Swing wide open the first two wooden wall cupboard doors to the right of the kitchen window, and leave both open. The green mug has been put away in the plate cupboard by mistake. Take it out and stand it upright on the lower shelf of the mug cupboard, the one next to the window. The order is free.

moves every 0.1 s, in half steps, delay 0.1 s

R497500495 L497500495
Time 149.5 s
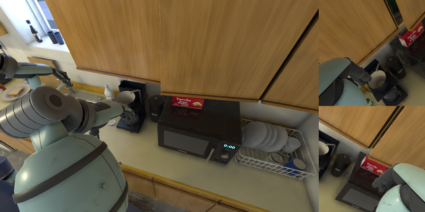C547 R464587309500600500546500589096t515488623i521606624m504606625r487607622e484597237 L408587348500600499454500411096t515512623i521394624m504394625r487393622e332592324

R499502496502500502500 L500502498498500498500
R506508501501500508500 L507508507495502495500
R518516513502502516500 L517516523488502488500
R533524525502504527500 L531524537478502481500
R541532536503506535500 L538532548473502476500
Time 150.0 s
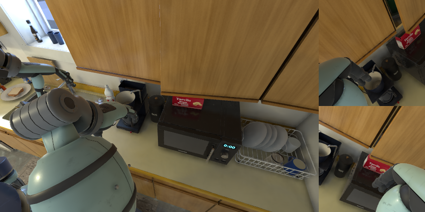C547 R466588310492600501547503588096t515488623i521606624m504606625r487607622e487598238 L410588350506600493453497412096t515512623i521394624m504394625r487393622e332593327

R545538539505506539500 L540538548471502474500
R543540538505506539500 L535538541471500474500
R540538532505506539500 L528536530474498472500
R537536525507506537500 L521534521474496470500
R535538523507506537500e544544502 L518534517474496470500e474540545
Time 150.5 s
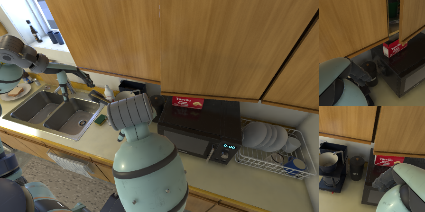C547 R477598321458591506548517586096t515488623i521606624m504606625r487607622e500608240 L421597361529591469451486414096t515512623i521394624m504394625r487393622e330602341

R535540525507506537500 L520534517474496470500e476540541
R538542530507508539500 L523536521474496470500
R541546536507508539500 L524540528474494470500
R543548540505508539500 L526540530474494470500
R539548540505506537500 L524538528474494470500
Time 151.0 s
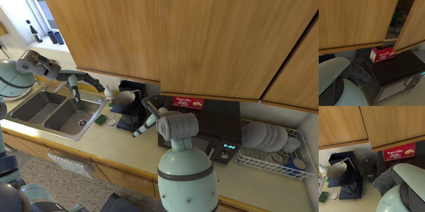C547 R485606328433573513546527585096t515488623i521606624m504606625r487607622e511621239 L427604365550572453450480416096t515512623i521394624m504394625r487393622e322613351

R535546535507506539500 L523536523474494470500
R532542531509508540500 L520534517476492468500
R533540525507508537500 L516532512476492468500
R533542525507508537500 L516532512476492468500e485546524
R532542529507508537500e517542506 L520532517476494470500e491544523
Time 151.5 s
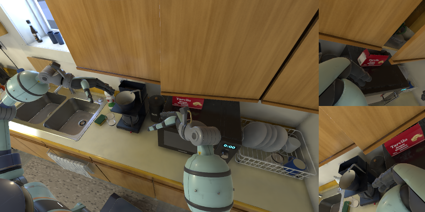C547 R495617340411541522538539584096t515488623i521606624m504606625r487607622e519635239 L435613373571540442448474418096t515512623i521394624m504394625r487393622e315625359

R534544535507508539500e515540508 L523534521476492470500
R535542537507506539500 L525532524476492468500
R535544537507506539500 L525534524476492468500
R532540533509508538500 L523532521476494468500
R530536530509508538500 L522528517476494468500
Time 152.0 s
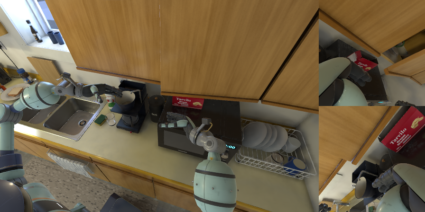C547 R504627350404506529528546584096t515488623i521606624m504606625r487607622e523646240 L442620379582506442446471421096t515512623i521394624m504394625r487393622e313637364

R529532526509508538500 L520526515476492468500
R529532526507508537500 L522526513476492468500
R528530528507508537500 L524526517478492469500
R528532532507506539500 L525528522478492469500
R530530534509506540500 L527526524476492468500
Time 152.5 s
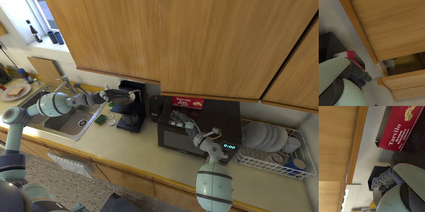C547 R513633358410472534518547586096t515488623i521606624m504606625r487607622e526657242 L449626385582471450443471423096t515512623i521394624m504394625r487393622e315648370

R530528534509508538500 L529526522476492466500
R526524530509508538500e500534532 L528524520478492467500
R525520526509506538500 L526522518478494467500
R525518526509506540500 L524520517478494467500
R524514528509506538500 L526520520478492467500e568602505
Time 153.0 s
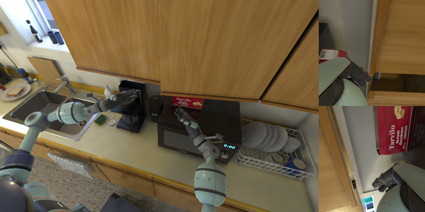C547 R522639367428441535507545589096t515488623i521606624m504606625r487607622e526667248 L456631392571439465439472425096t515512623i521394624m504394625r487393622e326667375

R526514530509508538500 L527520522478492467500e579604497
R526512530509506540500 L529520522478494467500
R528506528509506540500 L529516524478494467500
R524506528509506540500 L529520522478494467500
R525500526509506538500 L527516522478492467500
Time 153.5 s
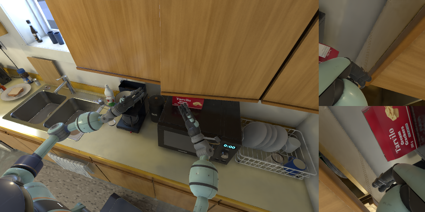C547 R531641375455417533497539592096t515488623i521606624m504606625r487607622e525678256 L464636400551416483436476427096t515512623i521394624m504394625r487393622e344691374

R523496523509506538500 L527514522478492467500
R523494523509506538500 L529514522478494467500
R523492525509506538500 L528512518482496469500
R523490525509506536500e479516550 L520508515485496476500
R518492519506504529500e482512542 L511506510490498484500
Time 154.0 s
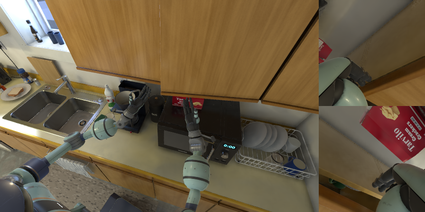C547 R539639382487405527490529595096t515488623i521606624m504606625r487607622e521686265 L471639406526403501434482427096t515512623i521394624m504394625r487393622e366702366

R511492512505502521500e484508530 L503504505495498493500
R504494503502502512500
hold
hold
hold
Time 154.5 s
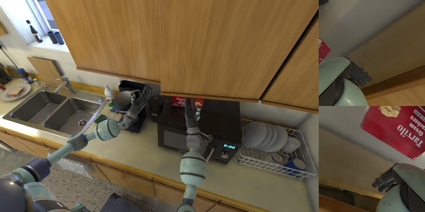C547 R542637385501403525488525596096t515488623i521606624m504606625r487607622e519689270 L472639408521402505434482427096t515512623i521394624m504394625r487393622e371703364

L498500498
hold
L496500497
R493500495 L495500495
L495500493
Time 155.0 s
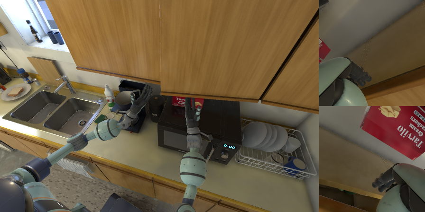C547 R542637385501403525488525596096t515488623i521606624m504606625r487607622e519689270 L472639408521402505434482427096t515512623i521394624m504394625r487393622e371703364

L495500493
hold
hold
L498498500
L498484500
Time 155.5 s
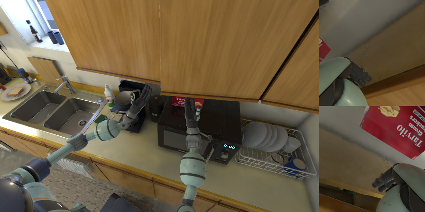C547 R542637385501403525488525596096t515488623i521606624m504606625r487607622e519689269 L471639408521402505434482427096t515512623i521394624m504394625r487393622e370703364

L500466498
L498452498
L498448498
L496452497
L495448493
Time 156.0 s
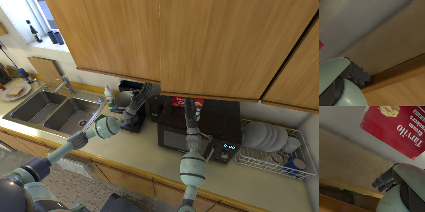C547 R542637385501403525488525596096t515488623i521606624m504606625r487607622e519689269 L472632409523403506435480427096t515512623i521394624m504393624r487393622e372699365

L493444493
L490444486m501503503
L487442478i501504502m502505504
L484442470m502509504
L481440459i502508503m502511504
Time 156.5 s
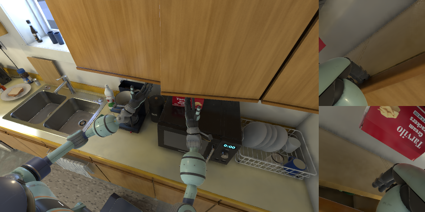C547 R542638386501403525488525596096t515488623i521606624m504606625r487607622e519689269 L473629410527404510435474429096t515512623i520387621m503385623r487393622e371698366

L480440453i502512505m502516505
L479438447i501517507m501522506
L474436438i500521508m500525507r500504501
L468432427i499524509m499528507r500505502
L463430418i499527510m498531508r500506502
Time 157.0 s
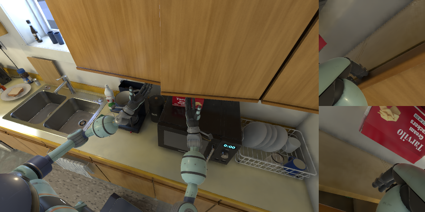C547 R543639387501403526488526596096t515488623i521606624m504606625r487607622e519689269 L472628405528405511437473428096t515512623i522382619m506377621r488390620e369699366

L462430424515502482500i500529510m499534507r500506502
L467434435i500531510m500537506
L471444444i501533510m501539506
L471452449i502533509m502540504
L472464456i503532508m503538503r501502501
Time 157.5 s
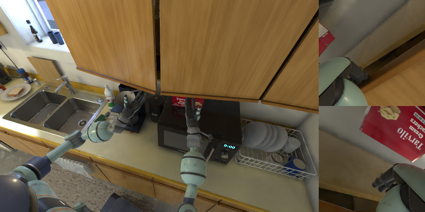C547 R543638387501403526488525596096t515488623i521606624m504606625r487607622e519689269 L467629392530405510437473427096t515512623i518391623m501388624r487396622e364702367

L473470462i503528506m504534501r500498500
L479468475i504525505r500497499
Li504518503
L483458492i505512502m504518499
Li505508501m503514499
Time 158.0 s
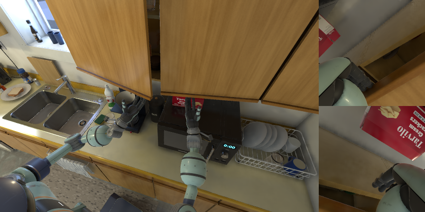C547 R543638385501403525488525596096t515488623i521606624m504606625r487607622e519689269 L465632387528404510435474429091t515512623i519408628m503405627r487394622e364706365

Li506504501m503511500
Li506501500m502509500
Li506499500m502507500
Li506499500m502508501
L482462487i506499500m501508501
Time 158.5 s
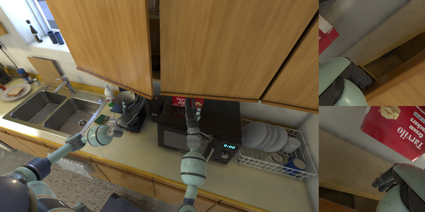C547 R543638386501403525488525596096t515488623i521606624m504606625r487607622e519689269 L466632387526404509435475429095t515512623i520403627m505401626r487394622e364706365

L484470488i505501500m501510501
L486484486i505503501m500512502
L488496486i504503501m500512502
L485510490
L480522501i503501500m500509502
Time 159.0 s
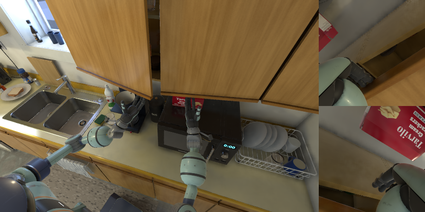C547 R542638385501403525488525596096t515488623i521606624m504606625r487607622e519689269 L464632385524403507434479428096t515512623i523398626m505398626r487394622e364708364

L462528527i502499499m500505501
L446530553i498494498m500498500
L432526569i496492498m499491499
L425518574m499490498
L421514572m499492498e427494514
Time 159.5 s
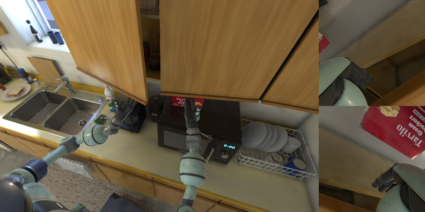C547 R542637385501403525488525596096t515488623i521606624m504606625r487607622e518689270 L451637396521402505434482427096t515512623i522397625m505399627r487394622e354712365

L422510566
L435506549
L455504534
L477504517
hold
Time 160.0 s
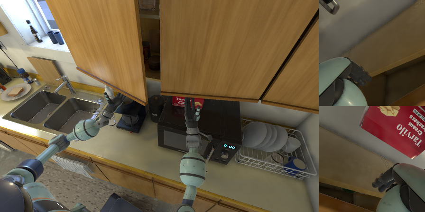C547 R542637384500403525488525596096t515488623i521606624m504606625r487607622e519689269 L435639411520402505434483427096t515512623i522394624m504394625r487394622e338711367

L500502500
hold
hold
hold
hold
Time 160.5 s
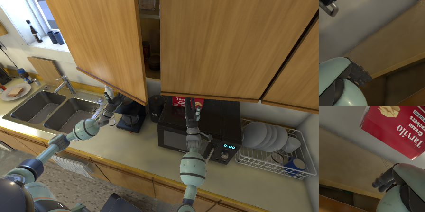C547 R542637385501403525488525596096t515488623i521606624m504606625r487607622e519689270 L436639412520402505434482427096t515512623i522394624m504394625r487394622e337711367

hold
hold
hold
hold
hold
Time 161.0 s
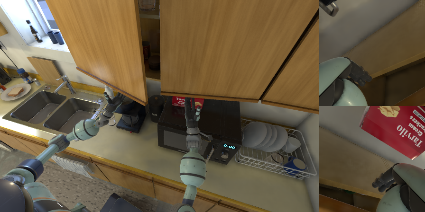C547 R542637385501403525488525596096t515488623i521606624m504606625r487607622e519689270 L436639412520402505434482427096t515512623i522394624m504394625r487394622e337711367

hold
hold
hold
hold
hold
hold
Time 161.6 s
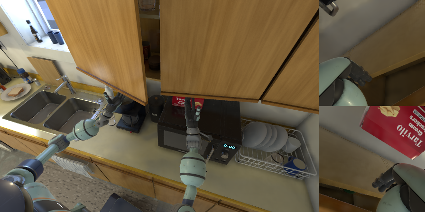C547 R542637385501403525488525596096t515488623i521606624m504606625r487607622e519689270 L435639412520402505434483427096t515512623i522394624m504394625r487394622e337711367

hold
hold
hold
hold
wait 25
R497488495 L494490487
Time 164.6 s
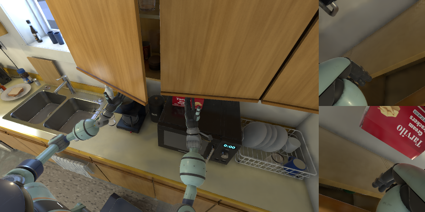C547 R542637385501403525488525596096t515488623i521606624m504606625r487607622e519689270 L435639412520402505434482427096t515512623i522394624m504394625r487394622e337711367

R495474491 L491478475
R496452487 L487460466502500500500
R496442485 L485448464
R495446479 L483452465
R493464475502498500500 L480466467
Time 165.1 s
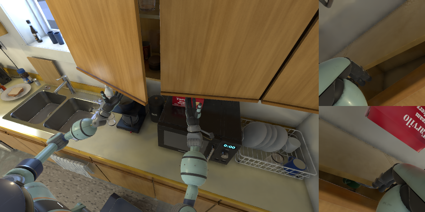C547 R542630384501403525488525596096t515488623i521606624m504606625r487607622e520686269 L434634407521402505434483427096t515512623i522394624m504394625r487394622e336708368

R496482469500494502500 L479484465505500497500
R495494465500490502500 L476496458507498493500
R497498451500486502500 L469506449512498489500
R496502439499480504500 L460508436516498486500e488532482
R501500421499474506500 L452512427521498481500i499502501e487536480
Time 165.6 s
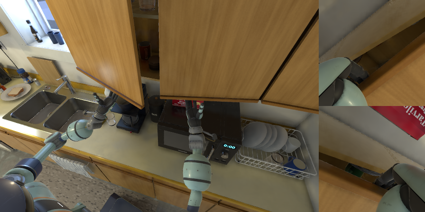C547 R541624376500403525481525595096t515488623i521606624m504606625r488607622e523683261 L428628397517401501434488425096t515512623i522393624m504394625r487394622e332708368

R502498411499472508500 L444514422523498479500
R509502406499470510500 L438518421525498477500
R515504405498468512500e509478435 L432516426526498473500
R523506408496470514500e505474434 L428518434526496473500
R529506409496472514500 L425518441526496473500
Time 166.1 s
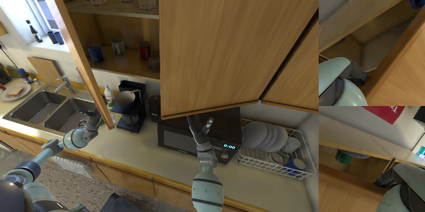C547 R543624356501404527458524588096t515488623i521606624m504606625r488607622e527678240 L414631379501401483436513424096t515512623i521394624m504394625r487394622e326717362

R535506410496472514500 L422516449524496473500i500499500
R539508410496472516500 L418516454524496473500e461496491
R545508411496474518500 L415514458524496473500e459492492
R553508412495476520500 L412512464524496473500e459488492
R556510417495478520500 L411512473524496473500i501499500
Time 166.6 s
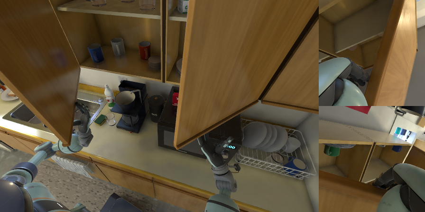C547 R554626331508406532432519571096t515488623i521606624m504606625r488607621e526674223 L391636364477411460447546429096t515512623i521395624m504394625r487394622e315718358

R559510421495480522500 L412512482524496475500
R566512428495480523500 L415512490522496475500
R568510435497482524500 L420508497517496476500
R567512441497484524500 L427506502517496478500
R564512446499486524500 L435506505515496480500
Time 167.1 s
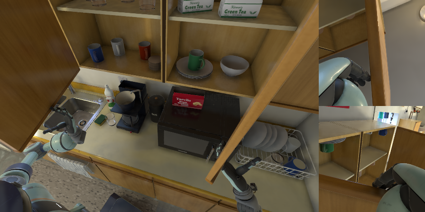C547 R571629311519410540418507556096t515488623i521606624m504606625r488607621e525674217 L368639359461428443463569438096t515512623i521394624m504394625r487394622e304715355

R559512456499488522500 L443504506513496482500
R554510463499488520500 L449504507510496483500
R547508468500490518500 L459504506510498487500e492488503
R542508474500494518500 L465504507508498489500
R533508480500496514500 L475502505505498493500
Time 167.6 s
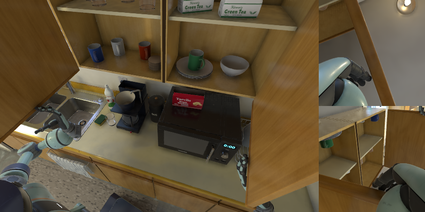C547 R587632300531416544412492546096t515488623i521606624m504606625r488607622e526675221 L353640361454441434476580445096t515512623i522394624m504394625r487394622e298711354

R527506483500496512500 L483506504503498494500
R518506488499498508500 L490518501503500496500
R511508493499498506500 L496530497
R503520494 L503544496
R494534497 L503552496
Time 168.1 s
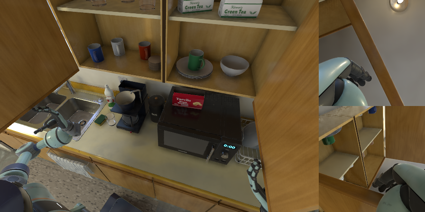C547 R595634297537419546411483543096t515488623i521606624m504606625r488607622e526676225 L350644362452445431480583448096t515512623i522394624m504394625r487394622e297711353

R492548499 L503548496
R492552499 L500534498
R492544499 L500518498
R494530499
hold
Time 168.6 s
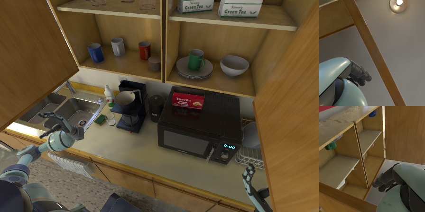C547 R594645297538420546411483543096t515488623i521606624m504606625r488607622e526679225 L350653361452445431480583448096t515512623i522394624m504394625r487394622e297715351

R496504497 L496502497
hold
hold
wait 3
L500502498
hold
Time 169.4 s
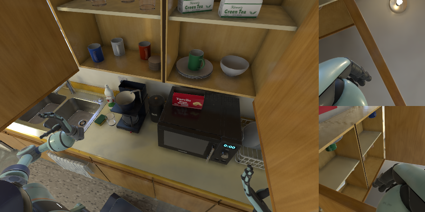C547 R594646297538420546411483543096t515488623i521606624m504606625r488607622e526680225 L350654361452445431480583448096t515512623i522394624m504394625r487394622e297715351

L498502498
hold
hold
hold
hold
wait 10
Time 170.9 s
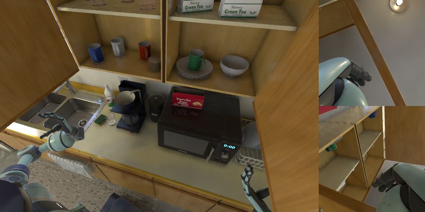C547 R594646297538420546411483543096t515488623i521606624m504606625r488607622e526680225 L351654361452445431480583448096t515512623i522394624m504394625r487394622e297715351

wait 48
Ri501500500r500492501
Ri502500500m501500500r500462497
Ri502500500m502500500r502437471
Rm502500500r502447450
Ri501500500r503475455
Rr501495476
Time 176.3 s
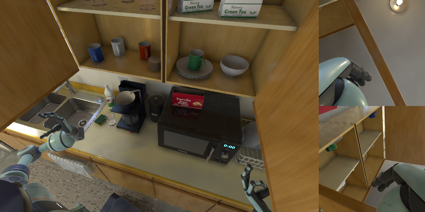C547 R594646297538420546411483543096t515488623i523606624m506606625r490541583e526680225 L351654361452445431480583448096t515512623i522394624m504394625r487394622e297715351

Rr501498492
Rr500500495
Rr500501496
R495502507500500502500 L498506500498500502500
R491502523497500506500 L498512502495500503500
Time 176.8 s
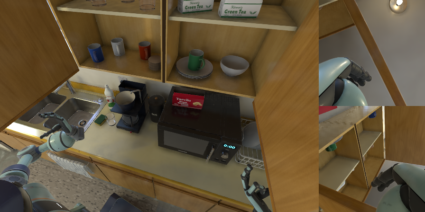C547 R594646298538420546411483543096t515488623i524606624m506606625r490540566e526680225 L351654361452445431480583448096t515512623i522394624m504394625r487394622e297715351

R477500547493500509500e502492498 L497520506491500507500
R464498568488498512500e503484494 L495528509486502512500
R454490584486500514500e501488494 L494532511481502518500
R449482594484500514500e498494500 L494532511477502519500
R447472594484502514500e501490506 L495524509475502519500
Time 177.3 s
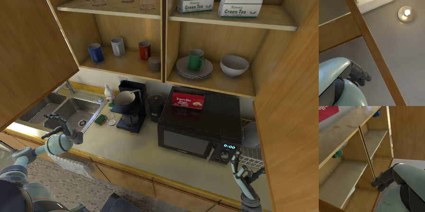C547 R587645315545428553413478544096t515488623i524606624m506606625r490540566e526677222 L350659364458432439471573438096t515512623i522394624m504394625r487394622e292715347

R449466592484504512500 L497518510477502521500
R449462592482506512500 L499516510477502521500
R447456592483506510500 L497512510477502521500e463466487
R447454592483508510500 L495512509475502521500
R447452592485508508500 L495512507475502521500
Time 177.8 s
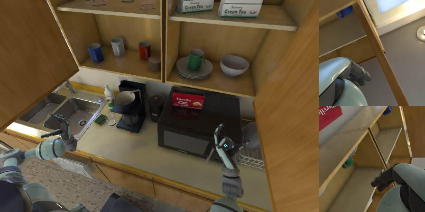C547 R574636340555442560418476551096t515488623i524606624m506606625r490540566e526675225 L350663368472414457458551425096t515512623i522394624m504394625r487394622e281709342

R447450590485510508500 L495512505477502519500
R449450588483512508500 L497510504481502518500
R449452590483514508500 L498508502486502512500
R447450592483514508500 L498506502491502507500
R448460586483514508500 L498504502495500503500
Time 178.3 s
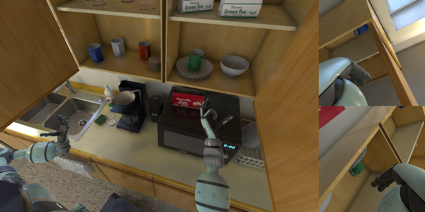C547 R561624364565455562425479563096t515488623i524606624m506606625r490540566e527672240 L350665370485405473451531419096t515512623i522394624m504394625r487394622e273698338

R458470571487512506500 L498502500498500502500
R465480562487512504500
R465474562487516504500
R455468577485520506500
R447472588483522508500
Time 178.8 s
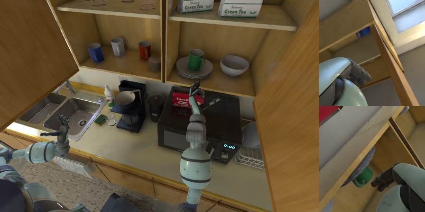C547 R552616384574467558435485574096t515488623i524606624m506606625r490540566e521679266 L350665371486404475450528418096t515512623i522394624m504394625r487394622e272697338

R445476591481524507500
R455486577483522506500
R471492550489516505500
R487498524494508503500
hold
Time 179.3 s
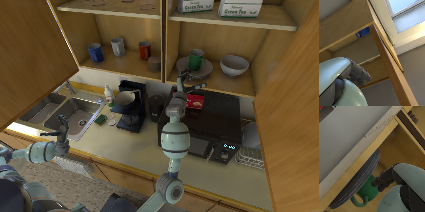C547 R542612402585478549449493586096t515488623i524606624m506606625r490540566e506672293 L350665371486404475450529418096t515512623i522394624m504394625r487394622e272697338

R499498496
hold
hold
hold
hold
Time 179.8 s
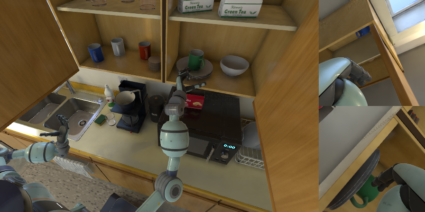C547 R541612403585480548450493586096t515488623i524606624m506606625r490540566e505670294 L350665371486404475450529418096t515512623i522394624m504394625r487394622e272697338

R501504496 L500502498
R501504496 L498502498
hold
hold
hold
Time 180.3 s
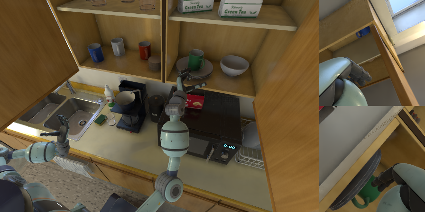C547 R542612403585480548450493586096t515488623i524606624m506606625r490540566e505671294 L350665371486404475450529418096t515512623i522394624m504394625r487394622e272697338

hold
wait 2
R499498496 L498498498
R497488495e491490509 L498490498e506494503
R497478495e491480509 L498478498e506482503
R497472495e493472507 L499472496e506478503
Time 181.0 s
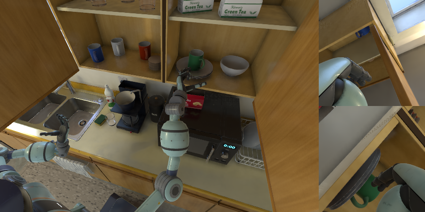C547 R542611403585480548450493586096t515488623i524606624m506606625r490540566e505670294 L350664371486404475450529418096t515512623i522394624m504394625r487394622e272696338

R499486496e495482505 L499486496
Re495492507
R498502498
hold
hold
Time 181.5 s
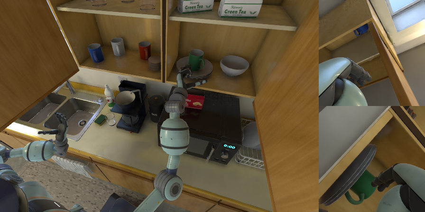C547 R542608403585480548450493586096t515488623i524606624m506606625r490540566e504667295 L350661371486404475450529418096t515512623i522394624m504394625r487394622e272692338

hold
hold
hold
hold
hold
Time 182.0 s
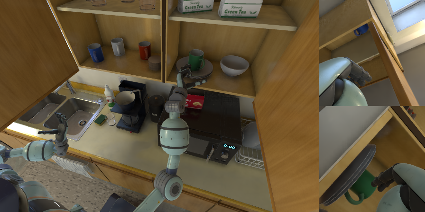C547 R542608403585480548450493586096t515488623i524606624m506606625r490540566e504667295 L350661371486404475450529418096t515512623i522394624m504394625r487394622e272692338

hold
hold
hold
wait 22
R508504503502502498500
R517506508504504499500
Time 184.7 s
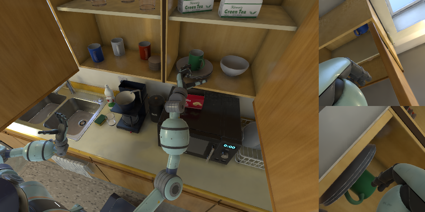C547 R542608403585480548450493586096t515488623i524606624m506606625r490540566e504667295 L350661371486404475450529418096t515512623i522394624m504394625r487394622e272692338

R532510519506506499500
R541512526506506497500
R543512528
R535508521502502498500
R525502512
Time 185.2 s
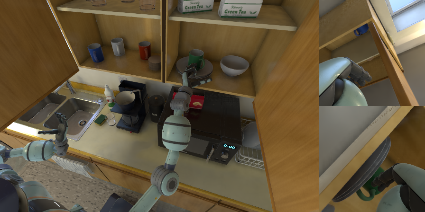C547 R549610408587476544453491588096t515488623i524606624m506606625r490540566e501663299 L350661371486404475450529418096t515512623i522394624m504394625r487394622e272692338

R514502504 L497500495
R503500496
hold
R497502495
hold
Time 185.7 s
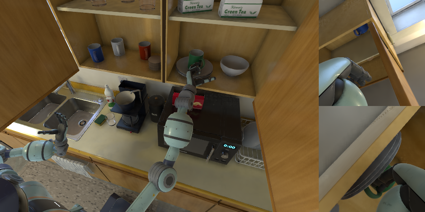C547 R555610411587476543454490588096t515488623i524606624m506606625r490540566e499659300 L350661371486404475450529418096t515512623i522394624m504394625r487394622e272692338

hold
hold
hold
R495500491
R493500489
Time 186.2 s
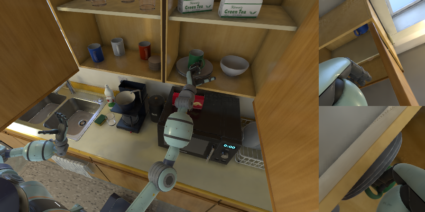C547 R555610412587476543453490588096t515488623i524606624m506606625r490540566e499659300 L350661371486404475450529418096t515512623i522394624m504394625r487394622e272692338

hold
R495502493
hold
hold
R497502495
hold
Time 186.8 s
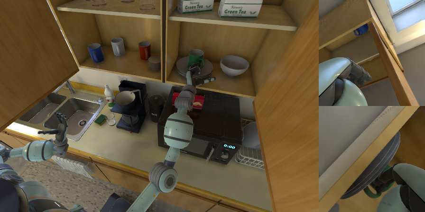C547 R555610411587476543454490588096t515488623i524606624m506606625r490540566e499660300 L350661371486404475450529418096t515512623i522394624m504394625r487394622e272692338

hold
hold
hold
hold
hold
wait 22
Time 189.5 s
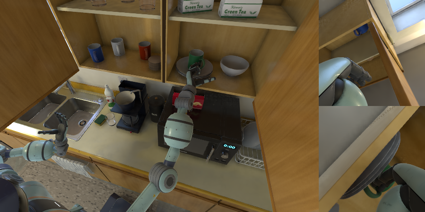C547 R555610411587476543454490588096t515488623i524606624m506606625r490540566e499660300 L350661371486404475450529418096t515512623i522394624m504394625r487394622e272692338

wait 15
R498502498501502510500
R500502502501506518500
R501500504501506518500
R503500505500504514500
R508502501501502510500
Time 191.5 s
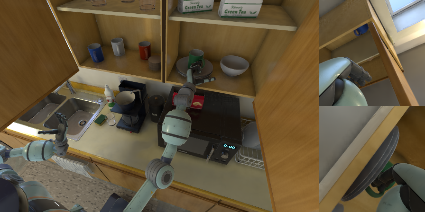C547 R556610412590485540458485589096t515488623i524606624m506606625r490540566e496657302 L350661371486404475450529418096t515512623i522394624m504394625r487394622e272692338

R506502499
R506504497
R503502496
hold
hold
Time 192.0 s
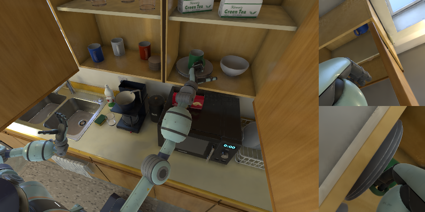C547 R558610414591488540459483589096t515488623i524606624m506606625r490540566e492650304 L350661371486404475450529418096t515512623i522394624m504394625r487394622e272692338

hold
hold
hold
hold
R493504491
R493504489
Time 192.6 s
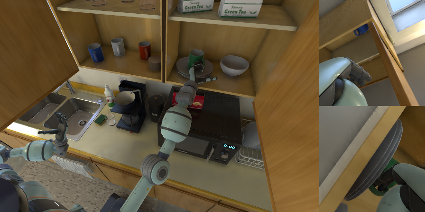C547 R558610414591488540458483589096t515488623i524606624m506606625r490540566e492650304 L350661371486404475450529418096t515512623i522394624m504394625r487394622e272692338

hold
hold
hold
R493502493
hold
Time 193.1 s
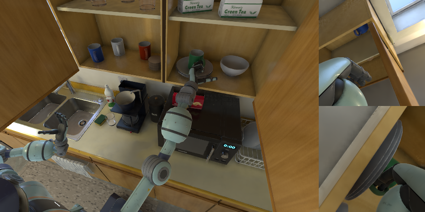C547 R558611414591488540459483589096t515488623i524606624m506606625r490540566e493651304 L350661371486404475450529418096t515512623i522394624m504394625r487394622e272692338

hold
hold
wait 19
R498504488
R498504484
R499504480
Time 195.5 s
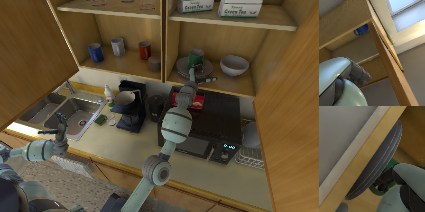C547 R558611413591488540458483589096t515488623i524606624m506607625r490540566e493651304 L350661371486404475450529418096t515512623i522394624m504394625r487394622e272692338

R495504475
R494502471
R494502469
R494500471
R493502475t500502501i500498501m500498500
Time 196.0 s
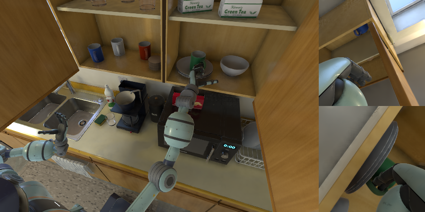C547 R558611408591488540458483589096t515488623i524606624m506607625r490540566e499659300 L350661371486404475450529418096t515512623i522394624m504394625r487394622e272692338

R494500483t500504501i500496501
R495500489t500510503i500492503m500495501r500501498
R494500497t500525504i499485503m500486501r500500497
R492500503498500498500t500528503i499483502m500484500r500500497
R491500505t501533500i499482501m500483499r500500497
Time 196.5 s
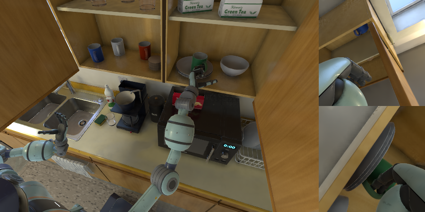C547 R557611406591488540458483589075t515505627i523594627m506596626r490540564e501662298 L350661371486404475450529418096t515512623i522394624m504394625r487394622e272692338

R492500503t501518500i500490500m500492500r500500497
R494500501t501507497i500493498m500495499r500500497
R494500499t499490497i501492497m500491500r500500505
R492500499t499486498i502496497m500495500
R492500501498498500500t499492499i502494498m500493500
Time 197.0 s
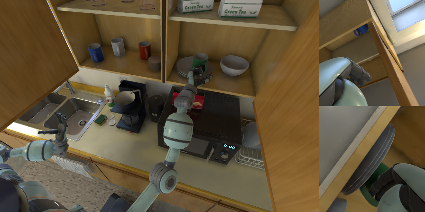C547 R556610407591487540458484590040t516523625i523577625m506580625r490540563e500660299 L350661371486404475450529418096t515512623i522394624m504394625r487394622e272692338

R492500501t500495500i501499499m501500500
R494500501t500497500i500501500m500501500
R494502501t500494500i500506501m500507500
R494500501t500499500i500503501m500503500
R494500501t500497500i499504501m500505500
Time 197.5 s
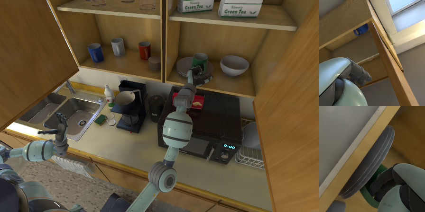C547 R555610409590488541458485589051t515513625i524579625m506581625r490540566e499659300 L350661371486404475450529418096t515512623i522394624m504394625r487394622e272692338

R494500501498500498500t500499500m500501500
R494500501t500498500m500502500
R494500501t500502500i500498500m500498500
R494500501500498500500t500504500i500498500
R494500501t501513499i500494500m500494499r500500498
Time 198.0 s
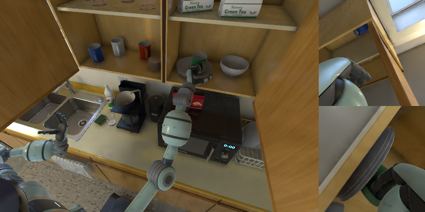C547 R554610410590487541457486589053t515513625i523581625m506581625r490540566e497658301 L350661371486404475450529418096t515512623i522394624m504394625r487394622e272692338

R494500501t502527494i499487498m500488497r500500497
R494500501t502531491i499484497m499485496r500500497
R494500501t502529490i499483496m499484496r500500497
R494500499498500500500t498485505i501504502m500504503r500500503
R494500499t498477507m501505504
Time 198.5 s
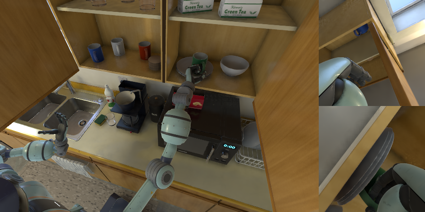C547 R554609412590487542457487589006t517544618i523564623m506566622r490540562e496656302 L350661371486404475450529418096t515512623i522394624m504394625r487394622e272692338

R494500499t498479506i501505502m501503503r500500503
R494502501t500494501i500499500m500498501
R494502501500498498500t500504500m500498500
R494500501t500505500i500498500
R496502499498500500500t501511498i500497499m500496498r500500499
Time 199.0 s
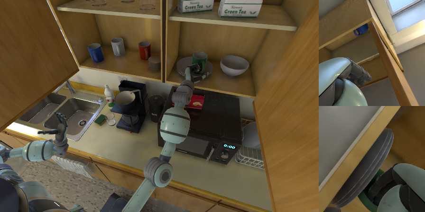C547 R553609413589487543456488589028t515525625i523569625m506568626r490540566e495654303 L350661371486404475450529418096t515512623i522394624m504394625r487394622e272692338

R494500499498500500500t502523493i499489498m499489496r500500497
R494500499t503527490i499487496m499487495
Rt504529485i498484494m499485493r500500497
R492500497t504529483i498485494m499482491r500500497
Rt503522487i498486495m500487495r500500497
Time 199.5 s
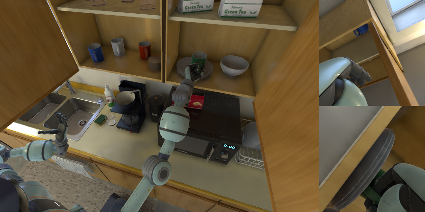C547 R553609415589487543456489589000t517551616i523558622m505554620r490540562e493651304 L350661371486404475450529418096t515512623i522394624m504394625r487394622e272692338

Rt502514493i498488496m500494499r500500497
Rt498481508i501506502m501511507r500500505
R495502495t498485508i501503502m501508506
Rt498489507i501500502m501504505
Rt499499503
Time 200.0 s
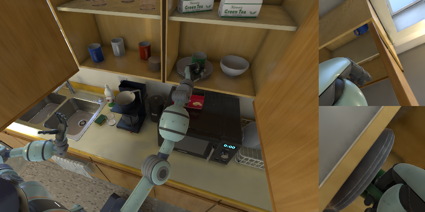C547 R553609415589487543456489589004t516540623i524561625m506557624r490540565e492651304 L350661371486404475450529418096t515512623i522394624m504394625r487394622e272692338

Rt500504500i500495500m500496500
Rt500503500i500499500m500495500
Rt502517493i498491497m499493496r500500499
Rt504532483i497484493m498486491r500500497
Rt505535478i496483491m498485489
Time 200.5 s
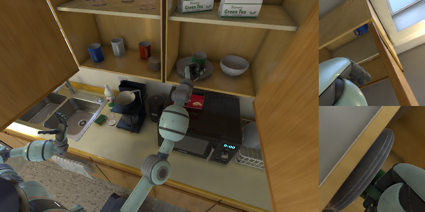C547 R553608415589487543456489589000t516546623i523555625m506552624r490540565e492650304 L350661371486404475450529418096t515512623i522394624m504394625r487394622e272692338

Rt503525486i497487494m498488493r500500497
Rt501516492i499491497m497493497r500500497
Rt500508496i501495499m498497499r500500497
Rt499498500i501500500m499502501r500500497
Rt499496500i500501500m500503501r500501497
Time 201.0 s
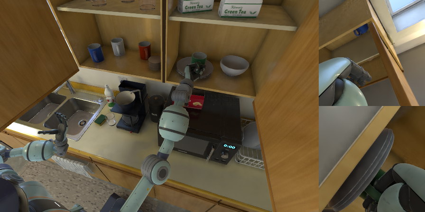C547 R552608415589487543456489589000t516548622i524556625m505551624r490541560e492651304 L350661371486404475450529418096t515512623i522394624m504394625r487394622e272692338

Rt499497500
Rr500501500
Rm500501501
Rr500500502
Rt501517493i498491497m499493497
Rt503532482i496483493m499485491
Rt504533479i496482491m499484489r500501497
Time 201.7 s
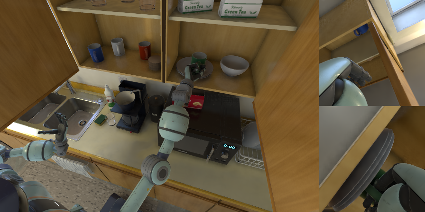C547 R553609415589487543456489589000t516547622i524556625m505552624r490542560e492651304 L350661371486404475450529418096t515512623i522394624m504394625r487394622e272692338

Rt502522487i498486494m499489494r500501497
Rt500514492i500490496m497494497
Rt498505496i500494498m496498499r500501498
Rt496497500i499499500m497502501r499501498
Rt497492502i499502501m500505503r499501498
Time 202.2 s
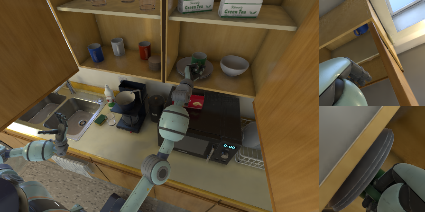C547 R552608415589487543456489589000t517552620i525556625m506550623r490543557e492650304 L350661371486404475450529418096t515512623i522394624m504394625r487394622e272692338

Rr500500501
Rr500499503
Rt498496501i500499500r500498504
Rt500507497i499494498m500497498r500498503
Rt502523488i497485494m499489493
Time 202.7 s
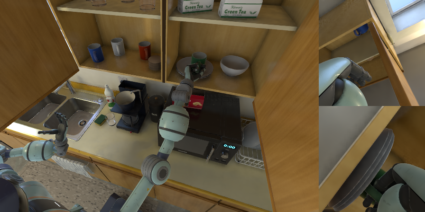C547 R553609415589487543456489589000t515545622i524558626m505553626r490542558e492651304 L350661371486404475450529418096t515512623i522394624m504394625r487394622e272692338

Rt505536476i496479489m499482488r500501500
Rt503525485i497485493m500489493r500501497
Rt504521486i498484492
Rt502518489i499484493m499493496r500501498
Rt501523486i495484493m498494497r500501498
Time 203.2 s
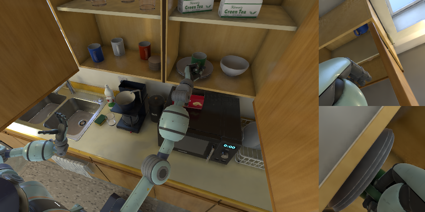C547 R553609415589487543456489589000t518554618i524556625m507545620r490542557e492651304 L350661371486404475450529418096t515512623i522394624m504394625r487394622e272692338

Rt502528481i494481491m498492496r500501499
R491500493t502524485i494484492m498494497
R487496492t501517490i496486494m499498499r500501499
R483496492t501510495i499489495m500502502
R479496491498502500500t501509497i499489496m500503503
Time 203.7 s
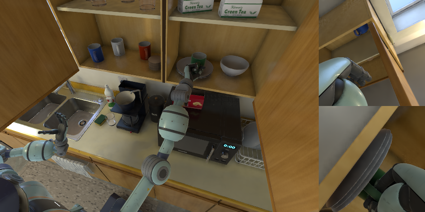C547 R552608415590487543456489589000t516556618i524556625m505542618r490544555e492651304 L350661371486404475450529418096t515512623i522394624m504394625r487394622e272692338

R475496490t502508497m500502502
R473496492500502500500t502513493i496488495m500499500r500499501
R471498492500502500500t503517489i496485493m500496498
R469496492498504500500t504521487i496482492m500494497
R469496492t505524484i496481491m500493496
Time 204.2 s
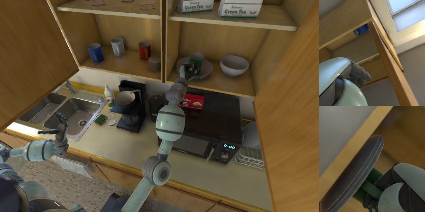C547 R547607415590488541457490590000t516557619i524556625m505543619r490543555e493654304 L350661371486404475450529418096t515512623i522394624m504394625r487394622e272692338

R471498492500502500500t505525481i494482491m500491494
R473500492500502500500t503516488i495491495m500494496
R475500492498504500500t502509494i496495498m500498499
R475500494t502508495i497494498
R477500495500502500500i498492497
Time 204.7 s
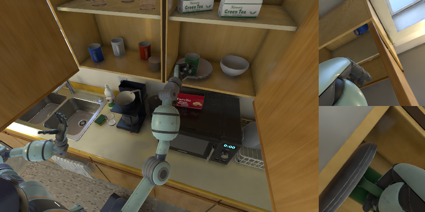C547 R540606414591488539460491591000t516563615i523549622m505540618r490543556e492657305 L350661371486404475450529418096t515512623i522394624m504394625r487394622e272692338

R481502493t502508495
R487502494
hold
Rt502512492i496490495m500497498
Rt503516489i496488494m500495497
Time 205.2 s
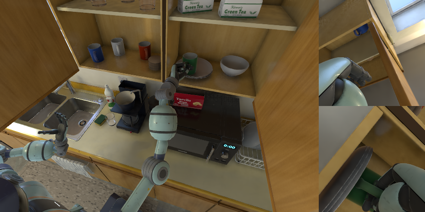C547 R537606413592488538461491592000t516563616i524550623m505540618r490543556e492658306 L350661371486404475450529418096t515512623i522394624m504394625r487394622e272692338

Ri497487494
Rt503510494i498491496m500499500
R497500494t503508494
R499498496t504508495
Rt503508495i499492497
Rt502508495
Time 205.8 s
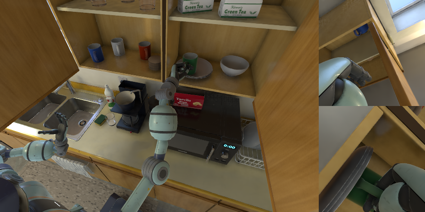C547 R537606414592488538461491592000t515563616i522549622m505539618r490543556e492658306 L350661371486404475450529418096t515512623i522394624m504394625r487394622e272692338

R497500495
hold
hold
hold
hold
hold
Rt500507495
hold
Rt500507496
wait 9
Rt499507496
hold
hold
hold
Ri497492496
hold
hold
R497498495t499506496
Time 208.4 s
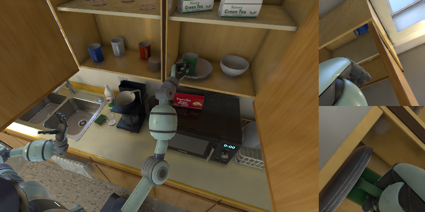C547 R537606414592488538461491592000t516563616i523549623m505540618r490543556e491657306 L350661371486404475450529418096t515512623i522394624m504394625r487394622e272692338

R497494495
R497488495
R497484494500500498500t499510493i497490495m500497498
R495482493t500513491i496488494m500495497
R495484493t505520485i496486493m499494496
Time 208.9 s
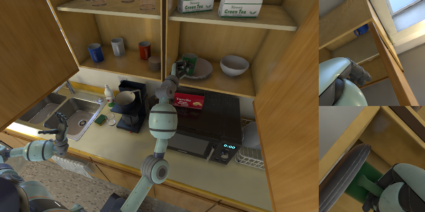C547 R537604414592488538461492592000t515563616i523549622m505540618r490543556e491655306 L350661371486404475450529418096t515512623i522394624m504394625r487394622e272692338

R497484495i497485492
R497486495
R497490495i497486493
R497494494i496487493
hold
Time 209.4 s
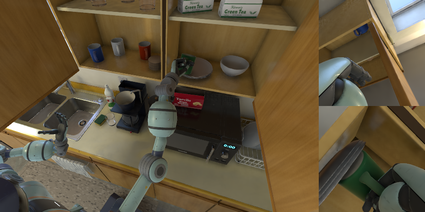C547 R537601414592487538461492592000t516565615i523548622m505539618r490543556e489652306 L350661371486404475450529418096t515512623i522394624m504394625r487394622e272692338

hold
hold
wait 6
R497500495
hold
hold
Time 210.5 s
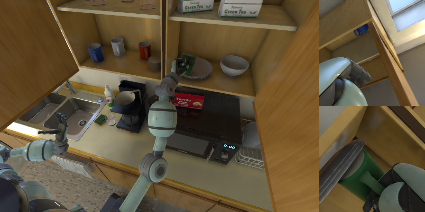C547 R537600414592488538461492592000t516565615i522549622m505539617r490543556e489652306 L350661371486404475450529418096t515512623i522394624m504394625r487394622e272692338

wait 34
R497496494504500501500
R497492494506500499500
R495490493511500495500
R495488493517500494500
R495488491521500493500
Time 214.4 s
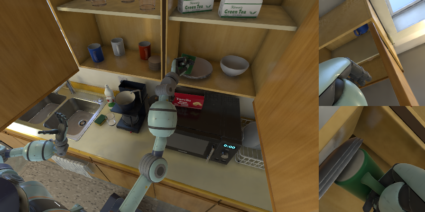C547 R537599414592485537461489591000t516565615i522548622m505539617r490543556e489652306 L350661371486404475450529418096t515512623i522394624m504394625r487394622e272692338

R495488491523500491500
R495490491526500489500
R495490491528500488500
R495492491526500489500
R495492491526500489500
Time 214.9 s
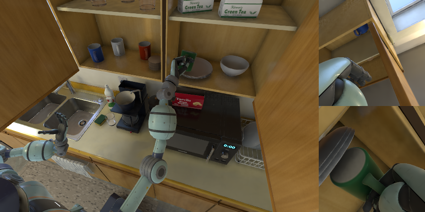C547 R536596413590472533460475588000t516565615i522548622m505539617r490543556e489660308 L350661371486404475450529418096t515512623i522394624m504394625r487394622e272692338

R495492489523500491500
R493498491517500492500t503512491i498490494m499498498r500501498
R493496489511502495500t502505497i499494497m499501501
R496500487506502497500t499498502i500499499m499505502r500501498e483504510
Rt498490506i500505501m499507504r500501498e493500505
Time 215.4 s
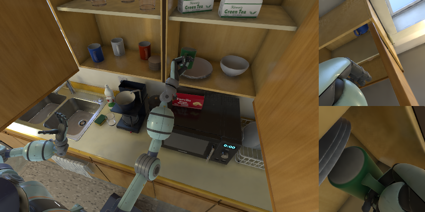C547 R536594413587459527457462582000t517566615i524546621m505540618r490544554e482665312 L350661371486404475450529418096t515512623i522394624m504394625r487394622e272692338

Rt502503498i499496497m499501500r499501501
R496496485502500500500t505518486i497488494m499492495r500500502
Rt505519485m499491494
R493498489502500500500t506516487i498487494
Rm499495497
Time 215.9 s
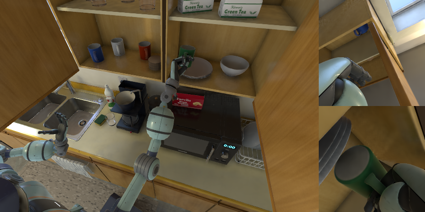C547 R536594413587458526457461581000t514567614i520548621m505540617r490544554e482665312 L350661371486404475450529418096t515512623i522394624m504394625r487394622e272692338

Ri499487494m499495498
R496498485
Rm499494497
hold
hold
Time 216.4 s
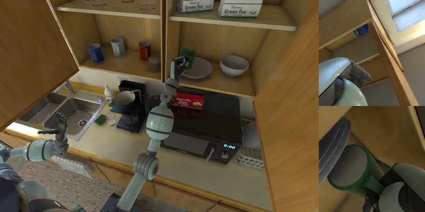C547 R536594413587458526457461581000t516567614i523547621m505540618r490544555e481665313 L350661371486404475450529418096t515512623i522394624m504394625r487394622e272692338

hold
hold
hold
hold
hold
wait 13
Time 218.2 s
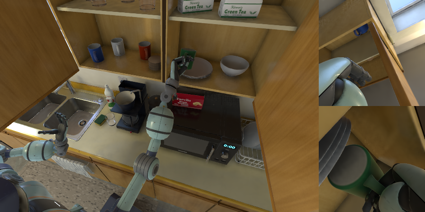C547 R536594413587458526457461581000t516567614i523547621m505540618r490544555e481665313 L350661371486404475450529418096t515512623i522394624m504394625r487394622e272692338

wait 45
R495498481
R491496475
R491494466
R490494456
R485494445
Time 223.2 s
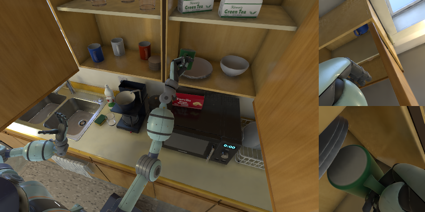C547 R535593410587458526457461581000t516567614i523547621m505540618r490544555e485668311 L350661371486404475450529418096t515512623i522394624m504394625r487394622e272692338

R480492439
R471490433502498500500
R463492430
R455494429502496500500
R449498432502496500500
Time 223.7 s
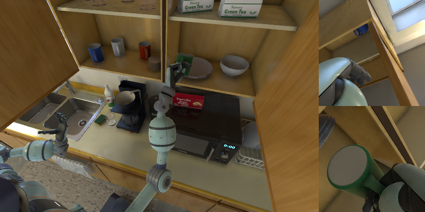C547 R529592396587458527456461581000t516567614i523547621m505540618r490544555e496676302 L350661371486404475450529418096t515512623i522394624m504394625r487394622e272692338

R442498439502494500500
R434502452502492500500
R428504468502492500500
R422506481502490500500
R415508498502488500500
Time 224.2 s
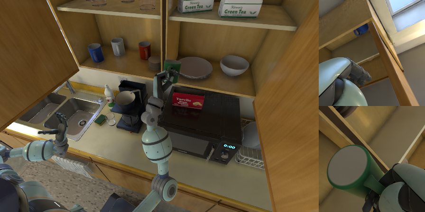C547 R516593383585458532451461578000t516567614i523547621m505540618r490544555e500683297 L350661371486404475450529418096t515512623i522394624m504394625r487394622e272692338

R412510512502488500500
R410510522502486500500
R410510526500486500500e466502528
R409510528502486500500e481484520
R411510528502486500500e492472513
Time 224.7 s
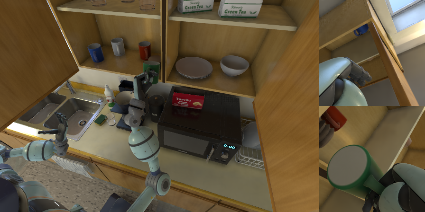C547 R491596387580458542442461571000t516567614i523547621m505540618r490544555e493685303 L350661371486404475450529418096t515512623i522394624m504394625r487394622e272692338

R421510533502486500500e481478520
R425510542500486502500
R434510551500488502500
R439506558500488500500
R449506564500490498500
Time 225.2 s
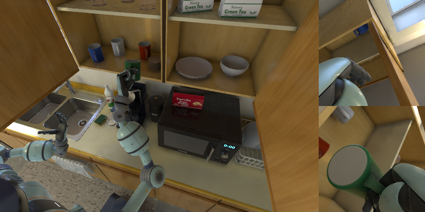C547 R471598398575458551434460564000t516567614i523547621m505540618r490544555e486681309 L350661371486404475450529418096t515512623i522394624m504394625r487394622e272692338

R457504565502490500500
R469504562502492500500e454480526
R477506563500494500500e469464518
R486506561500496500500e476456515
R494504558e478448513
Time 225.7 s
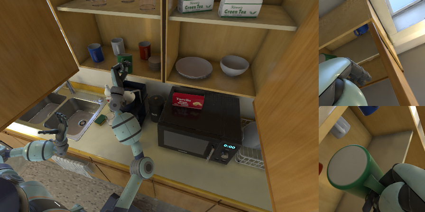C547 R460600417571458556430460559000t516567614i523547621m505540618r490544555e475676315 L350661371486404475450529418096t515512623i522394624m504394625r487394622e272692338

R502506557e476448511
R507504553e470448510
R509506550500498500500e464452511
R508502542e460454511
R507502533e456460508
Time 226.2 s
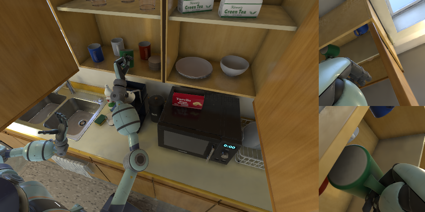C547 R461601433570457557429460558000t516567614i523546621m505540618r490544555e468663318 L350661371486404475450529418096t515512623i522394624m504394625r487394622e272692338

R503502523e459464506
R502502512e465470505
R502498502e475476503
R501500496e483486504
Re492494501
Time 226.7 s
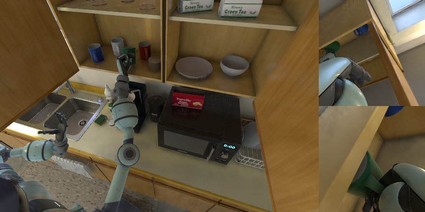C547 R462602441570457557429461558000t516567614i523546621m505540618r490544555e460655320 L350661371486404475450529418096t515512623i522394624m504394625r487394622e272692338

hold
hold
hold
hold
R498498488
R498498486502500502500
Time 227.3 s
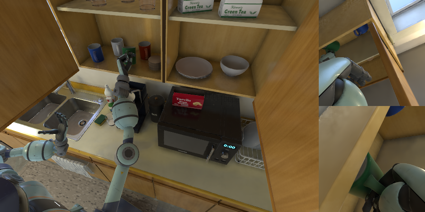C547 R462602441570458558429461558000t516567614i523546621m505540618r490544555e460654320 L350661371486404475450529418096t515512623i522394624m504394625r487394622e272692338

hold
hold
Rt504515488
R497500490
hold
hold
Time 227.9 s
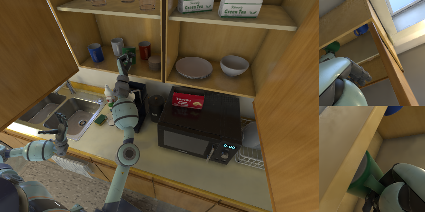C547 R462602441570458557429460558000t516567614i523546621m505540618r490544555e461655320 L350661371486404475450529418096t515512623i522394624m504394625r487394622e272692338

hold
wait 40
R499502490
R499506492
R499510494e494492499
R497512495
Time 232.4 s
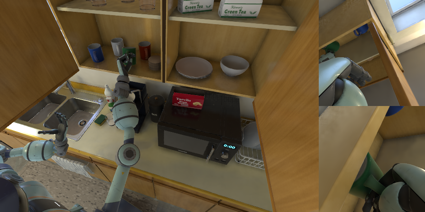C547 R462603441570458557429460558000t516567614i523546621m505540618r490544555e461655320 L350661371486404475450529418096t515512623i522394624m504394625r487394622e272692338

R501510494
R499512496500500500500
R497512494498500500500e496496499
R497510490494502501500e507496495
R500506482492504501500e519498493
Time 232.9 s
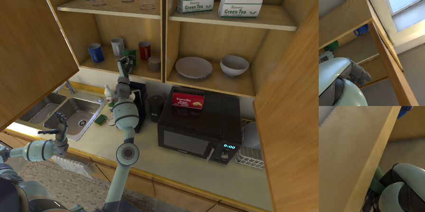C547 R462606442570458558429461558000t516567614i523546621m505540618r490544555e461654320 L350661371486404475450529418096t515512623i522394624m504394625r487394622e272692338

R497510477488504502500e525498491
R497512475484504502500e530494488
R495512475480504501500e530480484
R495514475478506501500e527468483
R495516477476506501500
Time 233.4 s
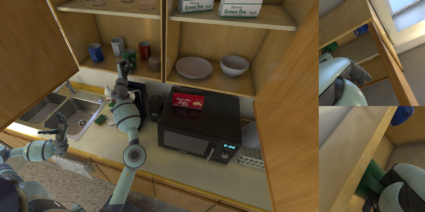C547 R462609438573467560431469566000t516567614i523546621m505540618r490544555e470652317 L350661371486404475450529418096t515512623i522394624m504394625r487394622e272692338

R497518479475506503500
R499518482475506503500
R498514488479506503500
R499512492484504502500
R497510494488502500500
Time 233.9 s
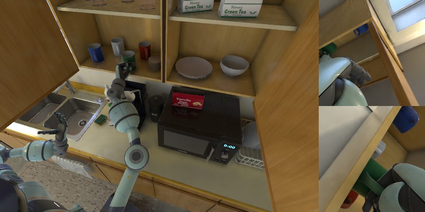C547 R462613434577480561436482574000t516567614i523547621m505540618r490543554e474645313 L350661371486404475450529418096t515512623i522394624m504394625r487394622e272692338

R499510496490502501500
Rr499500502
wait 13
Ri496487493
hold
hold
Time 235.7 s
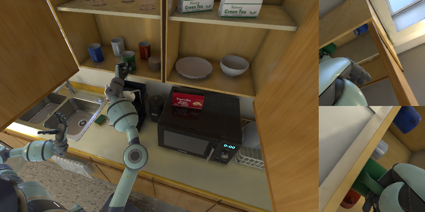C547 R462613433577484561437484576000t516567613i523548621m505539618r490543554e474643313 L350661371486404475450529418096t515512623i522394624m504394625r487394622e272692338

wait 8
R498508498t504513490i497488495
R499506496t502506496i498495498m500498499r500500501
R499504494500500500500t501500500i500499500m500501500r500500499
R499502492i501499499m500501500r500500499
R499504490500502498500t501499500i500499499r499500500
R497504490500504498500r500500501
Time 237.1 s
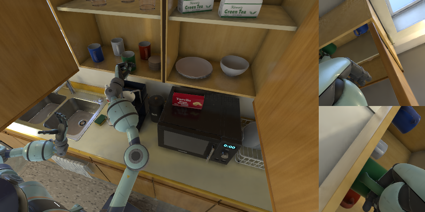C547 R461613433578484561437484576000t515567614i523550622m505540617r490543554e474643313 L350661371486404475450529418096t515512623i522394624m504394625r487394622e272692338

R495504489500506500500t501498500i500500499m500501500
R493504489500506500500t500493502i501504499m500506501
R491506491500506500500t499476508i503513501m500517504r500499504
R491506493500506500500t498464512i502519503m501524507r500498508
R495504493498506500500t498454515i502523505m500522509r500498508
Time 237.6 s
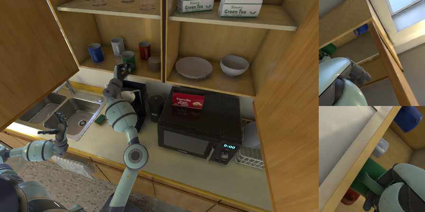C547 R461613430580483557441484579000t516567611i524550619m505541615r490542555e474643313 L350661371486404475450529418096t515512623i522394624m504394625r487394622e272692338

R497504495t496464513i502517505m500515508r500499511
Rt497484505i500505502r500500509
Rt499502500i499499501r500500503
R499500496i498497501r500500498
Rt501502499i498497501m501500500r500500498
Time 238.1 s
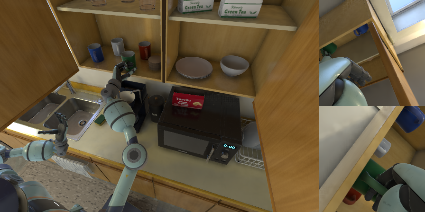C547 R460614430582484555443485581021t513530625i525570625m505561625r490540569e472643313 L350661371486404475450529418096t515512623i522394624m504394625r487394622e272692338

Ri498496501r500500498
Rr500500499
Rt501501500i498496500m501500501
hold
Ri500498499
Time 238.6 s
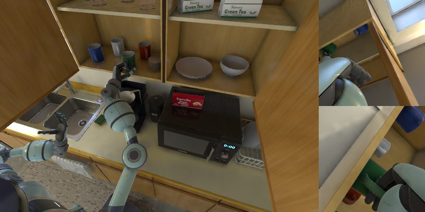C547 R460614430582484555443485581016t514532624i523565626m506562625r490540566e473643313 L350661371486404475450529418096t515512623i522394624m504394625r487394622e272692338

hold
Ri501501500
Ri501502500
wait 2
Ri501500500
Ri500499500
Ri500498500
Ri500497500
hold
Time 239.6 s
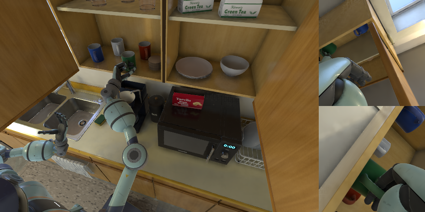C547 R460614430582484555443485581015t515533625i524564626m507562626r490540566e473643313 L350661371486404475450529418096t515512623i522394624m504394625r487394622e272692338

Ri500498500
Ri500498500
hold
hold
hold
Ri500499499m499500500
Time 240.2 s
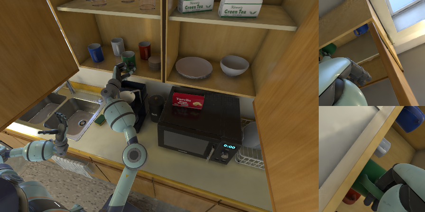C547 R460614430582484555443485581013t515533625i524561626m507561625r490540566e473643313 L350661371486404475450529418096t515512623i522394624m504394625r487394622e272692338

hold
hold
Rt500498500i500501500m500502500
Rt500495500i500505500m500507500
Rt500492500i500510500m500512500
Rt500492500i500512500m500513500
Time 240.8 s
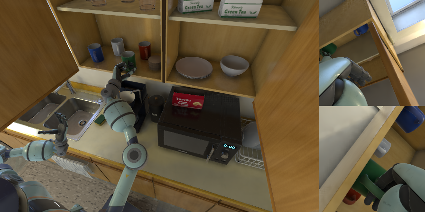C547 R460614430582484555443485581019t515530625i524564625m506564625r490540566e473643313 L350661371486404475450529418096t515512623i522394624m504394625r487394622e272692338

Ri500510500m500511500
hold
hold
Ri500499500
R496500497i500498500m500501500
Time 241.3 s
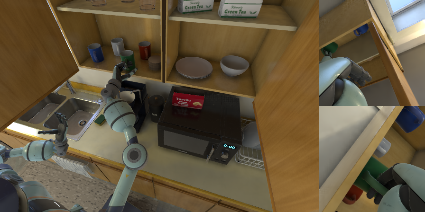C547 R460614430582484555443485581037t515523624i524576625m506575625r490540566e473643313 L350661371486404475450529418096t515512623i522394624m504394625r487394622e272692338

R494500497i500497500m500500501
R491500495i500497500m500499501
R489502494i500496500
R487502494t501502500i499500500m500501500
R487502492502502500500t500499500i500498500m500499500e487496504
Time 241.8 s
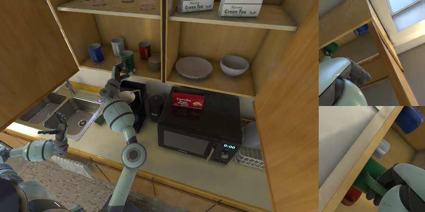C547 R458614430582484555443485581034t515523625i524573625m506572625r490540566e472643314 L350661371486404475450529418096t515512623i522394624m504394625r487394622e272692338

R485504492502504500500t500497500i500499500m500501500e486490500
R483502492500504500500t500497500e483494504
R483502490500504500500t500498500i500500501m500504501e483500508
R481502489500506500500t500498500i500501501m500505501
R481502491
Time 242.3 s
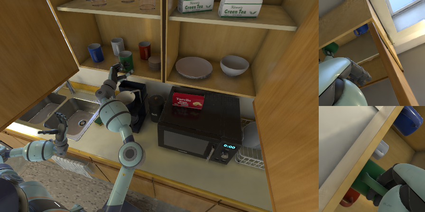C547 R455614428584484552446484582037t515521625i524574626m506571625r490540566e470641314 L350661371486404475450529418096t515512623i522394624m504394625r487394622e272692338

R481502491t500497500i500502500m500508501
R481504491500502500500t501500500i500499499m500506500
R479504491t500497500i500502499m500510500
R479502491t500499500i500499499m500508500
R479500489t500496500i500503500m500510500
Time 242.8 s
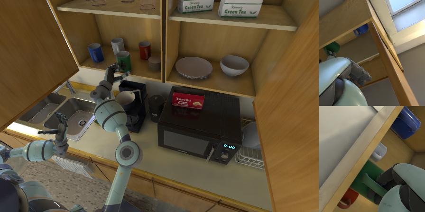C547 R450615427585484550448484584044t515518625i524578625m506576625r490540566e466641315 L350661371486404475450529418096t515512623i522394624m504394625r487394622e272692338

R478500487t500498500i500500499
R478500485t500495500i500503500m500511500
R482500485t500494500i500504500m500503500
R488502488m500499501
Rm500497501
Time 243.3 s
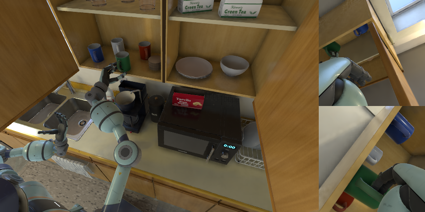C547 R445615424585484550447484584058t515512625i524583625m506587625r490540566e465641315 L350661371486404475450529418096t515512623i522394624m504394625r487394622e272692338

Rm500497500
hold
hold
hold
R500500498
R500500502
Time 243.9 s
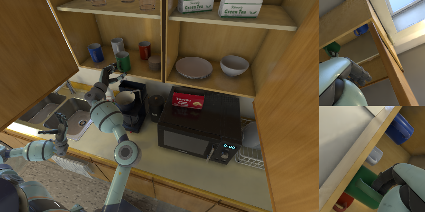C547 R445615424585484550447484584058t515510625i524583625m506583625r490540566e465641315 L350661371486404475450529418096t515512623i522394624m504394625r487394622e272692338

R500500502
hold
hold
hold
hold
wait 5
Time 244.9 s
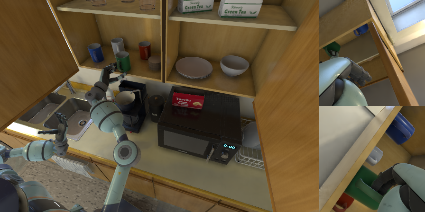C547 R445615425585484550448484584058t515510625i524583625m506583625r490540566e465641315 L350661371486404475450529418096t515512623i522394624m504394625r487394622e272692338

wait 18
R492502497
R488504496
R486508498
R488510500
R495508505
R503504508
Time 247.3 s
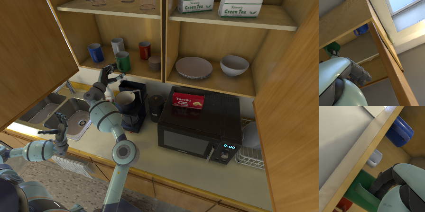C547 R443616426585484550447484584058t515510625i524583625m506583625r490540566e463641316 L350661371486404475450529418096t515512623i522394624m504394625r487394622e272692338

R508502513
R508502515
R510502517
R511502520
R510502517i500501501
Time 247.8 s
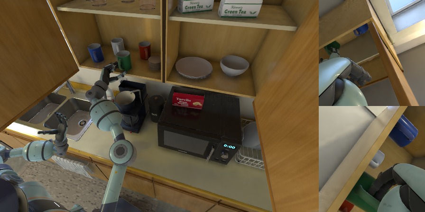C547 R444617429585484550448484584058t515510625i524583625m506583625r490540566e460642317 L350661371486404475450529418096t515512623i522394624m504394625r487394622e272692338

R506502513
R503502505
R500500498
R493500491i500501500
R486498486
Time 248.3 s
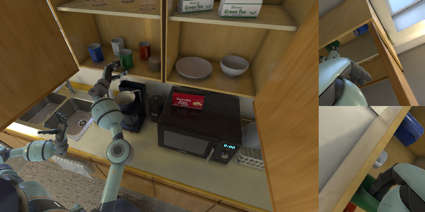C547 R446617433585484550448484584058t515510625i523583626m506583625r490540566e457643318 L350661371486404475450529418096t515512623i522394624m504394625r487394622e272692338

R477498479
R471498474e500494498
R468500471i500500499e498492498
R470500472
R480504481
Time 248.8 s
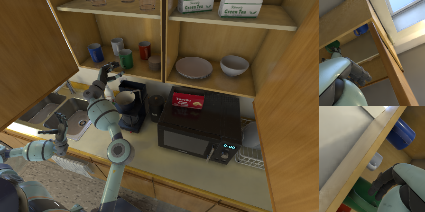C547 R440616429585484550447484583058t515510625i524584626m506583625r490540566e458641317 L350660371486404475450529418096t515512623i522394624m504394625r487394622e272692338

R493500491
hold
hold
hold
hold
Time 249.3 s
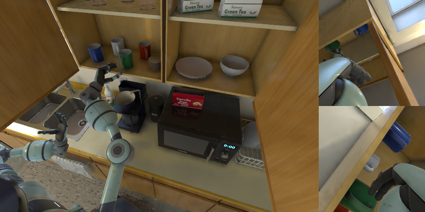C547 R438617427585484550447484584058t515510625i524584625m506583625r490540566e458641317 L350661371486404475450529418096t515512623i522394624m504394625r487394622e272692338

hold
hold
hold
hold
hold
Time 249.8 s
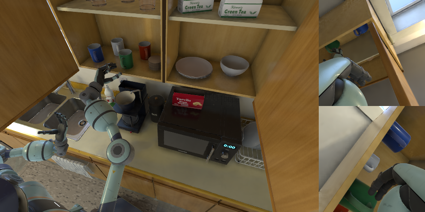C547 R438616427585484550448484584058t515510625i524584625m506583625r490540566e458641317 L350661371486404475450529418096t515512623i522394624m504394625r487394622e272692338

hold
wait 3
R499500496
hold
hold
hold
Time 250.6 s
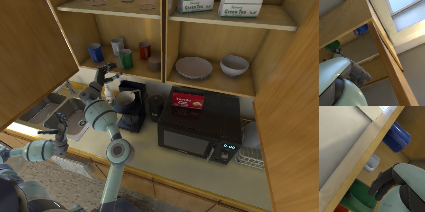C547 R438616427585484550448484584058t515510625i524584625m506583625r490540566e458641317 L350661371486404475450529418096t515512623i522394624m504394625r487394622e272692338

hold
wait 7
R497502492t500497500i500503500m500504500
R492502483t500498500i500502500m500502500
R488500470t500495500i500504500m500505500
R485498460500498500500t500498500i500501500m500501500
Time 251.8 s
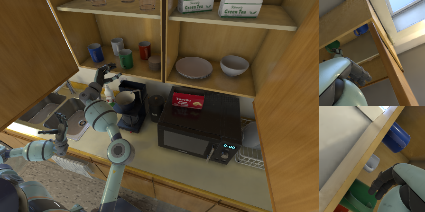C547 R437617426585484550447484584062t515508625i524586625m506586625r490540566e459641317 L350661371486404475450529418096t515512623i522394624m504394625r487394622e272692338

R485498449500496500500t500496500i500504500m500504500e530484486
R488500444500494500500t500499500i500502500m500501500e535472481
R492502442500494500500t500495500i500505500m500505500e541478477
R496502443500492500500t501498500i500501500m500502500e543490482
R498502445500490500500t501495500i500504500m500504500e545496482
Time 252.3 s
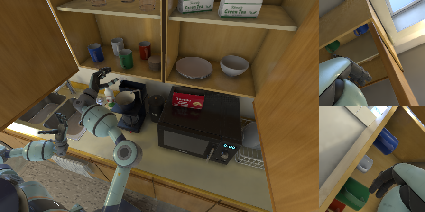C547 R434616414583483554444484581071t514504625i524590625m506590625r490540566e467636313 L350661371486404475450529418096t515512623i522394624m504394625r487394622e272692338

R499500447500490500500t500498500i500502500m500502500
R499500447500490500500t500495500i500505500m500505500
R497502447500492500500t500493500i500507500m500507500
R497500451500492500500t500491499i500508500m500510500
R498500455500492500500t500491498i500509499m500510500
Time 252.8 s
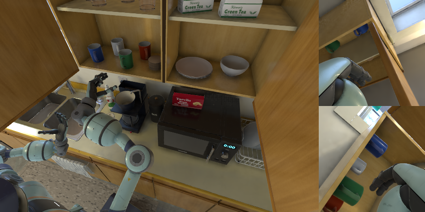C547 R434617401577483561437485576085t515497625i524597625m506596625r490540566e479635307 L350661371486404475450529418096t515512623i522394624m504394625r487394622e272692338

R498500467
R499502480500498500500
hold
R499502496
hold
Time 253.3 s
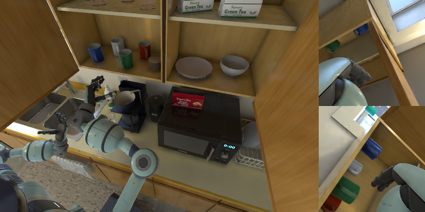C547 R433616394575483564434485573096t515488623i524606624m506606625r490540566e484635304 L350661371486404475450529418096t515512623i522394624m504394625r487394622e272692338

R498500498
hold
hold
hold
hold
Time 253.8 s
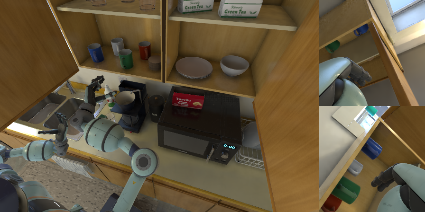C547 R434616394575483564434485573096t515488623i524606624m506606625r490540566e484634304 L350661371486404475450529418096t515512623i522394624m504394625r487394622e272692338

hold
hold
hold
hold
hold
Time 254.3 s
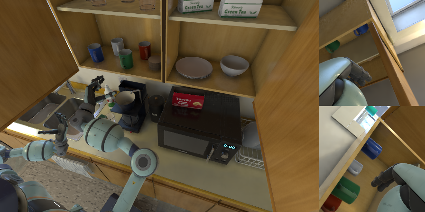C547 R433616394575483564434485573096t515488623i524606624m506606625r490540566e483634304 L350661371486404475450529418096t515512623i522394624m504394625r487394622e272692338

hold
hold
hold
hold
hold
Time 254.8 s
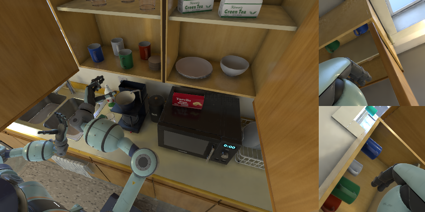C547 R433616394575483564434485573096t515488623i524606624m506606625r490540566e483634304 L350661371486404475450529418096t515512623i522394624m504394625r487394622e272692338

hold
hold
hold
hold
hold
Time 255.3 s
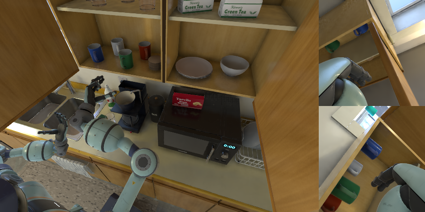C547 R433616394575483564434485573096t515488623i524606624m506606625r490540566e483634304 L350661371486404475450529418096t515512623i522394624m504394625r487394622e272692338

done
